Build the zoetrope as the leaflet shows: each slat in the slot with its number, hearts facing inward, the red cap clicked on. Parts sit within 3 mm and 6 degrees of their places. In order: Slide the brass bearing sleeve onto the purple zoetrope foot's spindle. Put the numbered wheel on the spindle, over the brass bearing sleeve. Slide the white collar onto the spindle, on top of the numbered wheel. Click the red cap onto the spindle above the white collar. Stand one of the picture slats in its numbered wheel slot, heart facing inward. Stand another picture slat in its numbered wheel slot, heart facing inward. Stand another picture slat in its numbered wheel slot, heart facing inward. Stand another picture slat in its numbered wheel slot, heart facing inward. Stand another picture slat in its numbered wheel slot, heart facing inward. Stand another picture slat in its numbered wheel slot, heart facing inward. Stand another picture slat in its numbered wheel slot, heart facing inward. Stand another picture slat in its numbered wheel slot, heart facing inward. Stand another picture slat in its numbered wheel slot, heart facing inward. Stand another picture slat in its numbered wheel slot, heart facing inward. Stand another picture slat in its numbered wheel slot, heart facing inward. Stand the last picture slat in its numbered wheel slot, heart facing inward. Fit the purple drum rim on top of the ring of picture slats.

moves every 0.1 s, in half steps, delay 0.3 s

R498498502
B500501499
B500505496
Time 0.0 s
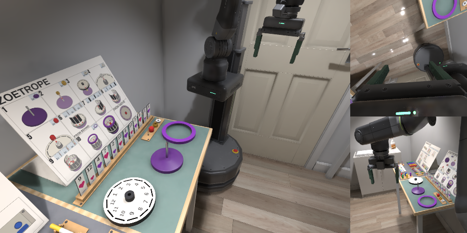C533 R585549412500600500419500559110e568459497

R500500502 B500511492
B501516488
B501521483
B501526479
B502531475
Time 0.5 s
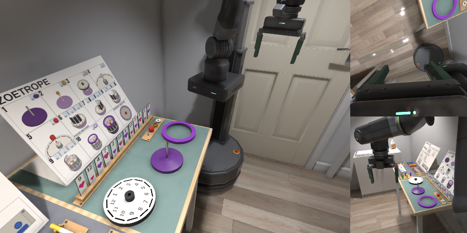C533 R585549410500600500421500561110e570459495

B502536472
B503541468
B503545465
B503549461
B504553458
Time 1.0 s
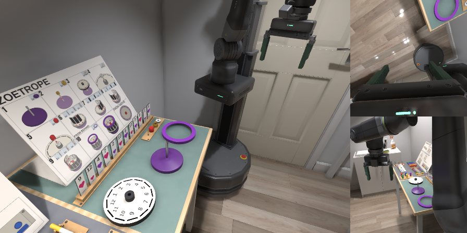C533 R586549399500600500426500567110e577459487

B504557455
B505560453
B505563450
B505566448
B505568446
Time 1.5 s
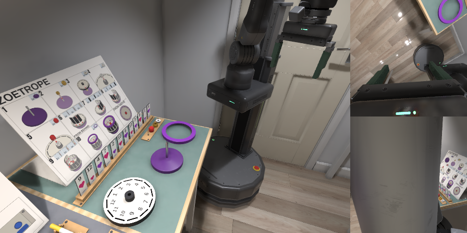C533 R586549378500600500437500578110e590459467

B506570444
B507572443
B507574442
B506575441
B506576440
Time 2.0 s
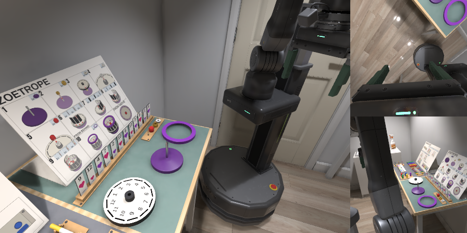C533 R581549353500600500454500589110e603459440

B507576440
B507575440
B507575440
B506574441
B506573442
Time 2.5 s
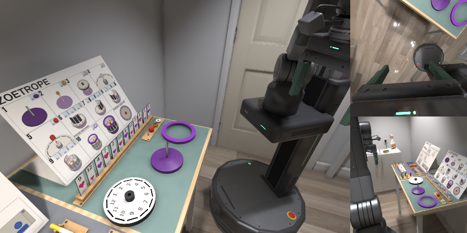C533 R568549323500600500477500597110e610459399

B506572443
B506570445
B505568447
B505565449
B505562451
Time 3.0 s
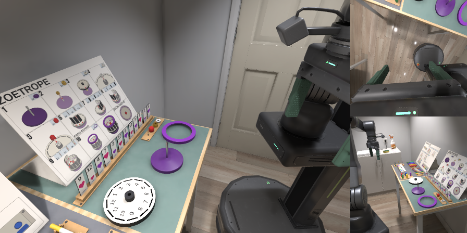C533 R553549302500600500496500600110e609459372

B505559453
B504555456
B504551459
B503547463
B503544466
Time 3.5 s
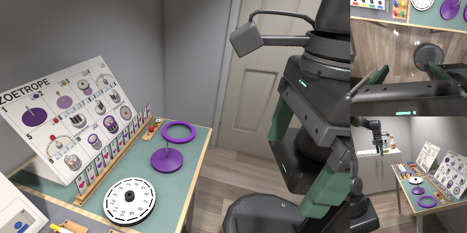C533 R535549286500600500515500599110e603459343

B502539469
B502534473
B501529477
B501524481
B501519485
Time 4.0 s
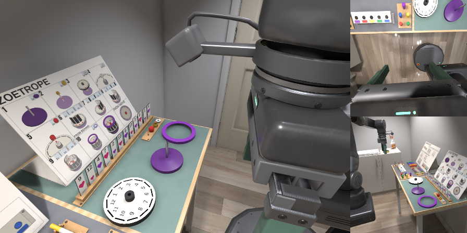C533 R520550276500600500527500596110e595459323

B501514489
B500509493
hold
hold
hold
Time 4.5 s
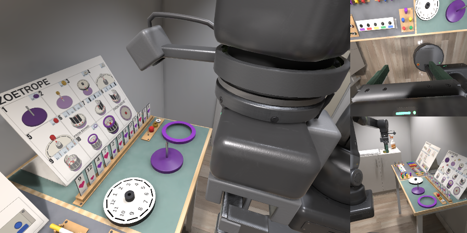C533 R513549273500600500533500594110e590459314

hold
hold
R500502512500496500460
R494506527500490500460
R490512551500482500460
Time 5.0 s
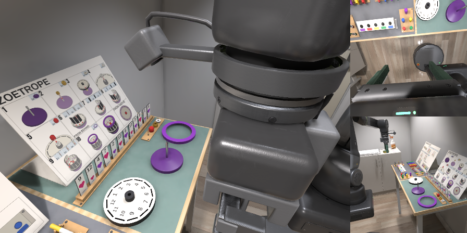C533 R514549273500600500533500594110e590459313

R483518572500474500460
R477524595500466500460
R474530609500460500464
R472532617500458500500
R472532619500458500500
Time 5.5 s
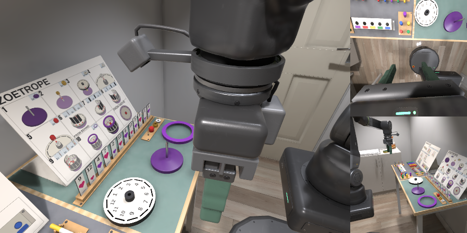C533 R510553285500600500518500598070e590459316

R472532617500458502500
R472532617502456502500
R472532619502456500500
R470532618502456500500
R470532618502456500500
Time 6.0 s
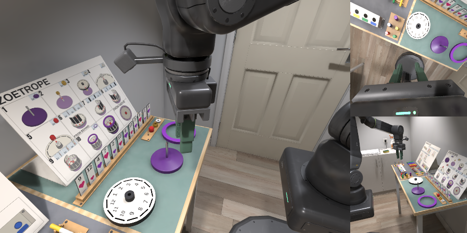C533 R502562318500600499475501597034e583459323

R470532616502456500500
R470532616502458502500
R470532616502458502500
R472532619502456500500
R472534619502456500500
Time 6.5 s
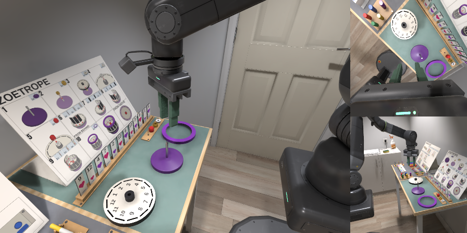C533 R494571349500600499439501579034e570463331

R470532616502456500500
R471530612502458500500
R476528599502464502500
R481524582500470502500
R487514556502478500500
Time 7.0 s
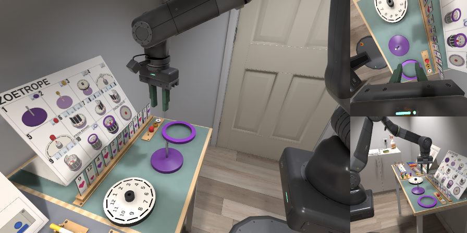C533 R486580380501600500413501549034e555472345

R491508535502486500500
R497502514
hold
hold
hold
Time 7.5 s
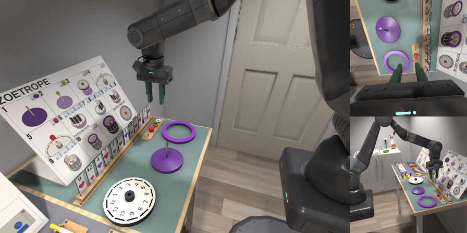C533 R482584394500600500406500533034e550477352

hold
hold
R502498498
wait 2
R501506504
R500518512
R495540524
R493558535
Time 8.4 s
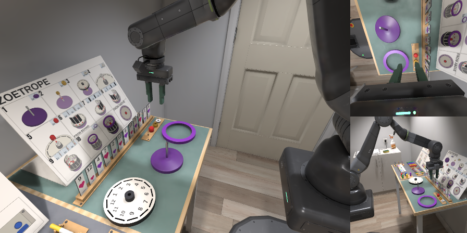C533 R483584394500600500406500533034e550477352

R490576547
R489586553
R491586545
R494572529
R499550514
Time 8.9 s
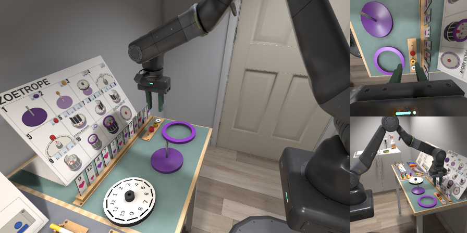C533 R481599403500600500406501533034e543484358

R501530504
R500514500
hold
hold
hold
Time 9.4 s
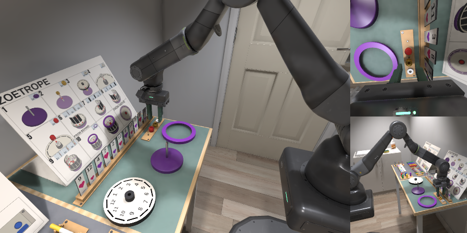C533 R479614409500600500406500533034e535495365

R502514500
R500530500
R500536500
R500528498
R502516498
hold
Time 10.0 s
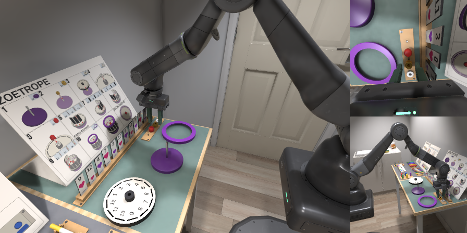C533 R479618409500600500406500533034e533497366

hold
R502498500500498500466
hold
hold
R500498498
hold
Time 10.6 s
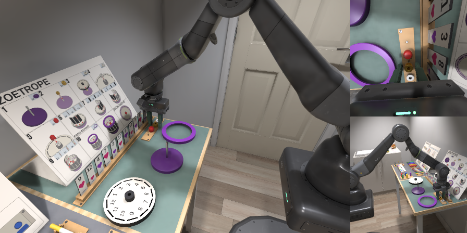C533 R479622409500600500405500532034e532499367

hold
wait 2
R502478498
R503458496
R506436479
R513428456
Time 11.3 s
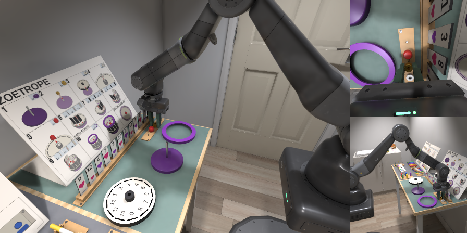C533 R479620409500600500405500532021e532499366

R523436427
R532452404
R534462391
R533464388
R533466388
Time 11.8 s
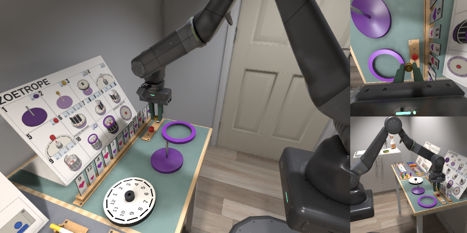C533 R482606398500600500405500532021e539488359

R534470393
R532480404
R526494424
R515510454
R506518479
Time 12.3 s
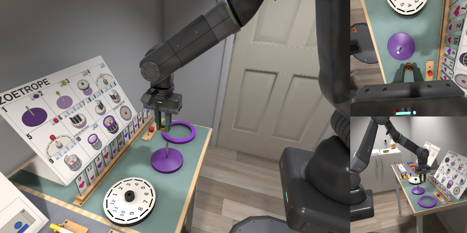C533 R491597369500600500405500532021e550475342

R503514495
hold
hold
R502498500
hold
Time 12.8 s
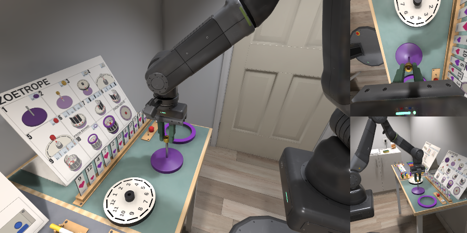C533 R494600360500600500405500532021e552473337

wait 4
R502502502
R502506502
R500508502
R500508500
R502508500
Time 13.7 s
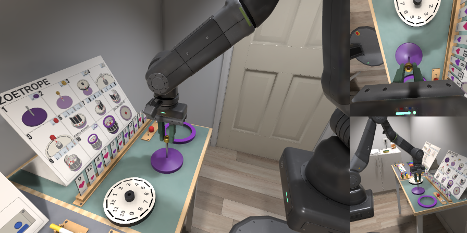C533 R494600361500600500405500532021e552473337

R504510499
hold
R502502500
hold
hold
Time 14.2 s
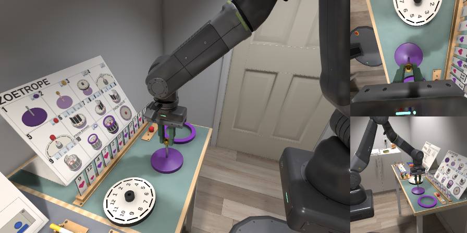C533 R494603361500600500405500532021e550474337

hold
R502510500
R502524500
R502540500
R502546500
R502546500
R502540500
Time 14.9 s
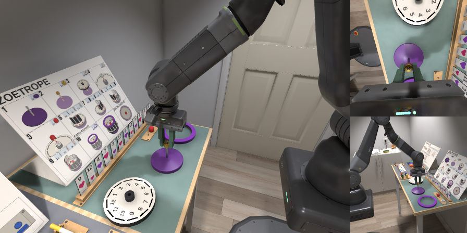C533 R493607361500600500405500532021e548476337

R502530500
R502520500
hold
hold
hold
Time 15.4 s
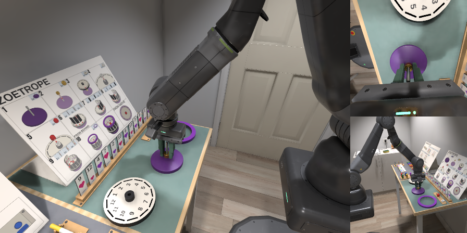C533 R493618361500600500405500532021e540482339

R502500500500500500513
hold
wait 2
R502490498
R502474498
R502444500
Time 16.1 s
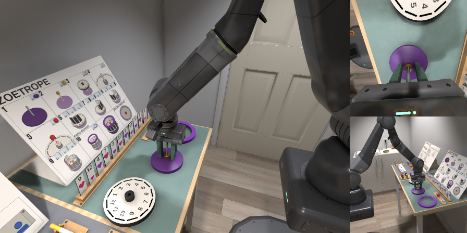C533 R493618361500600500405500532034e539483339

R502408500
R490404480500500500508
R467432442500496500500
R445468409500492500500
R438496395500492500500
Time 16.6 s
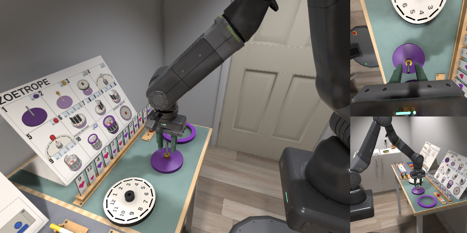C533 R493607361500600500405500532034e547476338

R436510391500492500500
R434516391500492500500
R444530405500492500500
R459552429500494502500
R478558459498496502500
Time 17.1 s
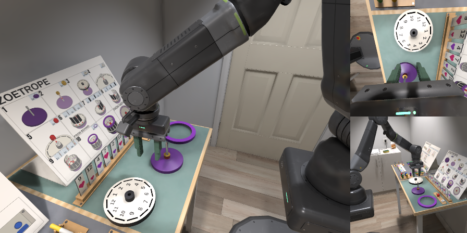C533 R480599338500600500404500527042e546477326

R491546484
R500526498
hold
hold
hold
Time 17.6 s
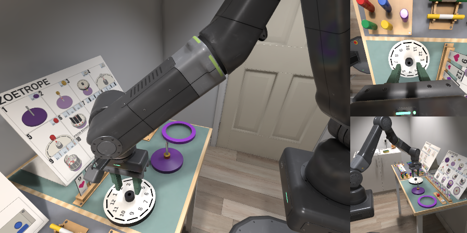C533 R470611322500600500402500522042e535487317

hold
hold
R502498502
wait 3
R502514502
R502528502
R502532502
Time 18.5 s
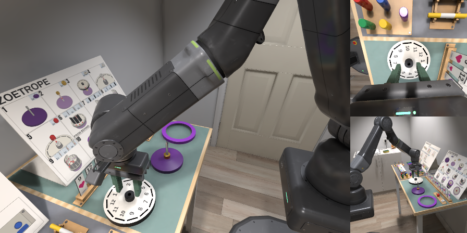C533 R470612322500600500402500522042e535487317

R502524500
R502514500
R502504500
hold
R502498500500500500460
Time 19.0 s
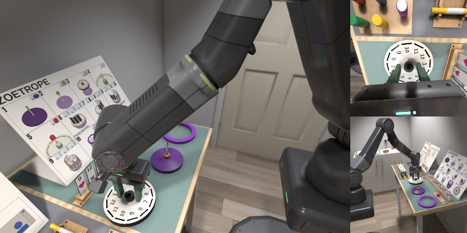C533 R470619322500600500402500522042e531491316

R502498500500500500460
R502498500500500500460
hold
R502498502500500500473
hold
hold
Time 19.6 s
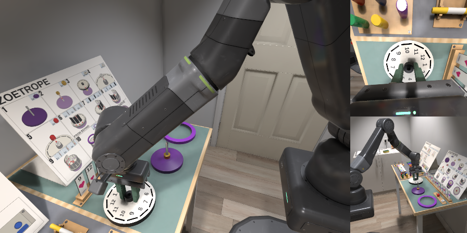C533 R470619322500600500402500522026e531491316

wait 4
R502484500
R502464500
R502432500
R505404503
R514390519
R526396542500504500500
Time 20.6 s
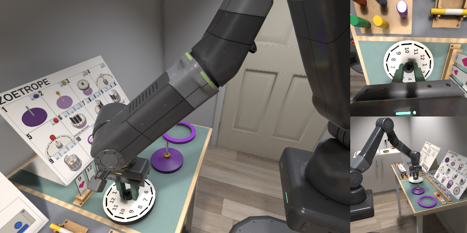C533 R470616322500600500402500522025e533489317

R545432572500506500500
R562472598500508500500
R570496610500508500500
R568500610500510500500
R564504599502508500500
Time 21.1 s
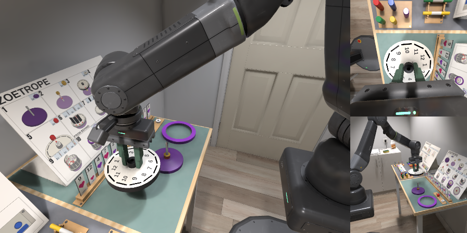C533 R477592333500600500403500525025e550474325

R555510583502506500500
R534516552
R517520526500502498500
hold
R502502500
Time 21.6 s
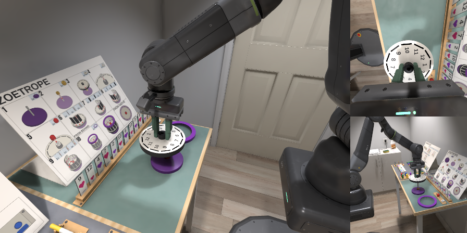C533 R492593357499600500405499531025e556471335

R502498498
hold
hold
hold
hold
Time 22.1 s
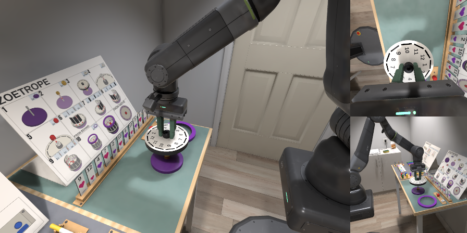C533 R494596361500600500405500532025e554472337

R502498498
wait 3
R502500500
R502504500
R502508500500502500500
R502510500
R502508498
R502508498
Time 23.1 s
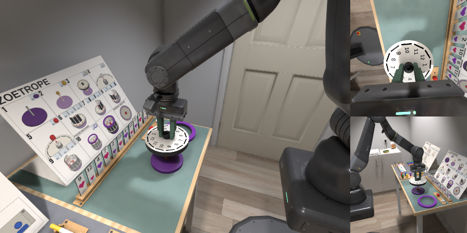C533 R494597361500600500405500533025e554472337

R502506500
hold
hold
R502506498
R502518498
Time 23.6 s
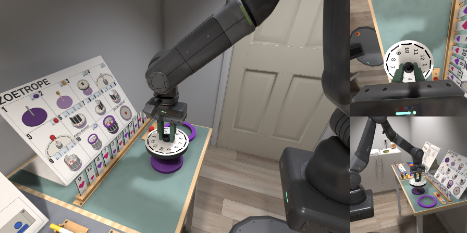C533 R494599361500600500406500533025e552473337

R502530500
R502538500
R502536500
R502528500
R502518500
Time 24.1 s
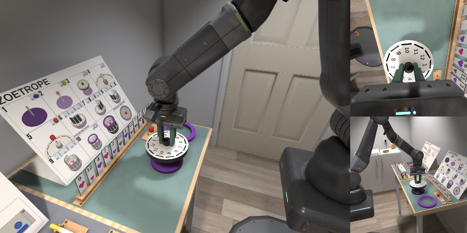C533 R494606361500600500406500533025e548476337

R502512500
R502506498
hold
hold
hold
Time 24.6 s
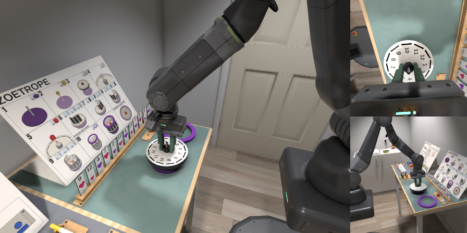C533 R494611361500600500406500533025e545478338

R502500500500500502517
hold
R502500500500500500500
hold
hold
hold
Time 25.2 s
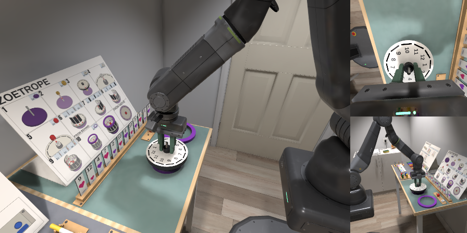C533 R494611361500600500406500533025e545478338

R502494500
R502484500
R502466500
R502448500
R496444522500500500492
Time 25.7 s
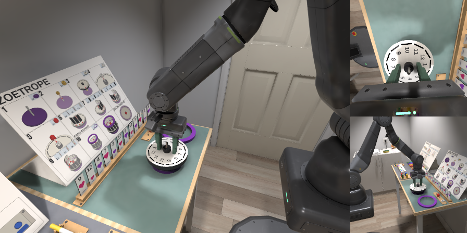C533 R494610361500600500406500533042e545478338

R488456561
R481480594
R479506612
R476520618
R476522620
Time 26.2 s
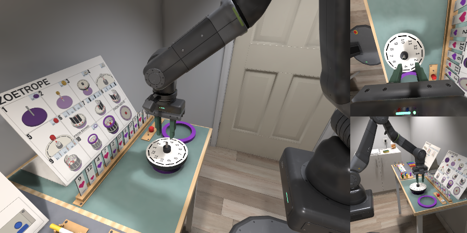C533 R491599372500600500406500533034e550475343

R478522618
R478522618
R478528608
R482536588
R488538559
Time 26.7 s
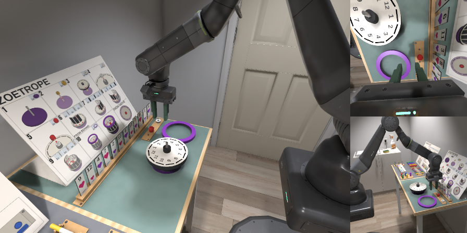C533 R485604400500600499406500533034e543484357

R496532528
R501522506
hold
hold
R500498498
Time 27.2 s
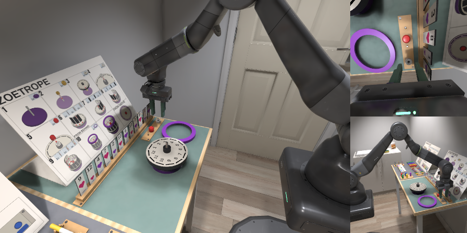C533 R482613418500600500406500533034e536496370

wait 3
R500498498
hold
R500498498
hold
hold
R502514498
R502530500
R502536500
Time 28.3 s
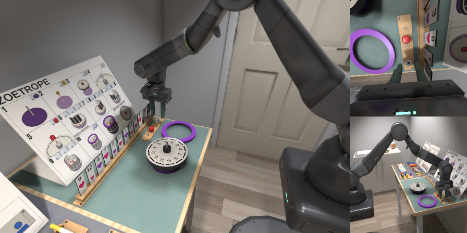C533 R481614417500600500406500533034e535497370

R500528500
R500516498
hold
hold
R502498498500498500466
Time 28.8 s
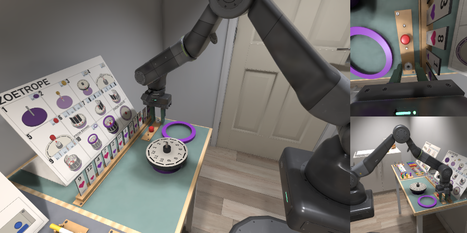C533 R481622418500600500406500533034e533501371

hold
hold
hold
hold
hold
hold
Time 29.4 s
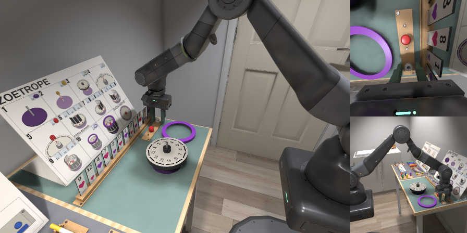C533 R481622418500600500405500532031e533501371

hold
R500478498
R501458494
R507436475
R513426447
R519434414
R525454387
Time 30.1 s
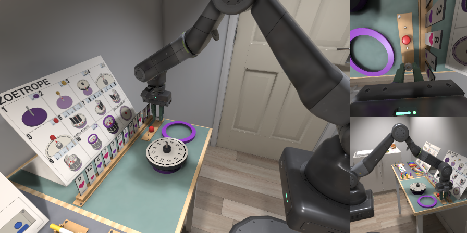C533 R482616417500600500405500532021e534498370

R527466377
R527468375
R527468375
R527468377
R525478389
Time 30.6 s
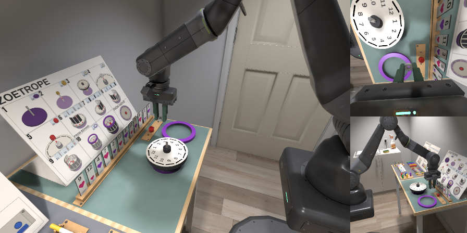C533 R487602391500600500405500532021e544482355

R521492406
R514510442
R508520473
R504516493
hold
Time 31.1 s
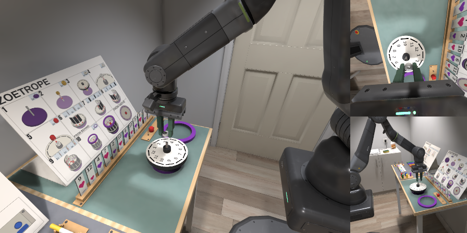C533 R493598361500600500405500532021e553473337

hold
hold
hold
hold
R502500502
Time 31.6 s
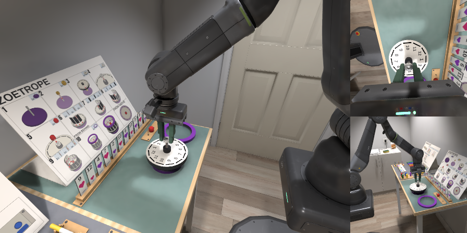C533 R493600360500600500405500532021e552473337

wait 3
R502500500
R502504498
R502508498
R502510500
R502510500
R502510500
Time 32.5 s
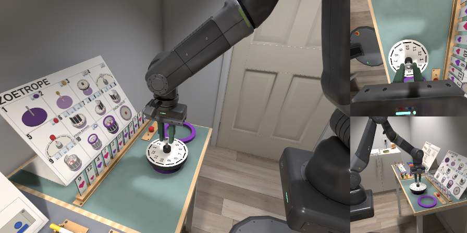C533 R493601360500600500405500532021e551474337

R502508500
R502508500
R502510498
R502510498
R502508500
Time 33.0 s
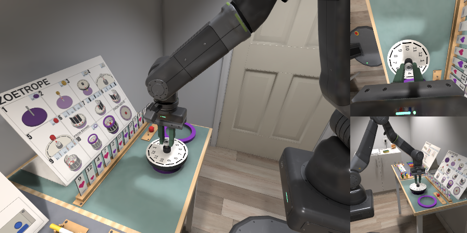C533 R493604361500600500405500532021e549475337

R502508500
R502508500
hold
hold
hold
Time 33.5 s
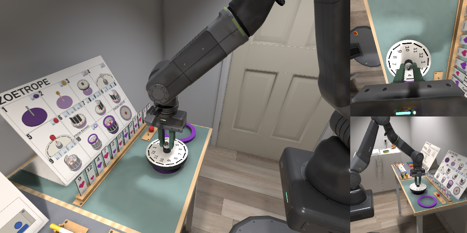C533 R493607360500600500405500532021e547476337

R502498500500500500513
hold
hold
hold
R502488498
R502466498
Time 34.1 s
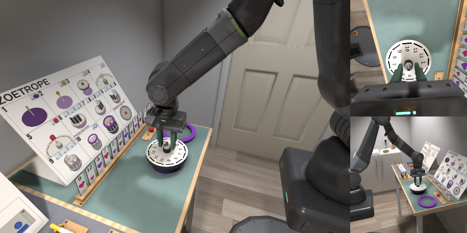C533 R494607361500600500405500532034e547476337

R493456517
R478464551
R465488583
R457512601
R453526609
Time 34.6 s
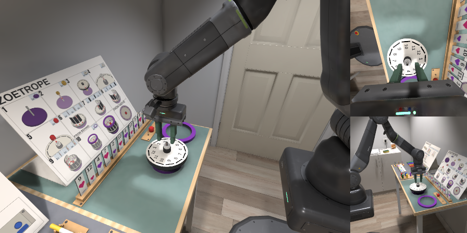C533 R491600365500600500405500532034e550474339

R453530611
R459534602
R467540583
R479540555
R489534526
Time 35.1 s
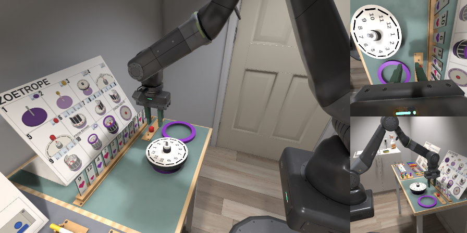C533 R480605391501600499405501532034e541484352

R497522505
R500510498
R502502498
hold
hold
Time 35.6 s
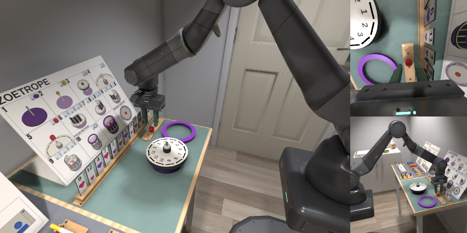C533 R476614401500600500405501532034e533494360

R500514500
R500530500
R502536500
R502528500
R502516498
hold
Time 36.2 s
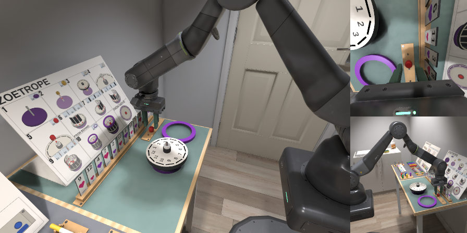C533 R476618401500600500405500532034e531497361

hold
R500498500502500502466
hold
R502498498500500500500
hold
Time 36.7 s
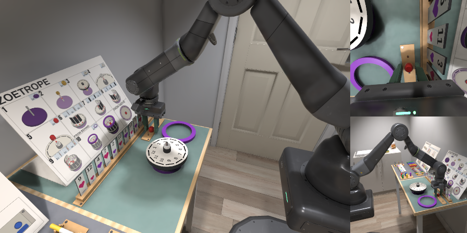C533 R476621401500600500405500532034e530499362

hold
hold
hold
hold
R500480500
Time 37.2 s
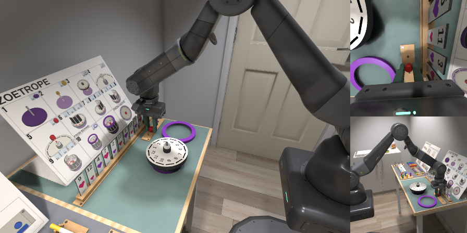C533 R476621401500600500405500532021e530498361

R503458496
R511434478
R522422451
R536430422
R547446399
R552456386
R550460386
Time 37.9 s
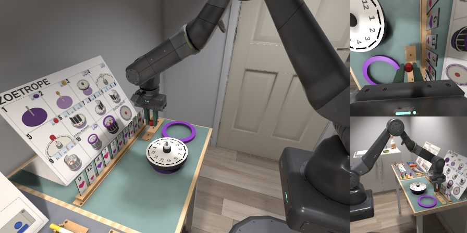C533 R478609396499600500405499532021e536490357

R547470397
R540484412
R526504444
R511518474
R505516495
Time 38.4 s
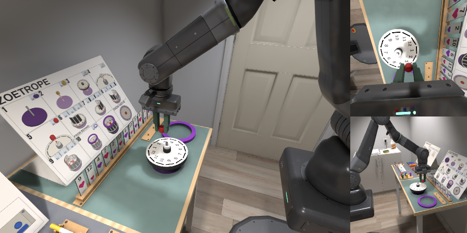C533 R491597366499600501405499532021e553473338

hold
R502498500
hold
hold
R500502500
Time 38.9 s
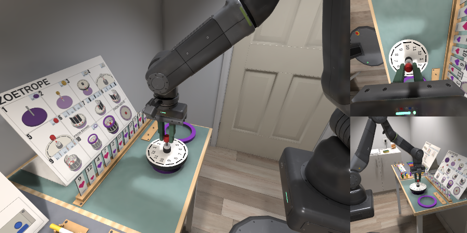C533 R494600361500600500405500532021e552473337

R502508500
R502510498
R502510498
R502510500
R502510500
hold
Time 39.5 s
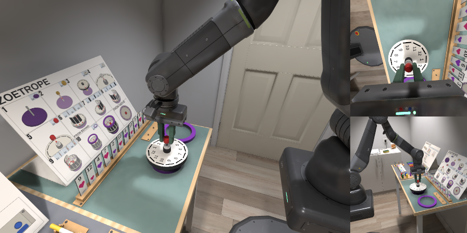C533 R493601360500600500405500532021e551474337

hold
hold
R502504500
R502510500
R502510498
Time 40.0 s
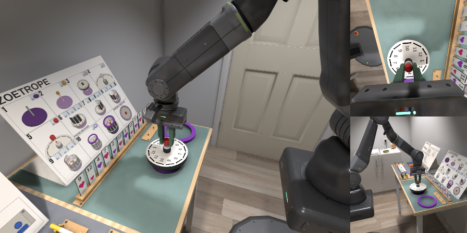C533 R493603360500600500405500532021e550475337

R502510498
hold
hold
R502506498
R502502498
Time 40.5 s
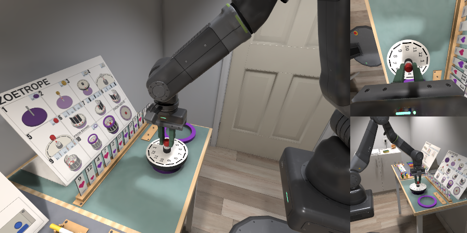C533 R493604361500600500405500532021e549475337

R502500498
hold
hold
R502500498500500500513
hold
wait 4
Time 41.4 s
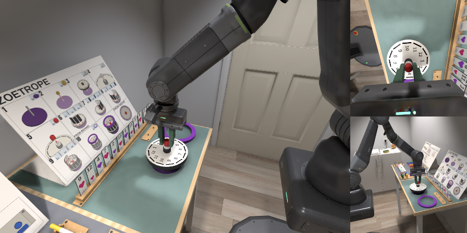C533 R493604360500600500405500532034e549475337

R502486500
R502466500
R493450517500502500481
R478448547
R463460580500500500500
R453480601
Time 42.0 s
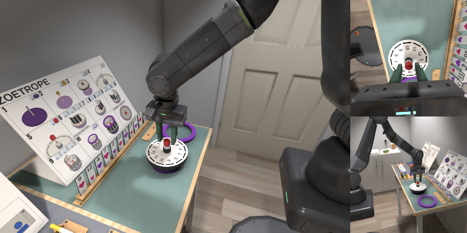C533 R493600361500600500405500532034e551474337

R447492612
R446496614
R448496614
R448494614
R452504605
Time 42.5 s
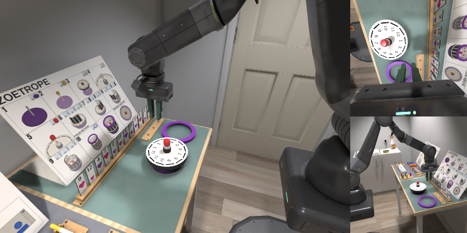C533 R480593388500600500405500533015e545480350

R460520586
R472530558
R486530528
R499520506
R502508498
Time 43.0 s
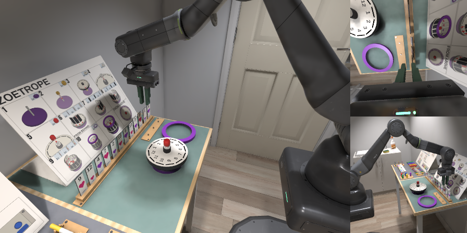C533 R469595411500600500405500533015e536492362

hold
hold
R498510498
R498520500
R500534500
R500542500
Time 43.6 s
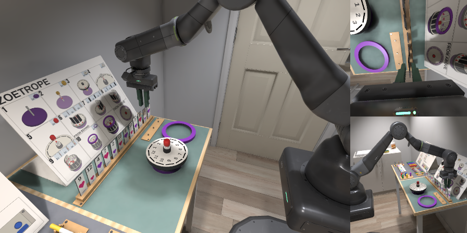C533 R468599413500600500405500533015e534496365

R500538498
R502526498
R502512498
hold
hold
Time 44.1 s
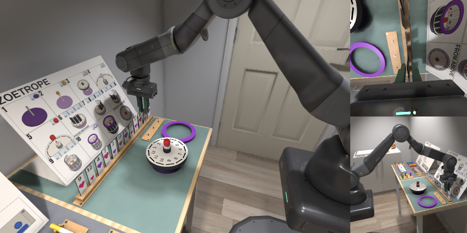C533 R467608414500600500405500533015e531500366

R502498498500500500485
hold
hold
hold
hold
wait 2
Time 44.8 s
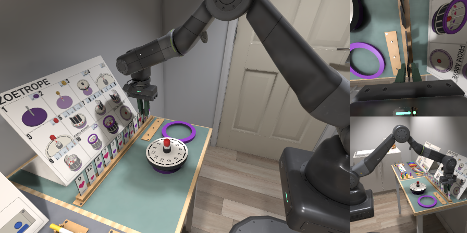C533 R467610413500600500405500533005e530501366

hold
R500478498
R505454497
R518430489
R533424476
R536438442
R529460408
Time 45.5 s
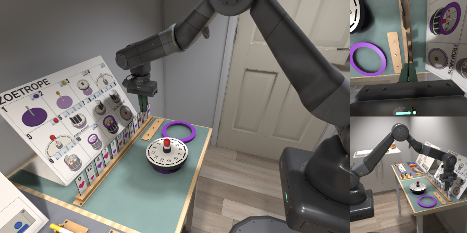C533 R468604413500600500405500533002e532499366

R514480389
R505490383
R502498382
R503500386
R510508402
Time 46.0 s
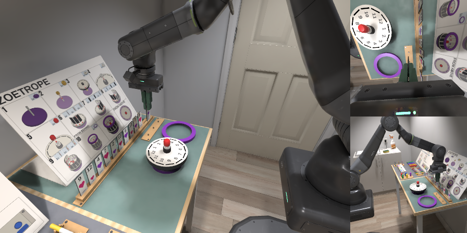C533 R474592389500600501405500533002e542482351

R516516422
R517520455
R516518481
R511510494
hold
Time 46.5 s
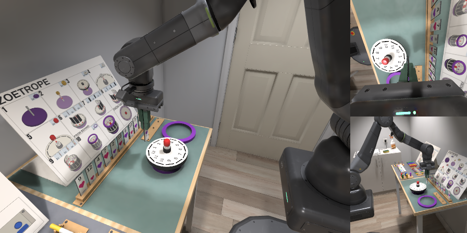C533 R476594367500600501405500533002e544479340

hold
hold
R504502501
R506504499
R509506498
R507506497
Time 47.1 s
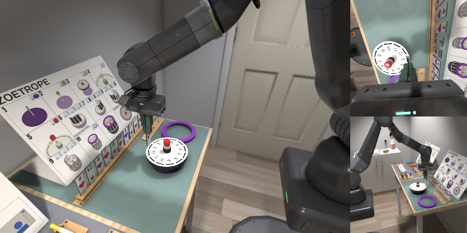C533 R478596366500600500405500533002e544479339

R504506499
R504508499
R504510499
R502510500
R502510500
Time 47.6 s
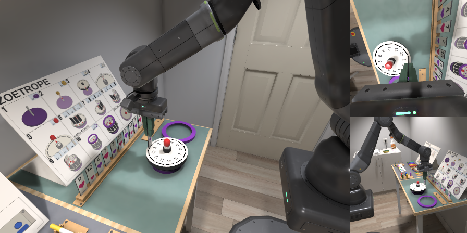C533 R479599365500600500405500533002e544479339

R502510500
R502508500
hold
hold
hold
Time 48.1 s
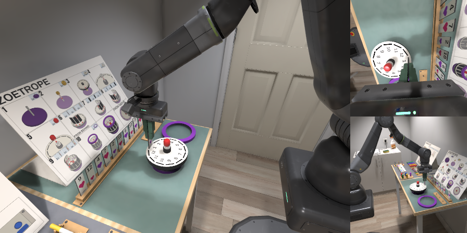C533 R479601365500600500405500533002e543480339

R502498498500502500513
hold
hold
hold
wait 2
R502494500
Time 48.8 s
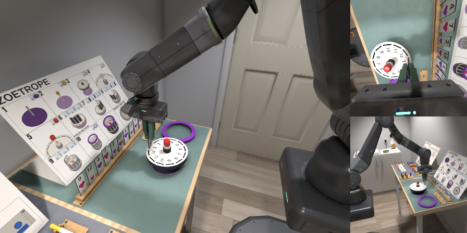C533 R479602365500600500406500533015e542480339

R502486500
R502472500
R502454500
R480448496
R443454490
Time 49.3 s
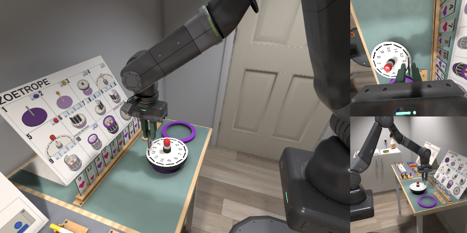C533 R479600365500600500406500533015e543480339

R409474488500498500500
R393498484
R397518485
R417534487
R447538491
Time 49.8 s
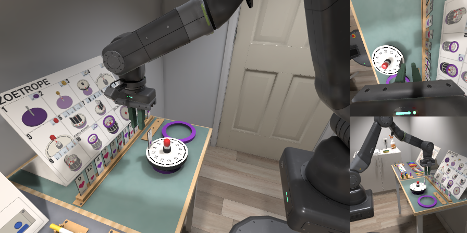C533 R468590364500600500406500533015e542481338

R476534495
R496522499
hold
hold
hold
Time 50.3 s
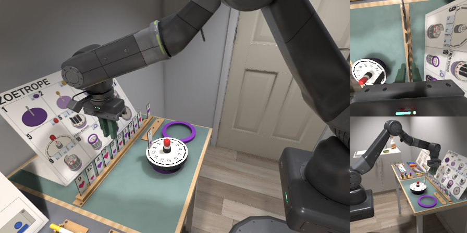C533 R449598361501600500405500533015e527495337

R502508500
R502520500
R502534500
R500540500
R502538500
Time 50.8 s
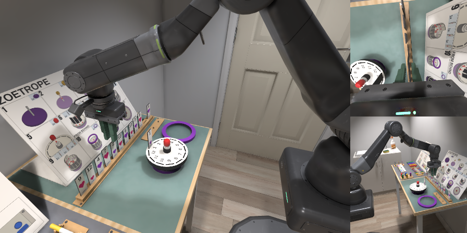C533 R449601361500600500405500533015e526496337

R502526500
R502512500
hold
hold
R502498500500500500485
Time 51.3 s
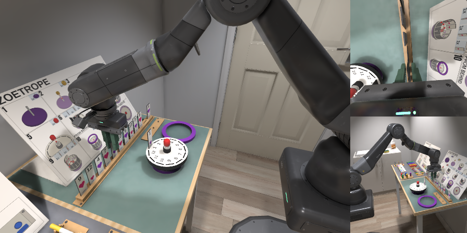C533 R449609361500600500405500533015e523500338

hold
hold
hold
hold
hold
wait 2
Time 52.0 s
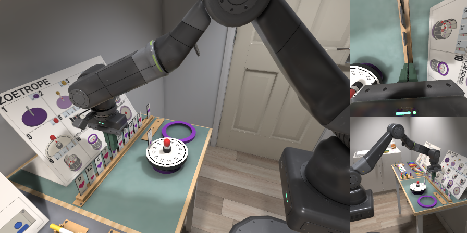C533 R449610361500600500405500533002e523500338

R502476500
R504452499
R521430496500502500500
R540420494500504500500
R562414506500516500500
R576416526500530500500
R581422543498540500500
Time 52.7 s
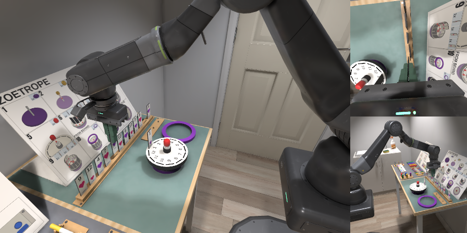C533 R452599360500600500406500534002e527495337

R581430551498546500500
R583446554500548498500
R580468549500546498500
R556518528500532498500
R531564506500514500500
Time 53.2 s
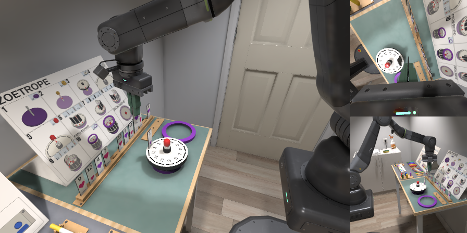C533 R471579369499600500421499562002e546477340

R515584495500504500500
R510576492
R507556493
R505534495
R505514497
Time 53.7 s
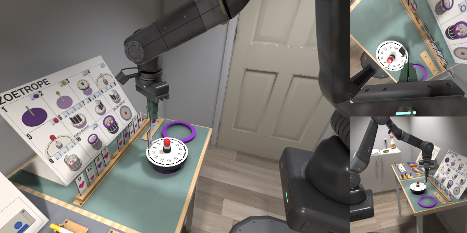C533 R482590374500600500435500576002e550475343

hold
hold
R500498500
hold
hold
R502500498
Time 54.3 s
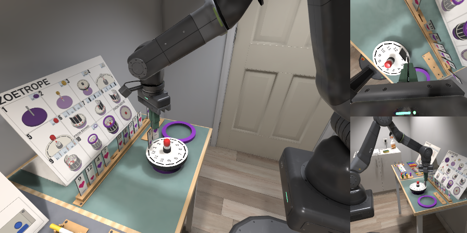C533 R483596373500600500435500576002e547477343

R505502495
R506506493
R505506495
R505508497
R502508498
R502510500
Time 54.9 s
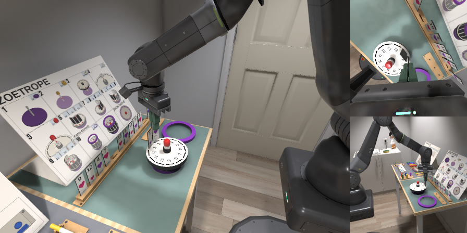C533 R483597372500600500435500576002e547477343

R502510500
R502510500
R502510500
R502508498
hold
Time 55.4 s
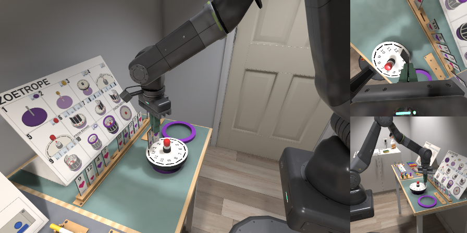C533 R483600372500600500435500576002e545479343

hold
hold
R502498500500500500513
hold
hold
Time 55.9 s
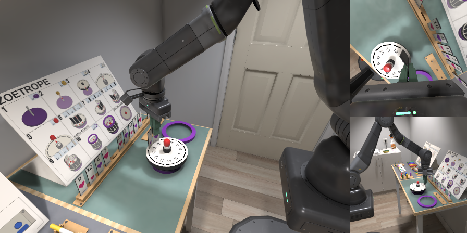C533 R483602372500600500435500576002e544479343

hold
hold
hold
R502494500
R502486500
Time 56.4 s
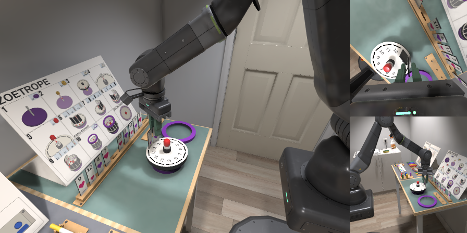C533 R483602372500600500435500576015e544479343

R502472500
R502454498
R487448516500490500500
R460454545500472500500
R434476572500456500500
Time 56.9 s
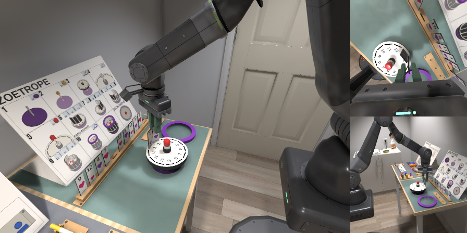C533 R484596372500600500435500576015e547477342

R421496588500446500500
R426516585500448500500
R439532571502456500500
R460538547502470502500
R482536521502486502500
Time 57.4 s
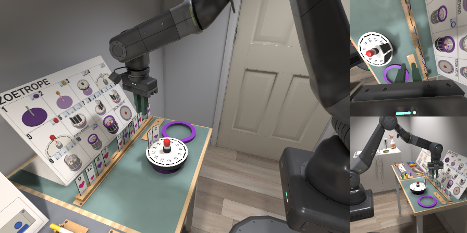C533 R469591388500600500413500550015e541483349

R495524505
hold
R502502498500500500500
hold
hold
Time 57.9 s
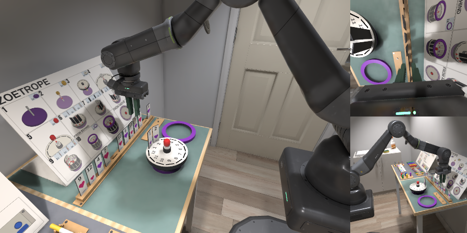C533 R461599396500600500406500533015e531494356

hold
R502508500
R502520500
R502534500
R500540498
R502536498
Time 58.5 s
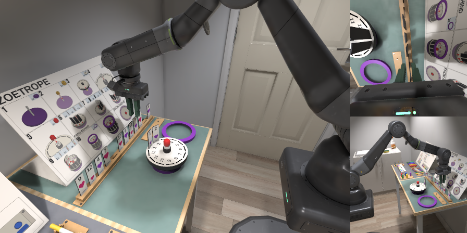C533 R461601396500600500406500533015e531496356

R502528498
hold
hold
R500498500
R502500500500500500485
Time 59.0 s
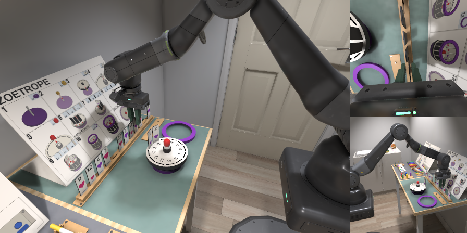C533 R461610396500600500406500533015e528499357

hold
R502498498
hold
hold
hold
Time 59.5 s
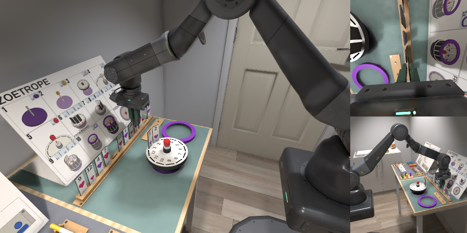C533 R461610396500600500406500533002e528499357

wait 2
R502478500
R502452498
R509426496500508500500
R521412488500520500500
R544406476500544500500
R564410464500566500500
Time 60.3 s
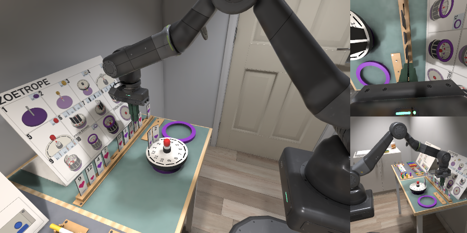C533 R462603396500600500406500533002e529497356

R578420457500580500500
R583432452498586500500
R584452450498588500500
R579476453498580498500
R555524462498554498500
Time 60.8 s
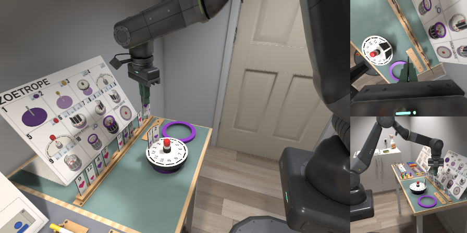C533 R476581388499600501436499577002e546479350

R528566475500526498500
R509586484
R505578487
R504556491500500502500
R503534495
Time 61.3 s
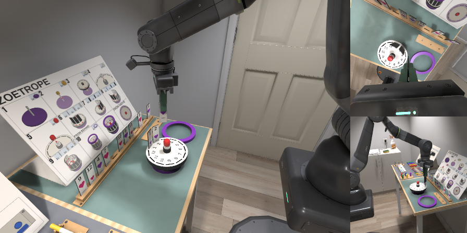C533 R490588378501600500481500598002e555472344

R503516496
hold
hold
hold
hold
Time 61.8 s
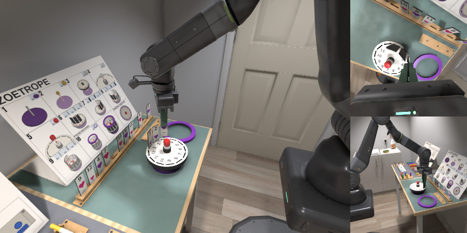C533 R490597377500600500481500598002e551475345

R503502496
R504506493
R504506493
R503506496
R502508498
R502510498
R502510500
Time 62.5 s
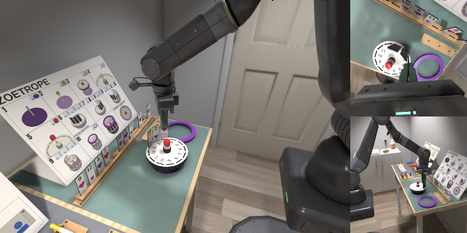C533 R491598375500600500481500598002e550475344

R502510500
R502510500
R502508498
hold
hold
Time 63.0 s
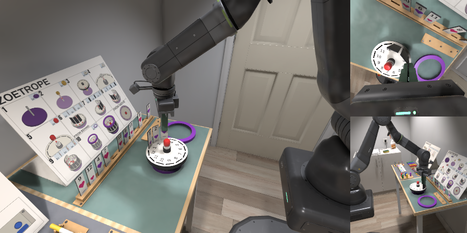C533 R491600375500600500481500598002e549476344

R500498500
hold
R502498500500498500513
R502498500
R502498500500500500500
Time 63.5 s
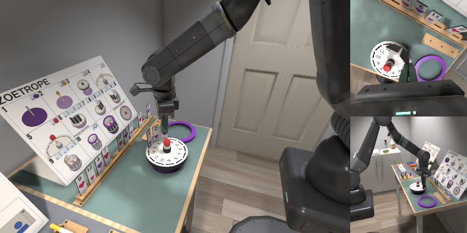C533 R491602375500600500481500598002e548477345

hold
hold
hold
R502494498
R502486498
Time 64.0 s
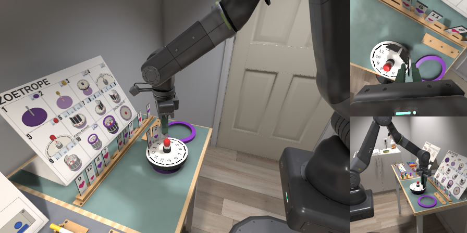C533 R491602375500600500480500598015e548477345

R502472500
R502456500
R484448489500490500500
R454450466500470500500
R425468448500452500500
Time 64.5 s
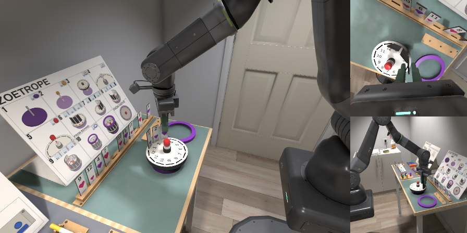C533 R491599375500600500480500598015e550475344

R407490436500440500500
R400504431500436500500
R398508430500436500500
R400508431500436500500
R400508431500436502500
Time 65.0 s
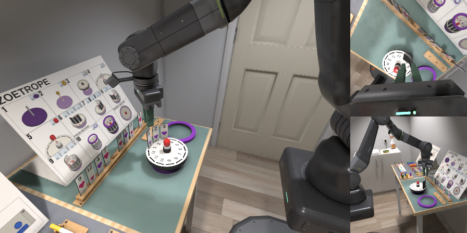C533 R476589366500600500451500587015e547477339

R410516439500442502500
R430528453500454502500
R455534470498470502500
R480532486498486502500
R496522497
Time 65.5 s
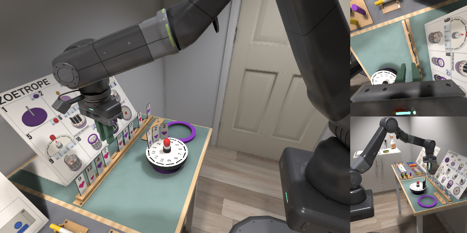C533 R449592348500600501411500546015e530491330

hold
hold
hold
hold
R502508500
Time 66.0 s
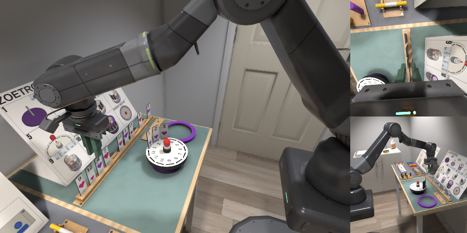C533 R443599343500600500405500533015e524498328

R502520500
R504534501
R504542501
R502538500
R500526500
R502512500
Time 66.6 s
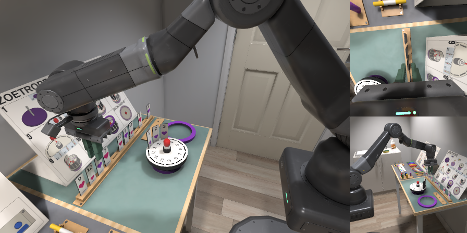C533 R443603343500600500406500533015e523500328

hold
hold
R502498502500500500485
hold
hold
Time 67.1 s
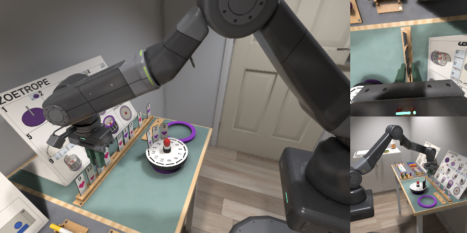C533 R443610343500600500406500533015e521503328

hold
hold
hold
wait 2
R502476500
R504452499
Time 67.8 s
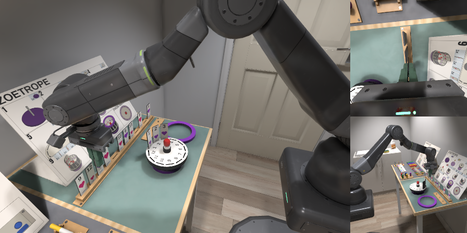C533 R443610344500600500406500533002e521503328

R511424498
R519406496
R532392494500504500500
R545392499500512500500
R565412521500534498500
R584438548500558498500
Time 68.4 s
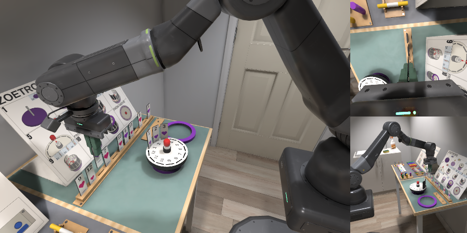C533 R445596343500600500406500533002e527495328

R595462564500574500500
R598476571500582500500
R597484575500586498500
R597486575500588498500
R597486575500586500500
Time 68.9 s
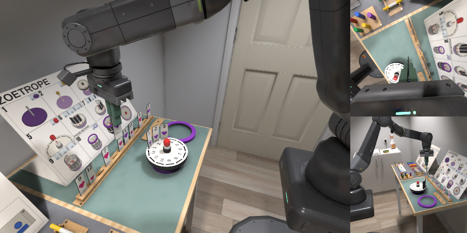C533 R463575351499600500425499566002e545477332

R596488572500584500500
R590502567500580498500
R577524554500572498500
R549554530500546500500
R521578506500522500500
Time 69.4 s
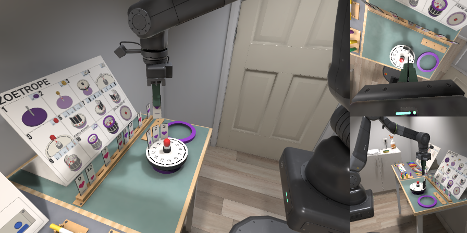C533 R488572371499600500495500600002e563467339

R504586493
R498580489
R500558492
R501534494
R503514496
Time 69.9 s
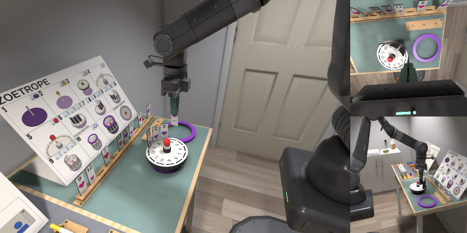C533 R499587377500600500532500595002e561469343

hold
hold
hold
R500500498
R499502494
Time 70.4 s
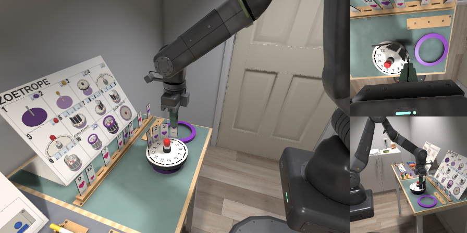C533 R499596376500600500532500595002e556472344

R498506491
R499508494
R501508496
R501508496
R500510498
R502510500
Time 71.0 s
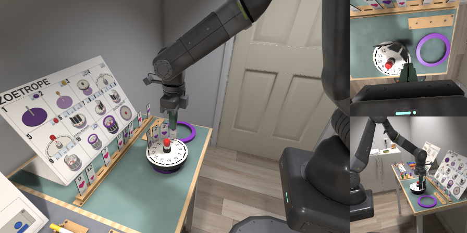C533 R498598375500600500532500595002e554472344

R502510500
R502508498
R502506498
hold
R502500500
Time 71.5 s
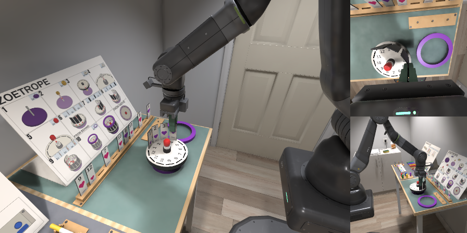C533 R498601375500600500532500595002e553473344

hold
hold
R500498500500500500513
hold
hold
hold
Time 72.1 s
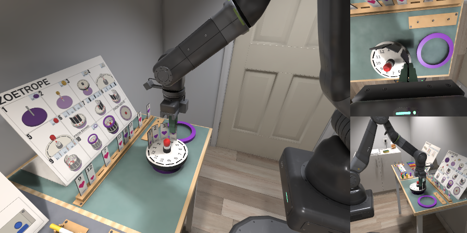C533 R498601375500600500532500595002e552474344

hold
hold
R502494498
R502488498
R502472498
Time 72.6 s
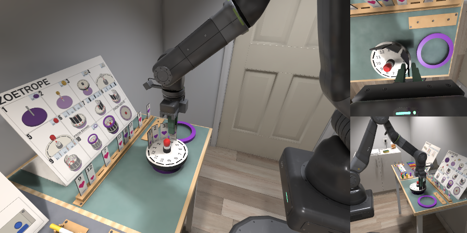C533 R498601375500600500532500595015e552474344

R502454500
R493446517500484500500
R474452546500456500500
R456468575500430500500
R446490595500412500500
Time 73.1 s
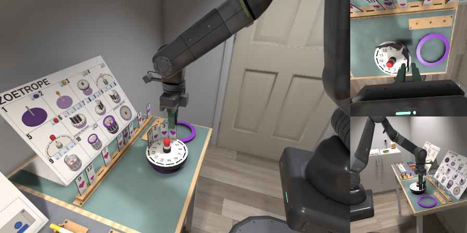C533 R498594375500600500531500595015e556472343

R442504603500404500500
R442508605502402500500
R442508603502402502500
R443508601502404502500
R449514590502414500500
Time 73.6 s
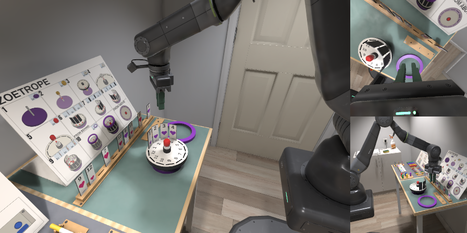C533 R485590397500600499460501592015e549477353

R459526571502430500500
R474534546500452500500
R487534522500476502500
R497524505
hold
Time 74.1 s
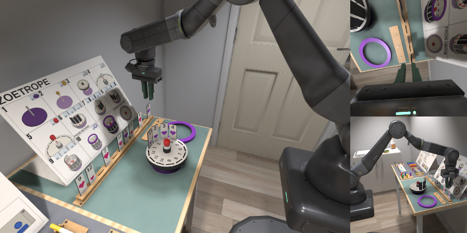C533 R471595421500600500408500539015e537494367

R500500498502500500500
hold
hold
R502498498
hold
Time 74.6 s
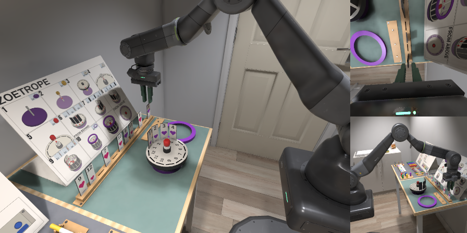C533 R470599422500600500405500533015e534498370

R503498496
R503498496
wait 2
R502508498
R500520498
R500534500
R500540500
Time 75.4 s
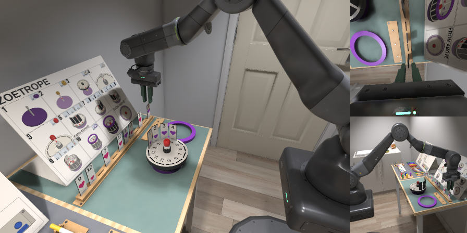C533 R471599422500600500405500533015e534498370

R502538498
R502526498
R500512498
hold
hold
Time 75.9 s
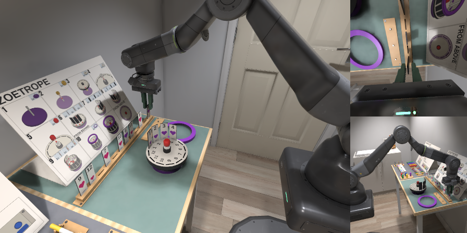C533 R470608422500600500405500533015e532502371

R502498498500500500485
hold
hold
hold
hold
hold
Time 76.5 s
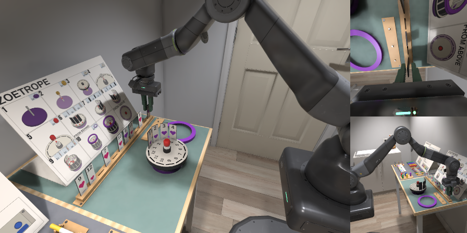C533 R470610422500600500405500533003e531503371

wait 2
R502476500
R504454499
R520430490500504500500
R539420477500512500500
R556422456500538500500
R562436437500566500500
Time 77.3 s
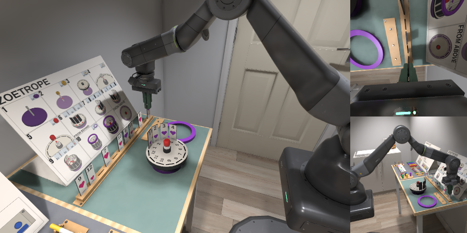C533 R471605422500600500405500533002e533500371

R559450428500584500500
R554460427498590498500
R549466428498592498500
R549466428498592500500
R549464428500592500500
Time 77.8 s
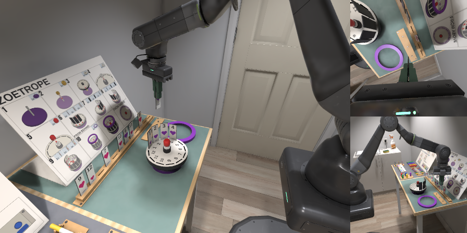C533 R484587410499600501428499570002e547481361

R549464428500592500500
R549466428498592500500
R549468428498592500500
R547482430498590500500
R540502433500584500500
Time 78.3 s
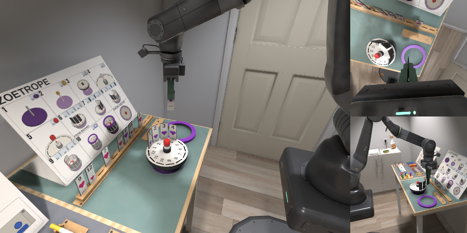C533 R497578391500600501505499600002e562469348

R524540450500560500500
R508572469498530500500
R497586485498512500500
R492580490
R493558493
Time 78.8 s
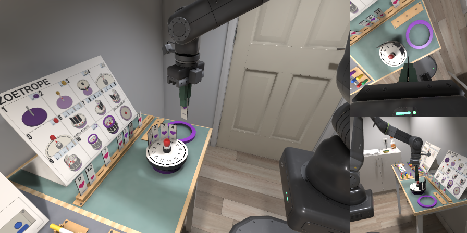C533 R507578374500600501572500570002e573463339

R499534496
R502514498
hold
hold
hold
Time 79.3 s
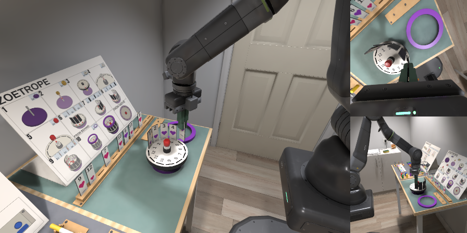C533 R506596371500600500575500566002e560469341

hold
hold
R500500500
hold
hold
R502498500
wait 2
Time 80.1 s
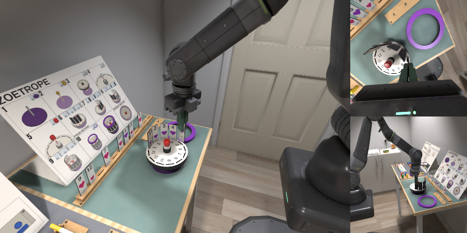C533 R506596371500600500575500566002e560469342

R498502498
R496504497
R495506495
R497508495
R500508498
R502510498
R502510500
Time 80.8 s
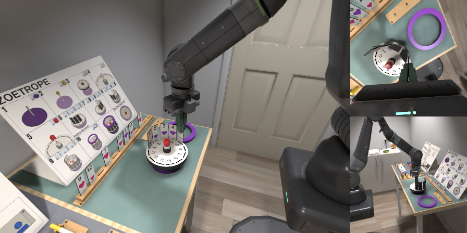C533 R504598371500600500575500566002e558470341

R502510500
R502510500
R502508498
R502504498
hold
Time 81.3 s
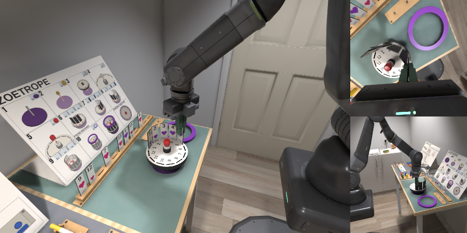C533 R504601371500600500575500566002e557471342

hold
R502498500500500500513
hold
hold
hold
hold
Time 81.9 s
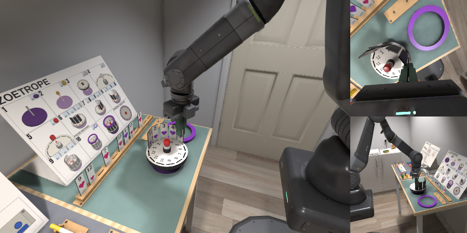C533 R505602371500600500575500566002e556471342

hold
hold
R500494498
R502486498
R502470500
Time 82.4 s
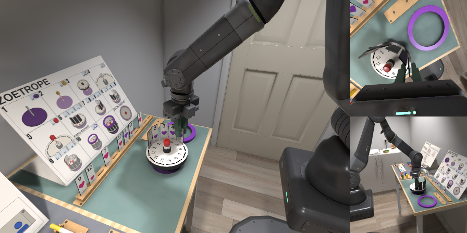C533 R505602371500600500575500566015e556471342

R502452500
R483448503500478500500
R458452506500444500500
R433470511500418500500
R422490513500406500500
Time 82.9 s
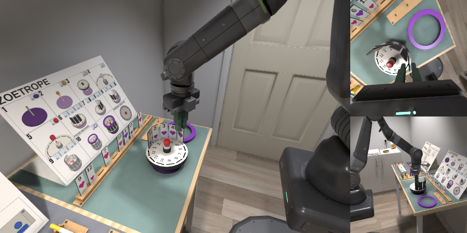C533 R503593371500600500571500570015e561468341

R420504512500402500500
R420506512500400500500
R420506512500398500500
R420506512500398502500
R420506512500400502500
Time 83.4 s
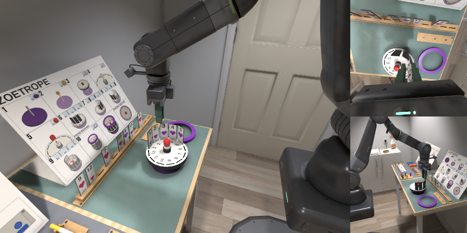C533 R485590374500600500504500600015e553473342

R420506512502400502500
R426514512502406502500
R436526512500420500500
R455534509500444500500
R479534504500472502500
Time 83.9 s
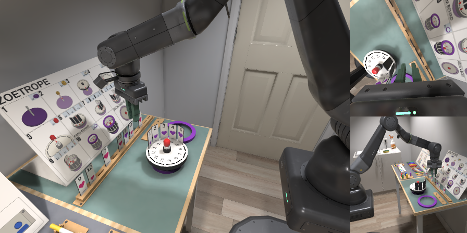C533 R463592377500600500422500563015e538485345

R496522499
hold
R502500500502500500500
hold
R502500500500500500500
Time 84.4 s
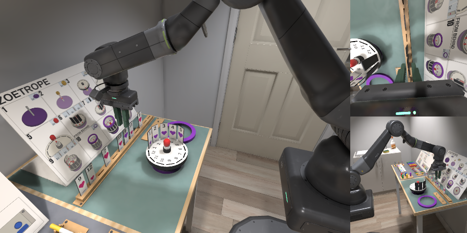C533 R455599379500600500406500533015e529494347

R504506501
R502514500
R502528498
R502540498
R502538500
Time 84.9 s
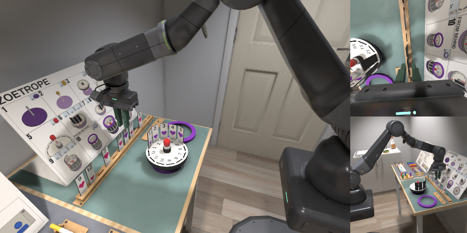C533 R455600379500600500406500533015e529495347

R502530500
R502518500
hold
hold
R502498500500500500485
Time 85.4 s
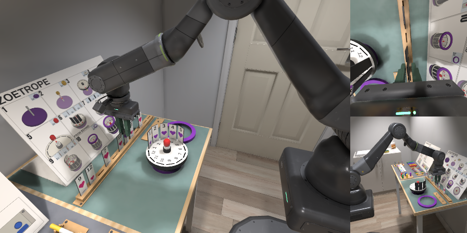C533 R455609379500600500406500533015e526499347

hold
hold
hold
R502498498
hold
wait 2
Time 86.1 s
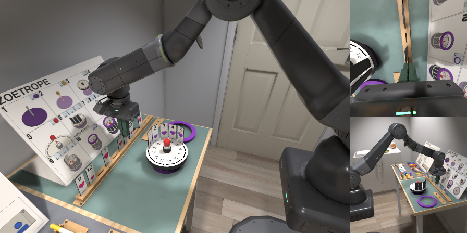C533 R455610379500600500406500533002e525499347

R502486500
R502470500
R502444500
R504420499500502500500
R515400497500516500500
R528394493500534500500
R549414488500560500500
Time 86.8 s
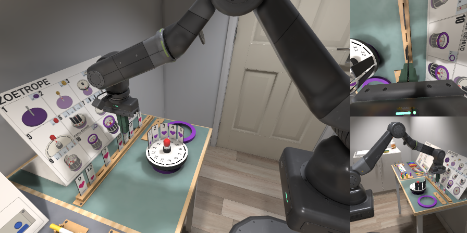C533 R455604379500600500406500533002e528496347

R564440484500580500500
R573464482498590500500
R573478482498592500500
R573484482500592498500
R573484482500592498500
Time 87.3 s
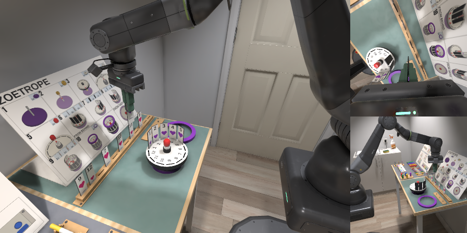C533 R466580376499600500433499574002e545479343

R573484482500594500500
R573484484500594500500
R573484482498592500500
R573484482498592500500
R573484482500592500500
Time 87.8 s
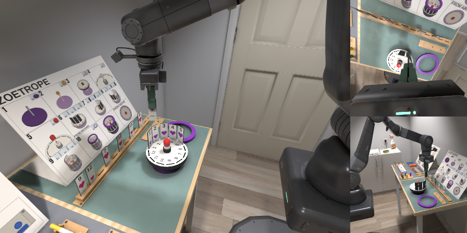C533 R484576372500600500504500600002e557470340

R571488482500592500500
R569500481500592500500
R563518482500586500500
R539550488500562500500
R514578491498532500500
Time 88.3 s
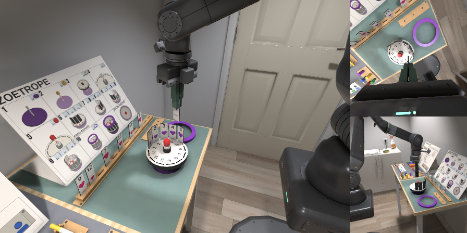C533 R503573367499600500578500563002e574462337

R497588495498512500500
R492580498500504500500
R494558499
R496536497
hold
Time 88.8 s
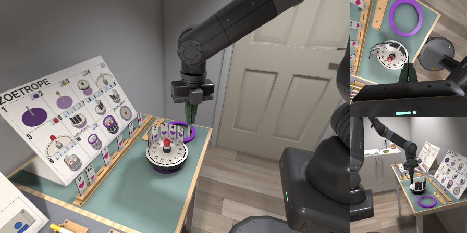C533 R511587364500600500598500520002e571463337

R500502500
R502498500
hold
R502500500
R498502500
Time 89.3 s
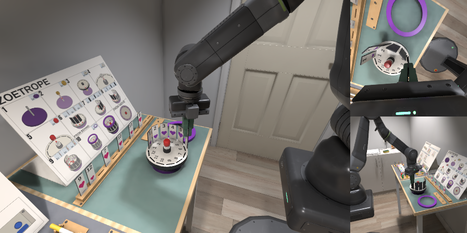C533 R510596364500600500598500520002e563467338

R494504499500498500500
R495506497
R496508497
R500508500
R500510500
R502510500
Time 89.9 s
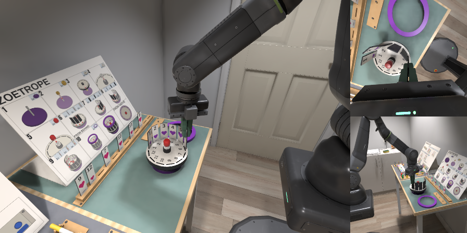C533 R508597364500600500598500521002e562467338

R502510498
R502510498
R502508498
R502504498
hold
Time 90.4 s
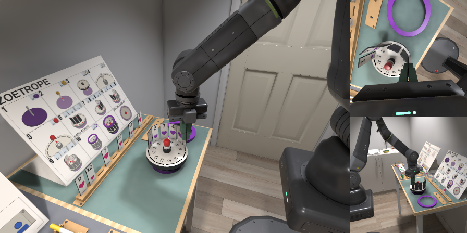C533 R508600363500600500598500521002e560469338

hold
R502500500500500500513
hold
hold
hold
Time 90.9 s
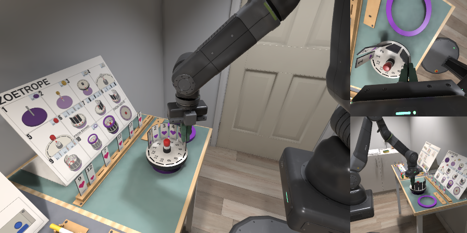C533 R508602363500600500598500521002e559469338

hold
hold
hold
hold
hold
hold
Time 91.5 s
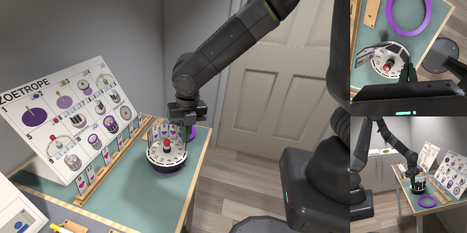C533 R508602363500600500598500521002e558469338

hold
R500492498
R502484498
R502470498
R502454500
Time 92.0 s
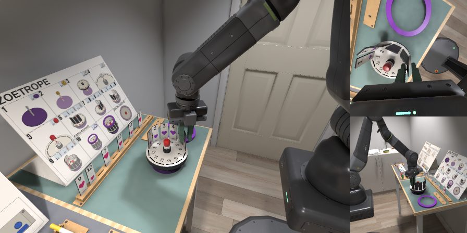C533 R508602363500600500598500521015e558469338

R484448497500480500500
R461452492500450500500
R439468490500426500500
R429488488500412500500
R423502486500408500500
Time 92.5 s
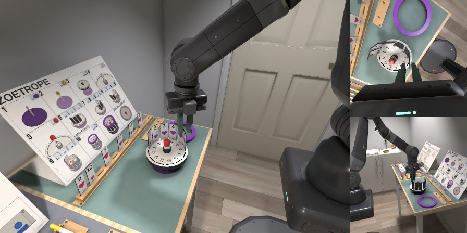C533 R506592363500600500595500531015e564466337

R423504486500406500500
R426504485500406500500
R426504485500406500500
R425504487500406502500
R425504487500406502500
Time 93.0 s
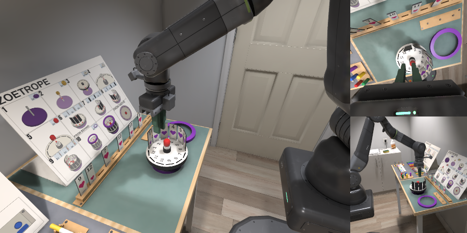C533 R486590359500600500542500591015e555471336

R425504487500408500500
R423504486500408500500
R425504487500406502500
R425504487500406502500
R433514488500416502500
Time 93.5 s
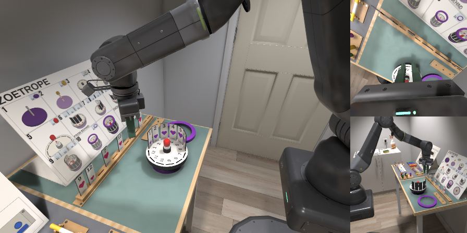C533 R465591356501600500459500591015e541481334

R445528491500430502500
R464532495500452502500
R484530497500476500500
R498520500
R502508500
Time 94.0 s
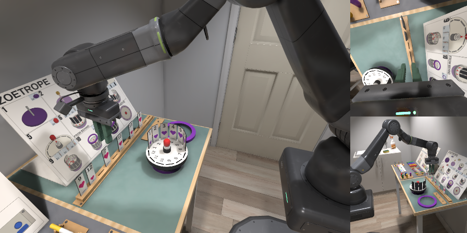C533 R447596352500600500407500536015e527495333

hold
hold
R502508500
R502520500
R502534500
R502542500
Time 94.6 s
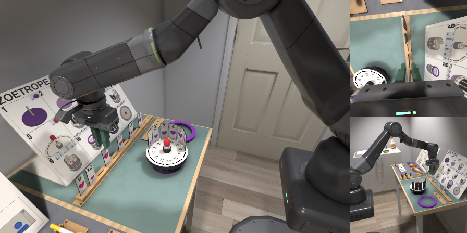C533 R446599352500600500405500533015e525497333

R502536500
R502526500
R502512500
hold
hold
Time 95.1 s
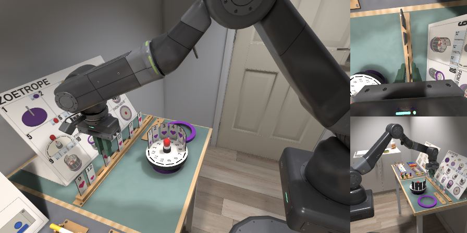C533 R446608352500600500406501533015e523501333

R502498500500500502485
hold
R504498501
hold
hold
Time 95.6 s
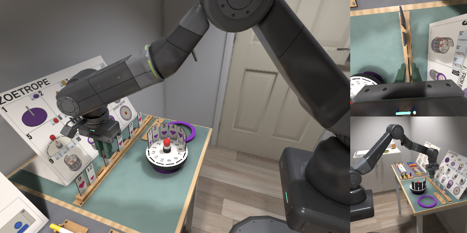C533 R446610352500600500406500533015e522501333

hold
R502498500
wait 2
R502476500
R504452501500502500500
R514426501500516500500
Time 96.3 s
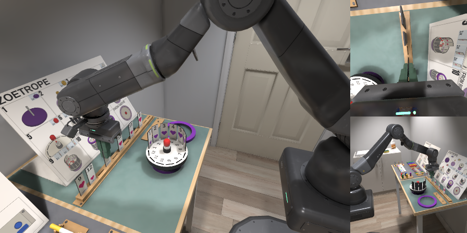C533 R446610352500600500406500533002e522501333

R528416502500536500500
R549422502500562500500
R565442503500584498500
R571460502500594498500
R573470503500596500500
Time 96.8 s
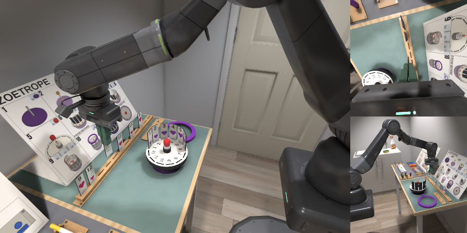C533 R450594352499600500413499550002e528493333

R573474503500596500500
R573474503498596500500
R573474503498596500500
R573474503500596500500
R573476503500596498500
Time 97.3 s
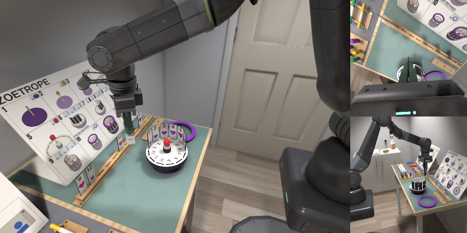C533 R469585353499600500482500598002e544478333

R573476503500596498500
R573476503500596500500
R573474501500596500500
R573474501498598500500
R573478503498598500500
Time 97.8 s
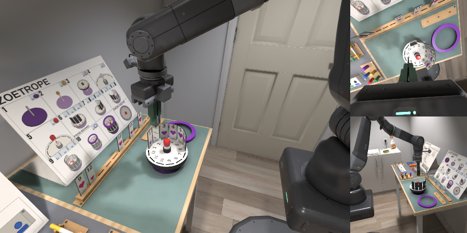C533 R490578354500600501572500570002e563466332

R571488504500596500500
R565502503500592500500
R544538503500570500500
R522572504500544500500
R501588504500520498500
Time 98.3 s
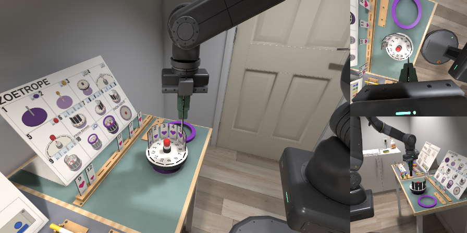C533 R507574354499600500600501497002e577461332

R493584505
R493564503
R498540502
R500516500
hold
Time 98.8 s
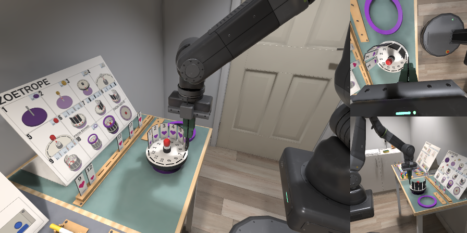C533 R510593355501600500595499469002e568464333

hold
hold
R498502502500502500500
R493504503
R493506503
R498506502
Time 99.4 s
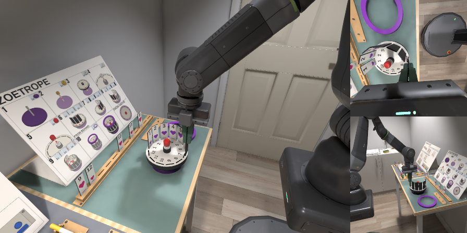C533 R509596355500600500595500469002e564466334

R500508500
R502510500
R502512500
R502510500
R502510500
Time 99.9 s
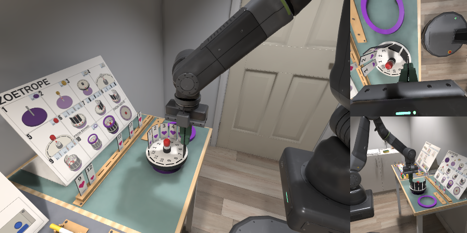C533 R508598356500600500595500468002e562467334

R502508500
hold
hold
R502500498
hold
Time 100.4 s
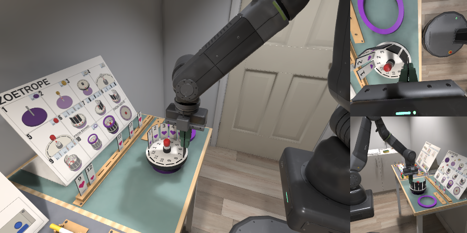C533 R508601356500600500595500468002e559469335

R502500500500500502513
hold
R502498500
hold
hold
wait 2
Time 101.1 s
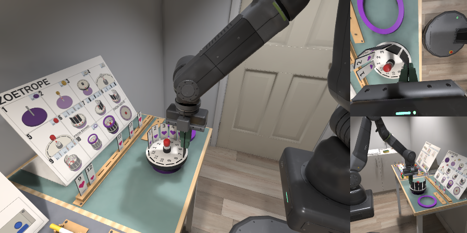C533 R508602356499600500595500468004e559469335

R502490500
R502480500
R502462500
R497450505
R473448531
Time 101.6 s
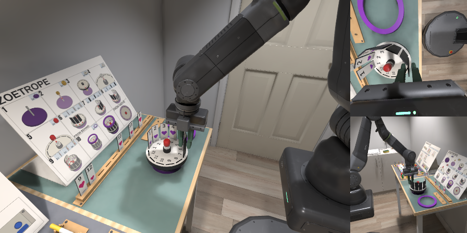C533 R508601356500600500595500468015e560468335

R444458564
R423480588500502498500
R415498599
R410508600
R412508601
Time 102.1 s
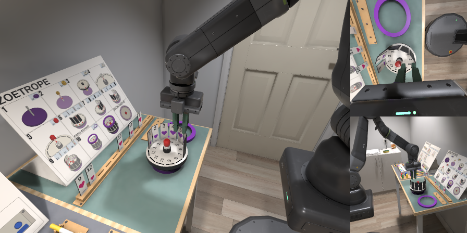C533 R500589365499600500595501468015e560469339

R412506601
R415508599
R425520587
R439532569
R463536541
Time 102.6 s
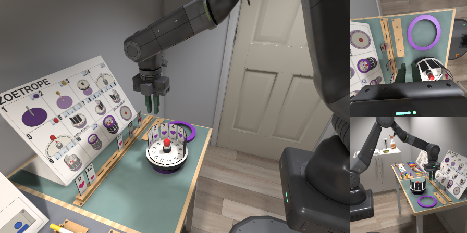C533 R478591390501600500595499468015e545481351

R487532516
R500516500
hold
R500500498
hold
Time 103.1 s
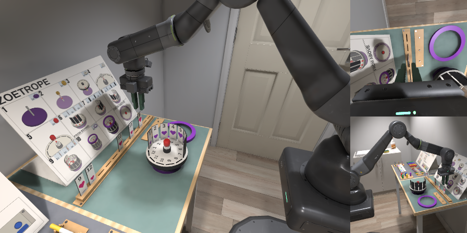C533 R464598405501600500595499468015e533495360

hold
hold
R502508498
R502520498
R502534500
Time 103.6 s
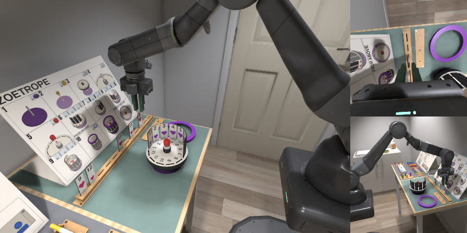C533 R464599405500600500595500468015e532495360

R500540500
R500536498
R500526498
R502512498
hold
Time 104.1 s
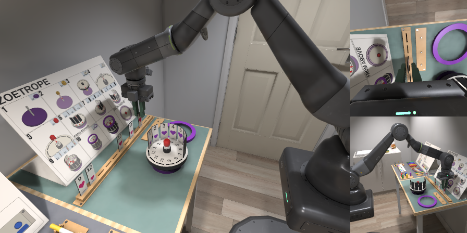C533 R464608405500600500595500468015e530499361

R502498500
R502498500500500500485
hold
hold
hold
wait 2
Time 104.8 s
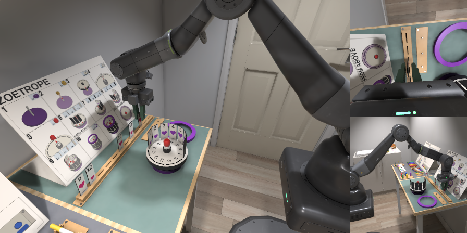C533 R464610405500600500595500468015e529500362

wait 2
R500488498
R500470498
R502444498
R504420499500498500500
R511400488500486500500
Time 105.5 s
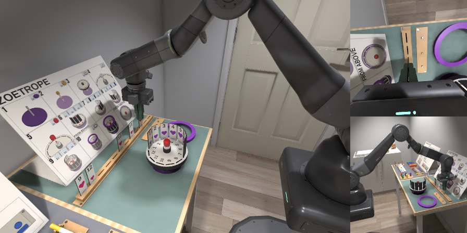C533 R464609405500600500595500468002e529500362

R520392473500468500500
R534412452500442500500
R546442436500420500500
R554466427500410498500
R554478425500408498500
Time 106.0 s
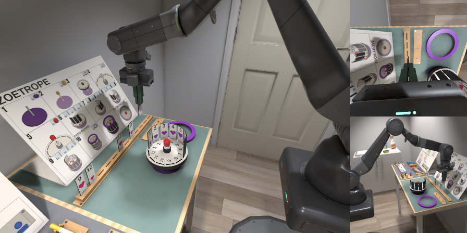C533 R467585401499600501599501484002e540485355

R554484425498406500500
R554484425498406500500
R556482426500406498500
R556484426500406498500
R554484425500406500500
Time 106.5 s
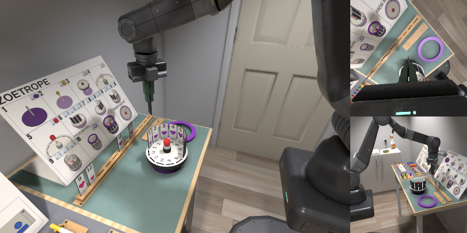C533 R479578384499600500583500556002e552474346

R554484427498406500500
R554484427500406500500
R554486427500408500500
R554498427500408498500
R548516434500414498500
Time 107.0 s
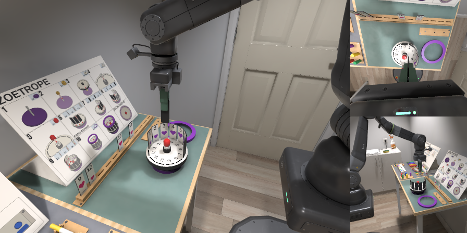C533 R493574364500600500510500599002e567465336

R529550459498438500500
R511576484498468500500
R500588502498488500500
R494582507
R496560507
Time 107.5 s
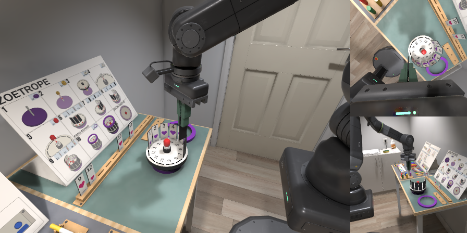C533 R505577347500600500438499579002e576461330

R497536505
R502516502502500500500
R502504500
hold
hold
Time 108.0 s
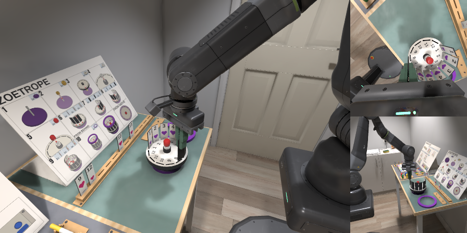C533 R504596348500600500434500575002e562467331

hold
R500502502
R497506505
R495506505
R497506504
R500508502
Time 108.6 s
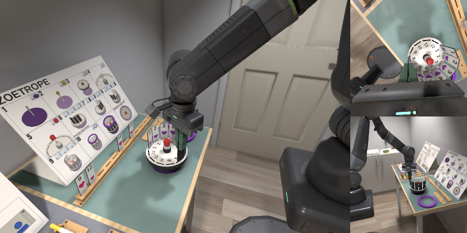C533 R504597349500600500434500575002e561468331

R502510500
R502510500
R502510500
R502510500
R502508500
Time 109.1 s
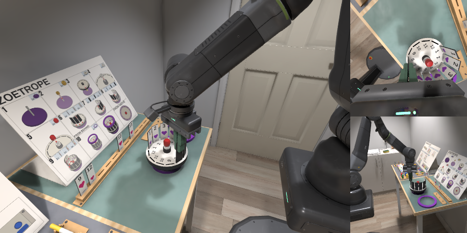C533 R503599349500600500434500575002e559469331

R502504500
hold
hold
R502498500500500502513
hold
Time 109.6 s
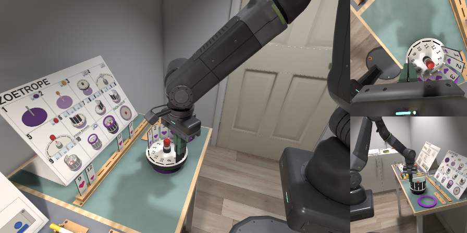C533 R503601349500600500434500575002e557470331

R502500500500500500500
hold
hold
R502498498
hold
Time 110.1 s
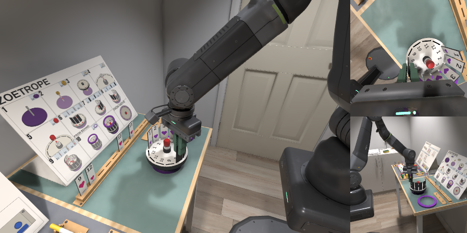C533 R503602349500600500434500575015e557470331

R502492500
R502486500
R502470500
R502454500
R485446495500518500500
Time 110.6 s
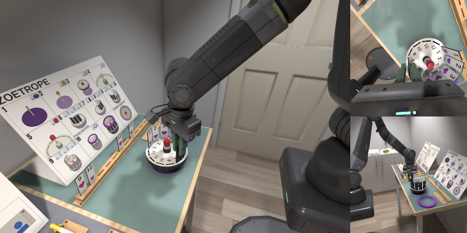C533 R503600349500600500434500575015e558469331

R458450485500550500500
R435468477500574500500
R424490472500588500500
R418502471500594500500
R418504471500596500500
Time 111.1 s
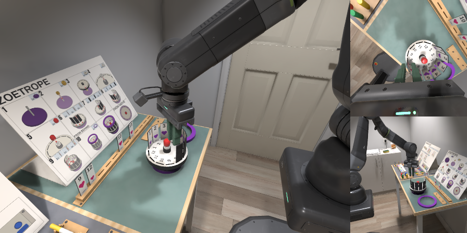C533 R495589346500600500461500592015e561467330

R420504472500596502500
R420504472500594502500
R420504472500594502500
R420504472500596502500
R420502472500596502500
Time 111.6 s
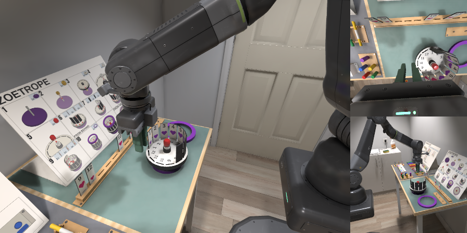C533 R475590339500600501538499593015e550474327

R418502471500596502500
R420504472500594502500
R420506472500594502500
R428514475500586502500
R441526480500572502500
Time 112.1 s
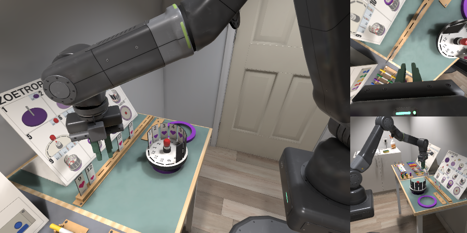C533 R451591331500600501598499522015e532489322

R464532489500548502500
R485530495500522502500
R496520499
hold
hold
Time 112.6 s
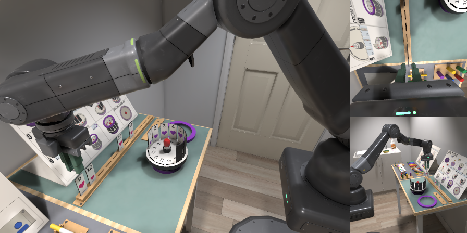C533 R437597326500600501595500468015e523501319

hold
hold
R504500503
R504498503
R504498503
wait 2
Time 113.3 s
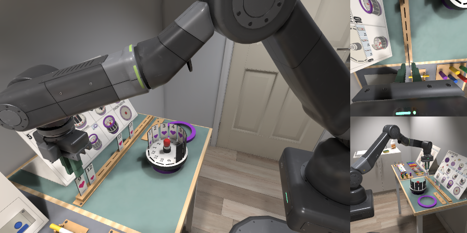C533 R437599326500600501595500468015e522502319

hold
R502508500
R502520500
R502534500
R504540503
R504536503
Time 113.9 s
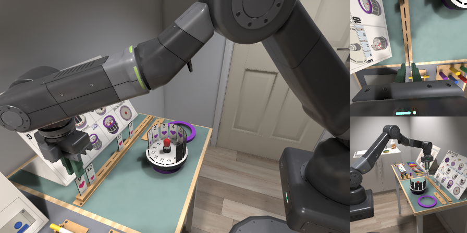C533 R437601326500600501595500468015e521503319

R502526500
R502512500
hold
hold
R502498500498500500485
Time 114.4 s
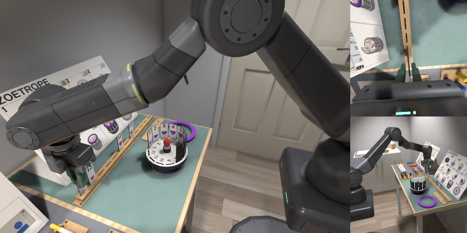C533 R437610326500600501595500468015e519507319

R502498500
hold
hold
hold
hold
hold
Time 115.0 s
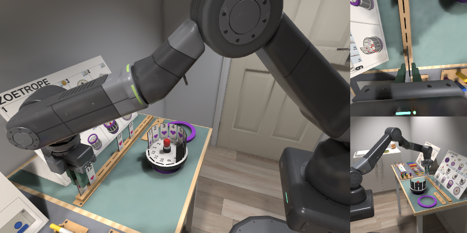C533 R437610326500600500595500468015e519507319

hold
R502476500
R504452501
R517426497
R534414495502496500500
R560412498500472500500
R580424506500446500500
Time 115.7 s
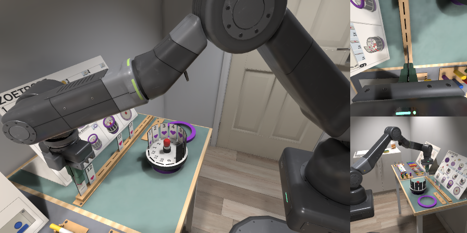C533 R437605326500600500595500468002e520505319

R589444516500426500500
R587462522500414498500
R583476525500410498500
R582478527500408498500
R584478527500408500500
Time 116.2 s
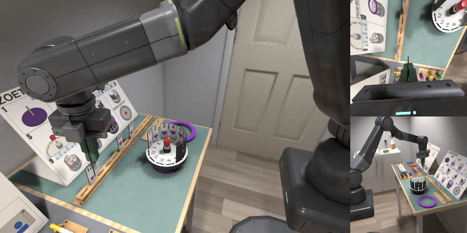C533 R453585327499600500600501502002e537485321

R582478527500408500500
R582478527500408498500
R582480527500408498500
R582486527500410500500
R578496528502412500500
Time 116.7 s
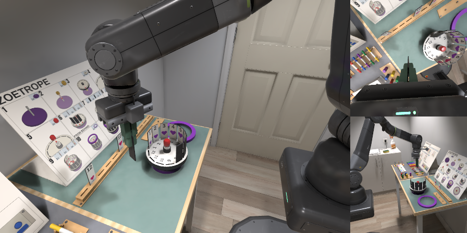C533 R475579334499600500565501576002e554472324

R562528527502428498500
R542558525500450498500
R520576520500474500500
R505576515
R500558510
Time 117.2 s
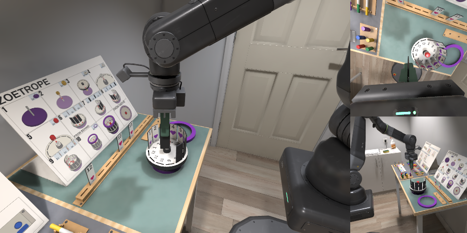C533 R496581341500600500487500599002e566465328

R501536506
R502514502
hold
hold
hold
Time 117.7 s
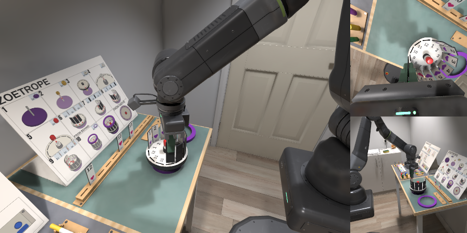C533 R497596344500600500480500598002e558469329

hold
hold
R500498500
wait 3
R502500500
R501504504
R502506509
R500506508
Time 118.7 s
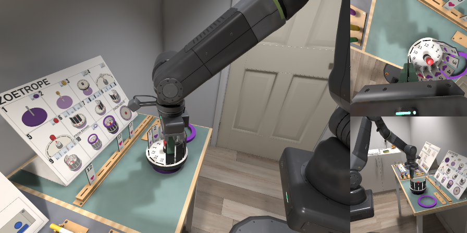C533 R497596344500600500480500598002e558469329

R501506504
R502508500
R502510500
R502512500
R502510500
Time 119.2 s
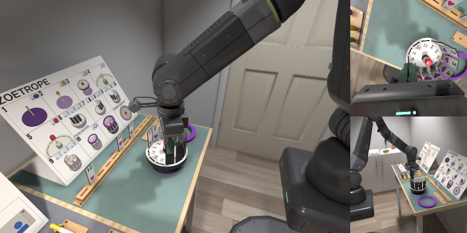C533 R496598346499600500480500598002e556470330

R502510500
R502506500
hold
hold
R502500498500500500513
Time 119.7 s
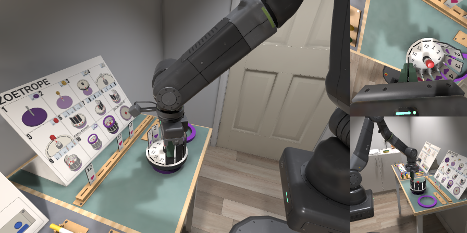C533 R496601346500600500480500598002e554471330

hold
hold
R504498501
hold
R502490500
R502482500
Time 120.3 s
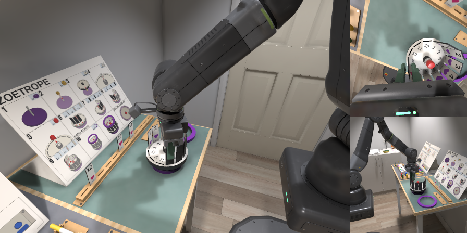C533 R496602346500600500480500598015e554472329

R502464500
R500450502500504500500
R479448512500532500500
R454456525500564500500
R436476536500586500500
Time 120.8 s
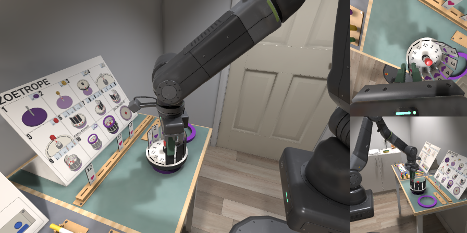C533 R496596346500600500480500598015e556470330

R430494541500598500500
R429504541500602500500
R429506541500602500500
R429506539500600502500
R429506541500600502500
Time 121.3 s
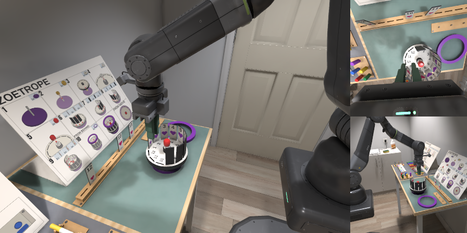C533 R482589354500600500547500588015e553472333

R429506541500600502500
R429508541500600500500
R438518534500590500500
R447528528502576502500
R467532520502548502500
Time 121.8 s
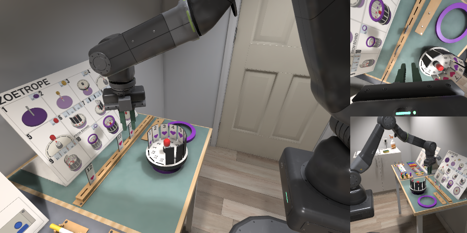C533 R462591365500600500599500515015e539483338

R486530509500522502500
R500520502
hold
hold
hold
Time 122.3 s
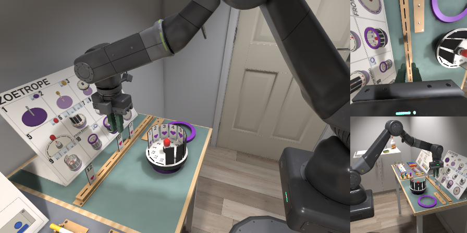C533 R452599370500600500594500467015e528494342

R500508500
R500520500
R502534500
R502542498
R502538498
R502526500
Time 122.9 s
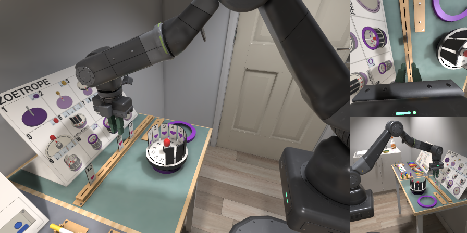C533 R452602370500600500595500467015e527496342

R502512500
hold
hold
R502498500500500500485
hold
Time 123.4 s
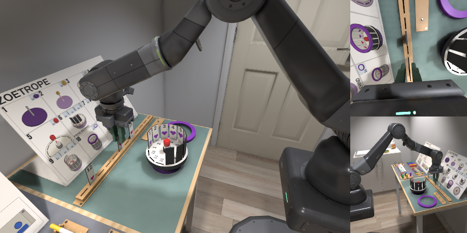C533 R452610370500600500595500467015e524499343

hold
hold
hold
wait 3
R502476500
R504452499500498500500
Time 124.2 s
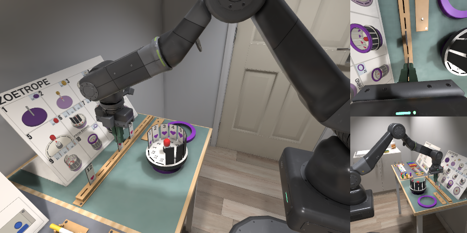C533 R452610370500600500595500467002e524499343

R515426489500484500500
R531418476500464500500
R551436457500434500500
R570464445500412498500
R578484438500402498500
R578492436500400500500
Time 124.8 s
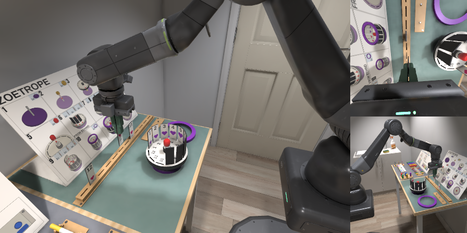C533 R455596367499600500598501480002e531491341

R578498436500398500500
R577500440500400500500
R573506452500412498500
R562514466500426498500
R542520486500452500500
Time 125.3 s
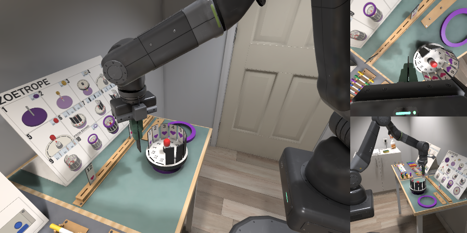C533 R474592351499600500578500563002e546477332

R524520505498480500500
R511514508
R503506505500498500500
hold
hold
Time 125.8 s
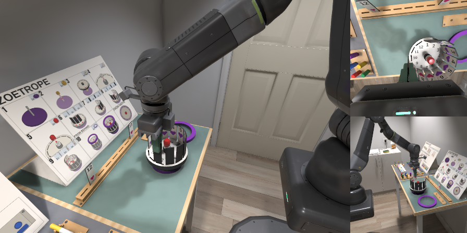C533 R488595344500600500533500595002e553472329

hold
R504500503500502500500
R505504507500504500500
R504506509
R503506507
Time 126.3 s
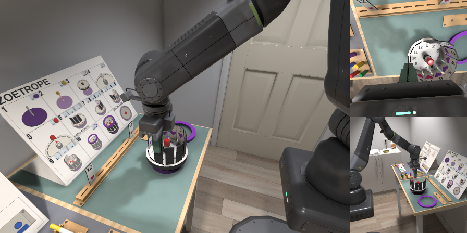C533 R488597345500600500532500595002e552473329

R504506503
R502508500
R502510500
R502510500
R502510500
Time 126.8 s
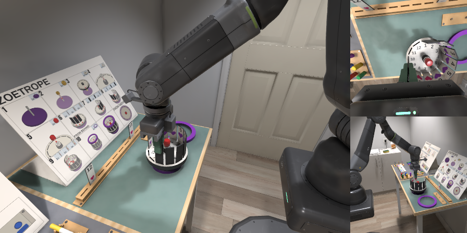C533 R488599346500600500533500594002e551473330

R502508500
R502506500
hold
hold
hold
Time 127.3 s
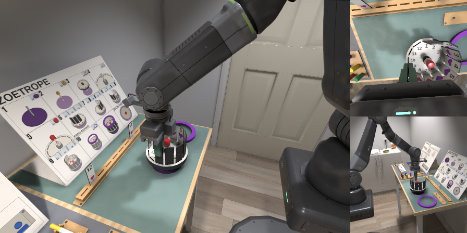C533 R488602346500600500533500594002e549475330

R502498500500500500513
hold
hold
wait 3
R502494500
R502486500
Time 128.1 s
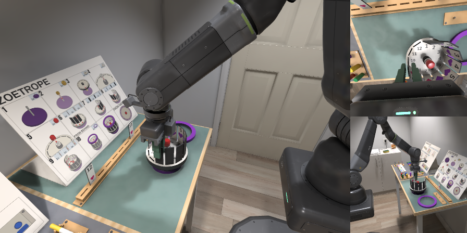C533 R488602346500600500533500594015e549475330

R502474500
R502456498
R493448513500514500500
R474450540500542500500
R454466564500568500500
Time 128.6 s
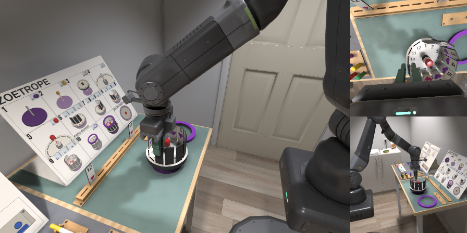C533 R488598346500600500533500594015e551474330

R443488578500586500500
R440504586500594500500
R437508589500596500500
R437508589500596502500
R437508587502596502500
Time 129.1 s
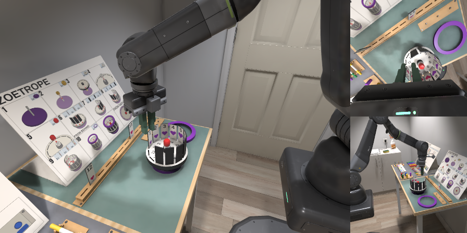C533 R478589360500600500577500564015e550474335

R445514579502588500500
R454526564500572500500
R468534545500550502500
R485532522502526502500
R497524505
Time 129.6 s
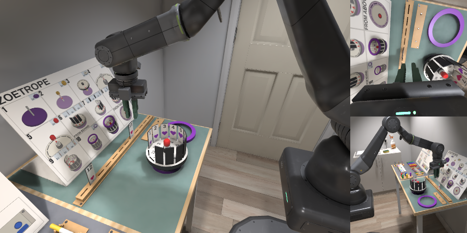C533 R461593383500600500599500484015e536487347

hold
R502502500500500500500
hold
hold
R502508498
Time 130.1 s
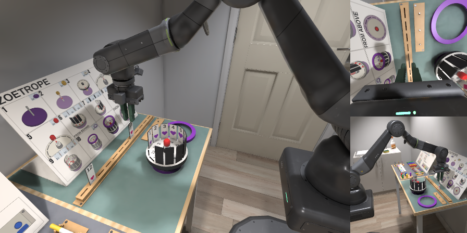C533 R458599387500600500595500467015e530494351

R502520498
R502534500
R502542500
R502538500
R502526498
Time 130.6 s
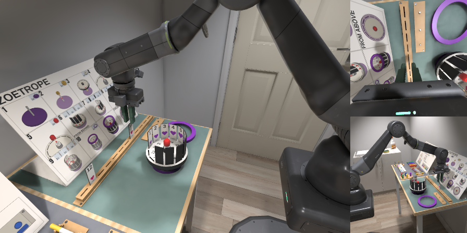C533 R458602387500600500594500467015e530495351

R500512498
hold
R502498500
R502498500500500500485
hold
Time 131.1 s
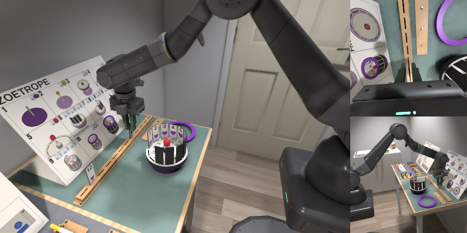C533 R458610387500600500595500467015e527499352

hold
hold
hold
hold
hold
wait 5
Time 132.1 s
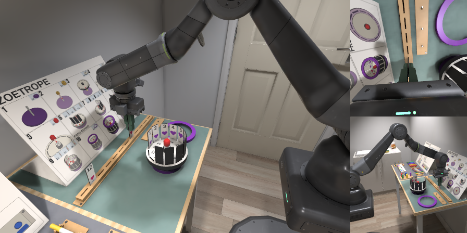C533 R458610387500600500595500467002e527499352

R502476500
R504452499
R513422495
R525406487500498500500
R539404467500482500500
R550422443500462500500
R550460412500438498500
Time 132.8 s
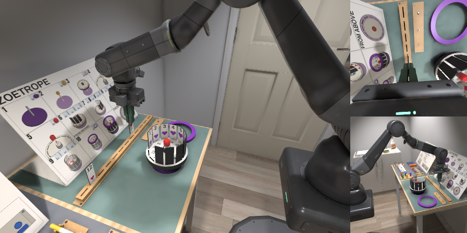C533 R460598387500600500595500467002e530494351

R546498393500418498500
R541522386500410498500
R540528392498414500500
R538532412498428500500
R535532438498444500500
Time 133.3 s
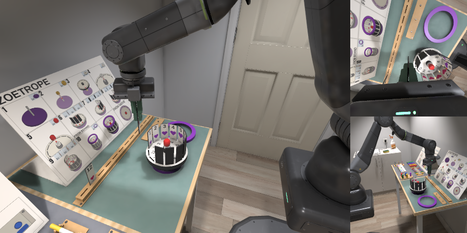C533 R472587366500600501598500519002e544479340

R528530471500466500500
R519524496500486500500
R512514502
hold
hold
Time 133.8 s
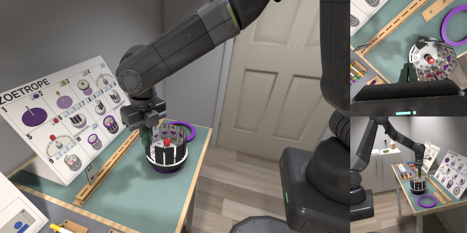C533 R480595349500600501576500565002e548476331

hold
hold
R503502505500502500500
R507504507
R509506506500502500500
R507506504
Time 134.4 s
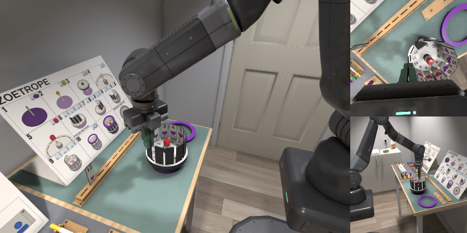C533 R481596350500600500576500565002e547476331

R504508503
R502510500
R502510500
R502510498
R502508498
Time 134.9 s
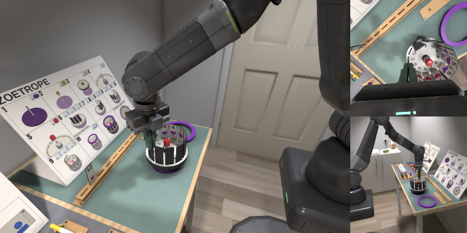C533 R482599351500600500577500564002e547476332

R502508498
hold
R502502500
hold
hold
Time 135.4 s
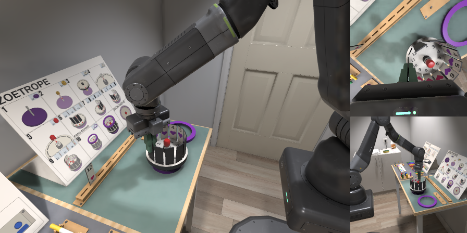C533 R482601351500600500577499564002e545478332

R502498500500500502513
hold
hold
hold
hold
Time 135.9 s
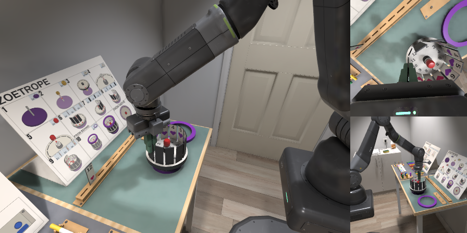C533 R482602351500600500577500564002e545478332

R502494498
R502486498
R502470500
R502452500
R479446492500516500500
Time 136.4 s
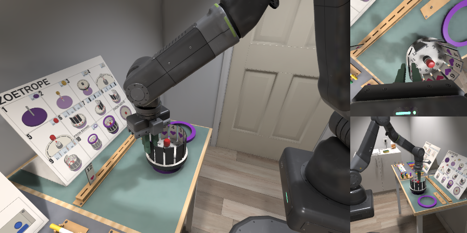C533 R482601350500600500577500564015e545477332

R445452479500542500500
R411474468500562500500
R392496460500576500500
R384508456498582500500
R384510456500584500500
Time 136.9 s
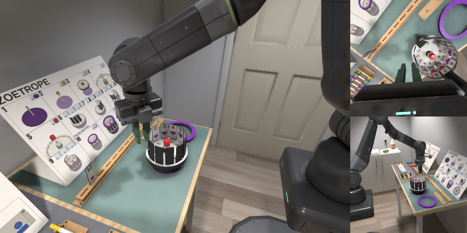C533 R474590348500600500588500547015e548475331

R400518461500574502500
R421532468500558502500
R451536482500536502500
R479534494500516502500
R496520499500506502500
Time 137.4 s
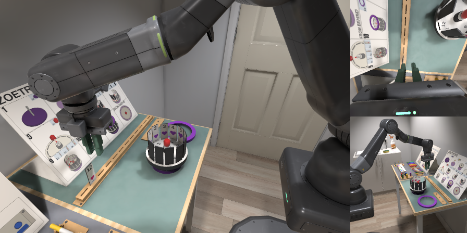C533 R443594336501600500597499475015e526496324

R502508500
hold
hold
hold
hold
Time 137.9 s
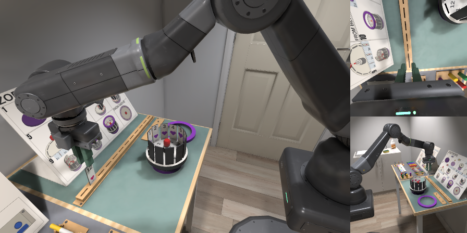C533 R440599335500600500594500467015e523500324

hold
R504498503
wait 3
R502508500
R502520500
R502534500
R502540500
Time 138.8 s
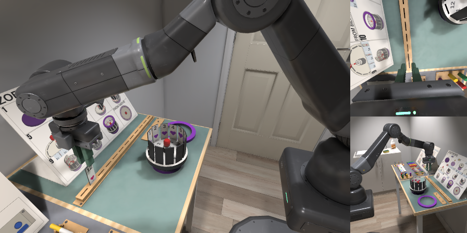C533 R440599335500600500594500467015e523500324

R504536501
R504526503
R502512502
hold
R502498500
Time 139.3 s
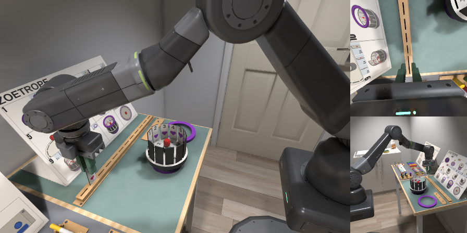C533 R440608335500600500594500467015e520504324

R504498501500500500485
hold
hold
hold
hold
hold
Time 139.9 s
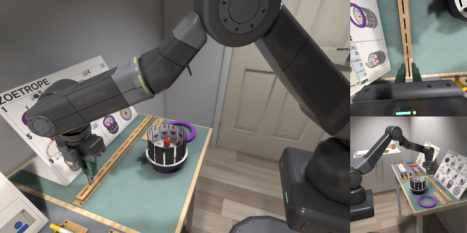C533 R440610335500600500594500467009e520505324

hold
R502498500
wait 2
R502476500
R504452501
R511424498
R519406496
R532392494500498500500
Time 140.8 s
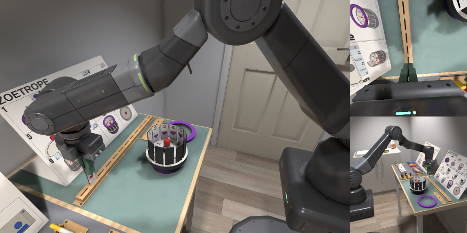C533 R440607335500600500594500467002e520504324

R545390501500492500500
R562408525500480500500
R575430552500468500500
R586454570498460498500
R588472579500454498500
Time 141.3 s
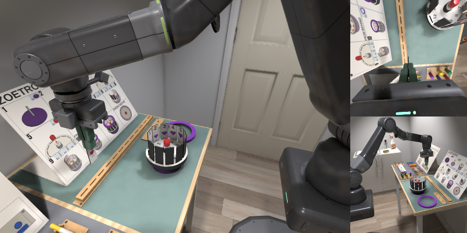C533 R448581335499600500596501471002e532490324

R585494576500456500500
R576516566500462500500
R556550544500476498500
R534576523500488498500
R519586508
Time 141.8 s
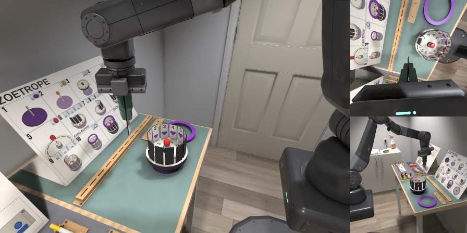C533 R470574353499600500600501509002e549474332

R514578503
R512556500
R508534500
R506516501
R502504500
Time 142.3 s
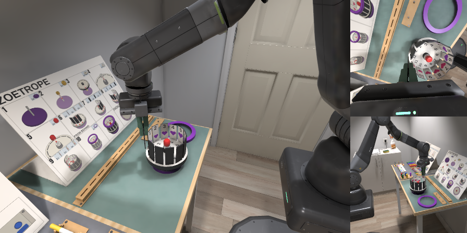C533 R477593358500600500599500517002e547477335

hold
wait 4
R500500498
hold
hold
hold
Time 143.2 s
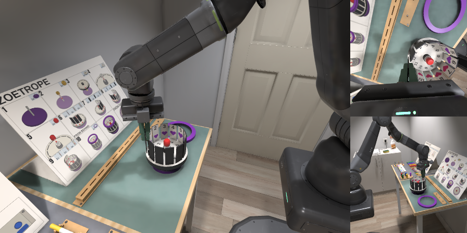C533 R477596358500600500599500517002e545478336

R504500501
R508502502500498500500
R510504502
R510506502
R506508501
R504510501
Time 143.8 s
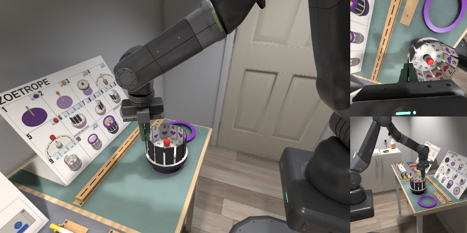C533 R478597358500600500598500517002e545478336

R502510500
R502510500
R502508500
R502508498
R502506498
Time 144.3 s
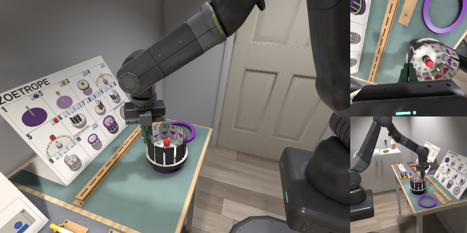C533 R479599358500600500598500518002e544479336

hold
R502500500
hold
hold
R502498500500500500513
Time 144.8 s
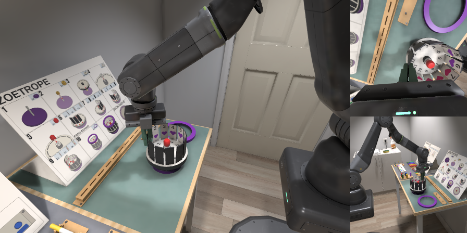C533 R479602358500600500598500518002e543480336

hold
hold
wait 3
R502494500
R502486500
R502472500
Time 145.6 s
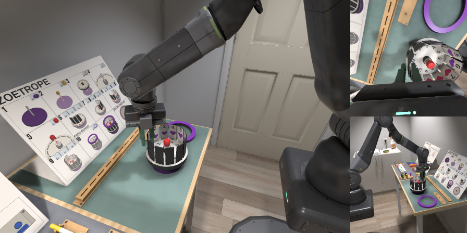C533 R479602358500600500598500518015e543480336

R500454500
R508446520500512500521
R521452555500536500500
R533468590500560500500
R539490610500574500500
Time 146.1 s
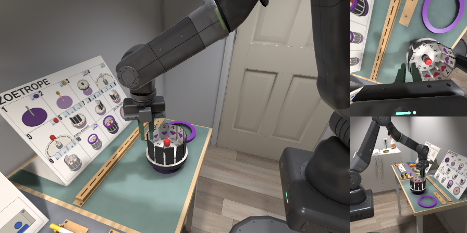C533 R478594358500600500599500517015e546477336

R541504619502580500500
R543508621502582500500
R543508621500582500500
R542508623500582500500
R539528610502574500500
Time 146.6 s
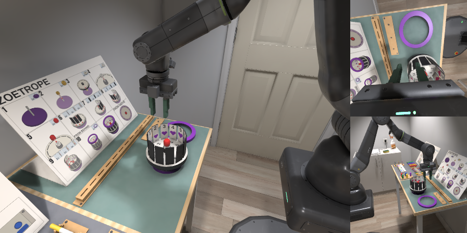C533 R487590384500600500590500457036e551475346

R532560586502558500500
R520586553502538500500
R508596522
R504580503
R501554496
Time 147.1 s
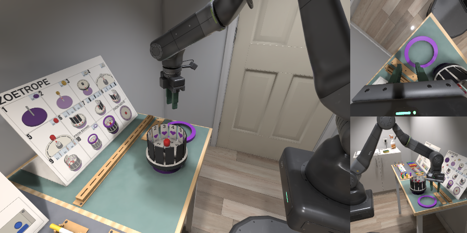C533 R497602413500600500544500410036e548483365

R500528498500500500500
R500510498
hold
hold
hold
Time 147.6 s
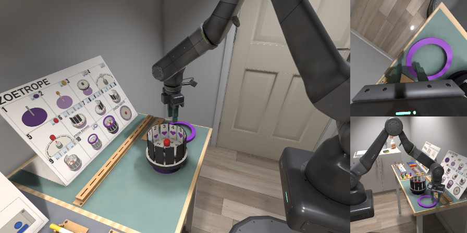C533 R497616414500600500543500410036e543489369

hold
R502512498
R502526498
R502530498
R500524500
R502514498
hold
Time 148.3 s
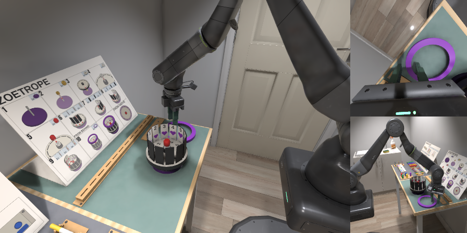C533 R497619414500600500543500410036e541491370

hold
R500498500500500500464
hold
hold
hold
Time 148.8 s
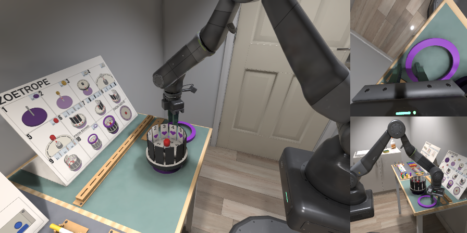C533 R498622414500600500543500410036e540493371

hold
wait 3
R500484498
R500464498
R502430498
R502402498
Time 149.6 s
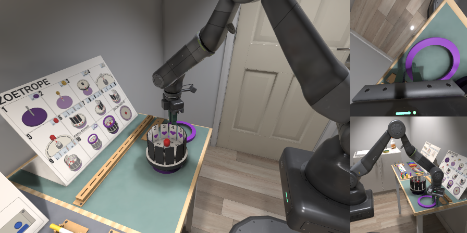C533 R497622414500600500543500410016e540493371

R502378498
R499372494
R494392468
R486422438
R477460412
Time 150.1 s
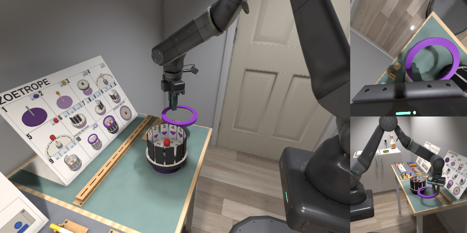C533 R497595414500600500543500410016e551480364

R472488396
R471504390
R475506393
R478508408
R482512427
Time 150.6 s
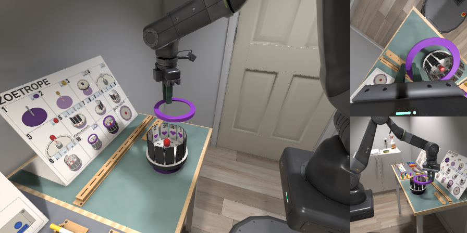C533 R491585391500600500543500410016e555473350

R489518455
R496520479
R501512494
hold
hold
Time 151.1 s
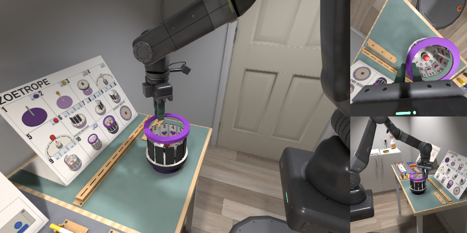C533 R487589375500600500543500410016e553473343

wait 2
R504500499504500503500
R509502498507500506500
R509502494507500506500
R509502496507500506500
R506504499505500507500
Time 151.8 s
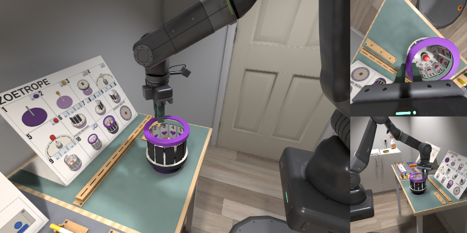C533 R487590374499600501543501410016e553473343

R505504505503498507500
R500502508499500504500
R496502507496500501500
R494504507494500501500
R495504505494500501500
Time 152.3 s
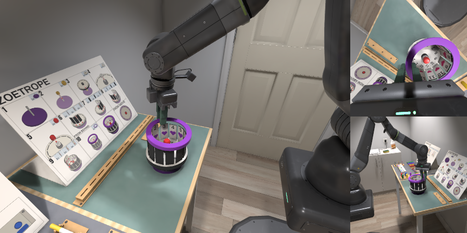C533 R489591374493600506543508410016e555472341

R496504501492500498500
R494504499490500498500
R493506496490500498500
R495506493493500496500
R498506491493498494500
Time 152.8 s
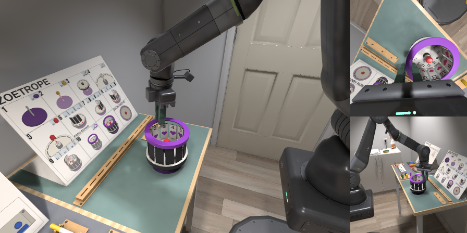C533 R487593376494600501543503410016e553473343

R500504490495498493500
R506504491498500491500
R510502492502500492500
R511500496503500495500
R512498500505500497500
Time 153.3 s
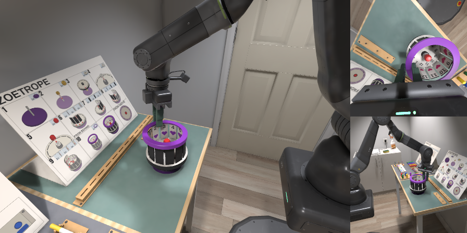C533 R486595374499600494543495410016e549476345

R505500505506500501500
R498502508509500504500
hold
R500498502502500502500
hold
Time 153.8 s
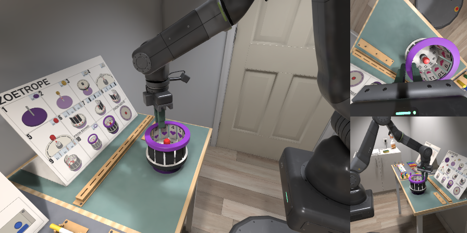C533 R487595374501600498543498410016e549476344

hold
R502498498500500500518
hold
hold
hold
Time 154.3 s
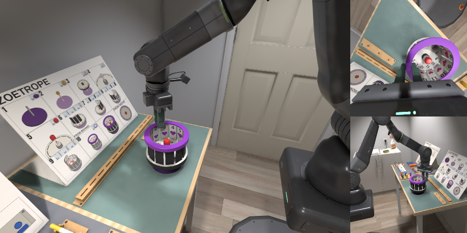C533 R487595374500600500543500410016e549476343

hold
hold
hold
R502494500
R502486500
R502470500
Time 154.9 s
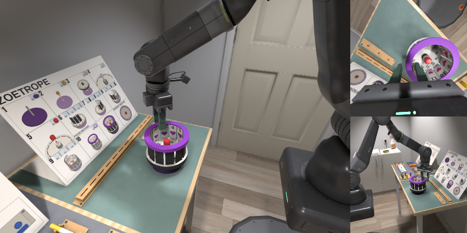C533 R487595374500600500543500410034e549475343

R502456500502500500536
R502442500
R502432498500500500500
R502428498
R502430500
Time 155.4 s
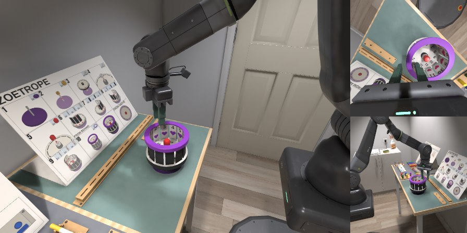C533 R487589375500600500543500410034e552473343

R502446500
R502464500
R502484498
hold
R500498500
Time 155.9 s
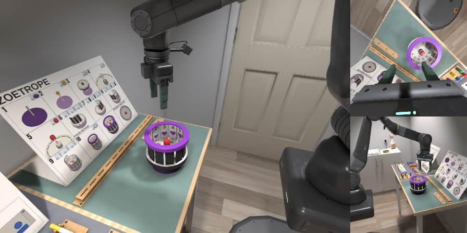C533 R487572375500600500543500410070e561468341

hold
hold
R504498499
hold
hold
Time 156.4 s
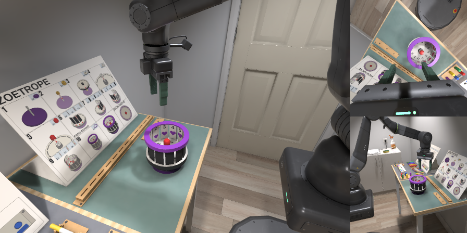C533 R487570375500600500543500410070e561468341

hold
hold
hold
hold
hold
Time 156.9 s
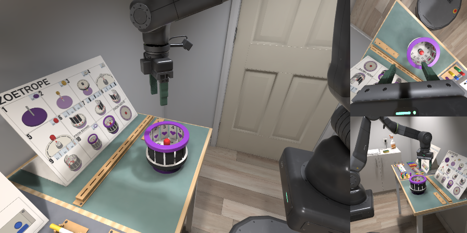C533 R487570374500600500543500410070e561468341

hold
hold
hold
hold
hold
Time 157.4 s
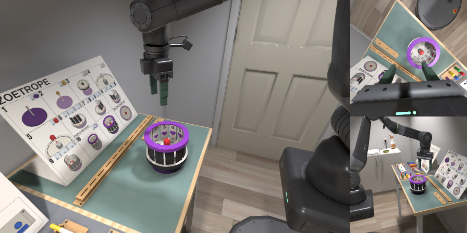C533 R487570374500600500543500410070e561468341

done
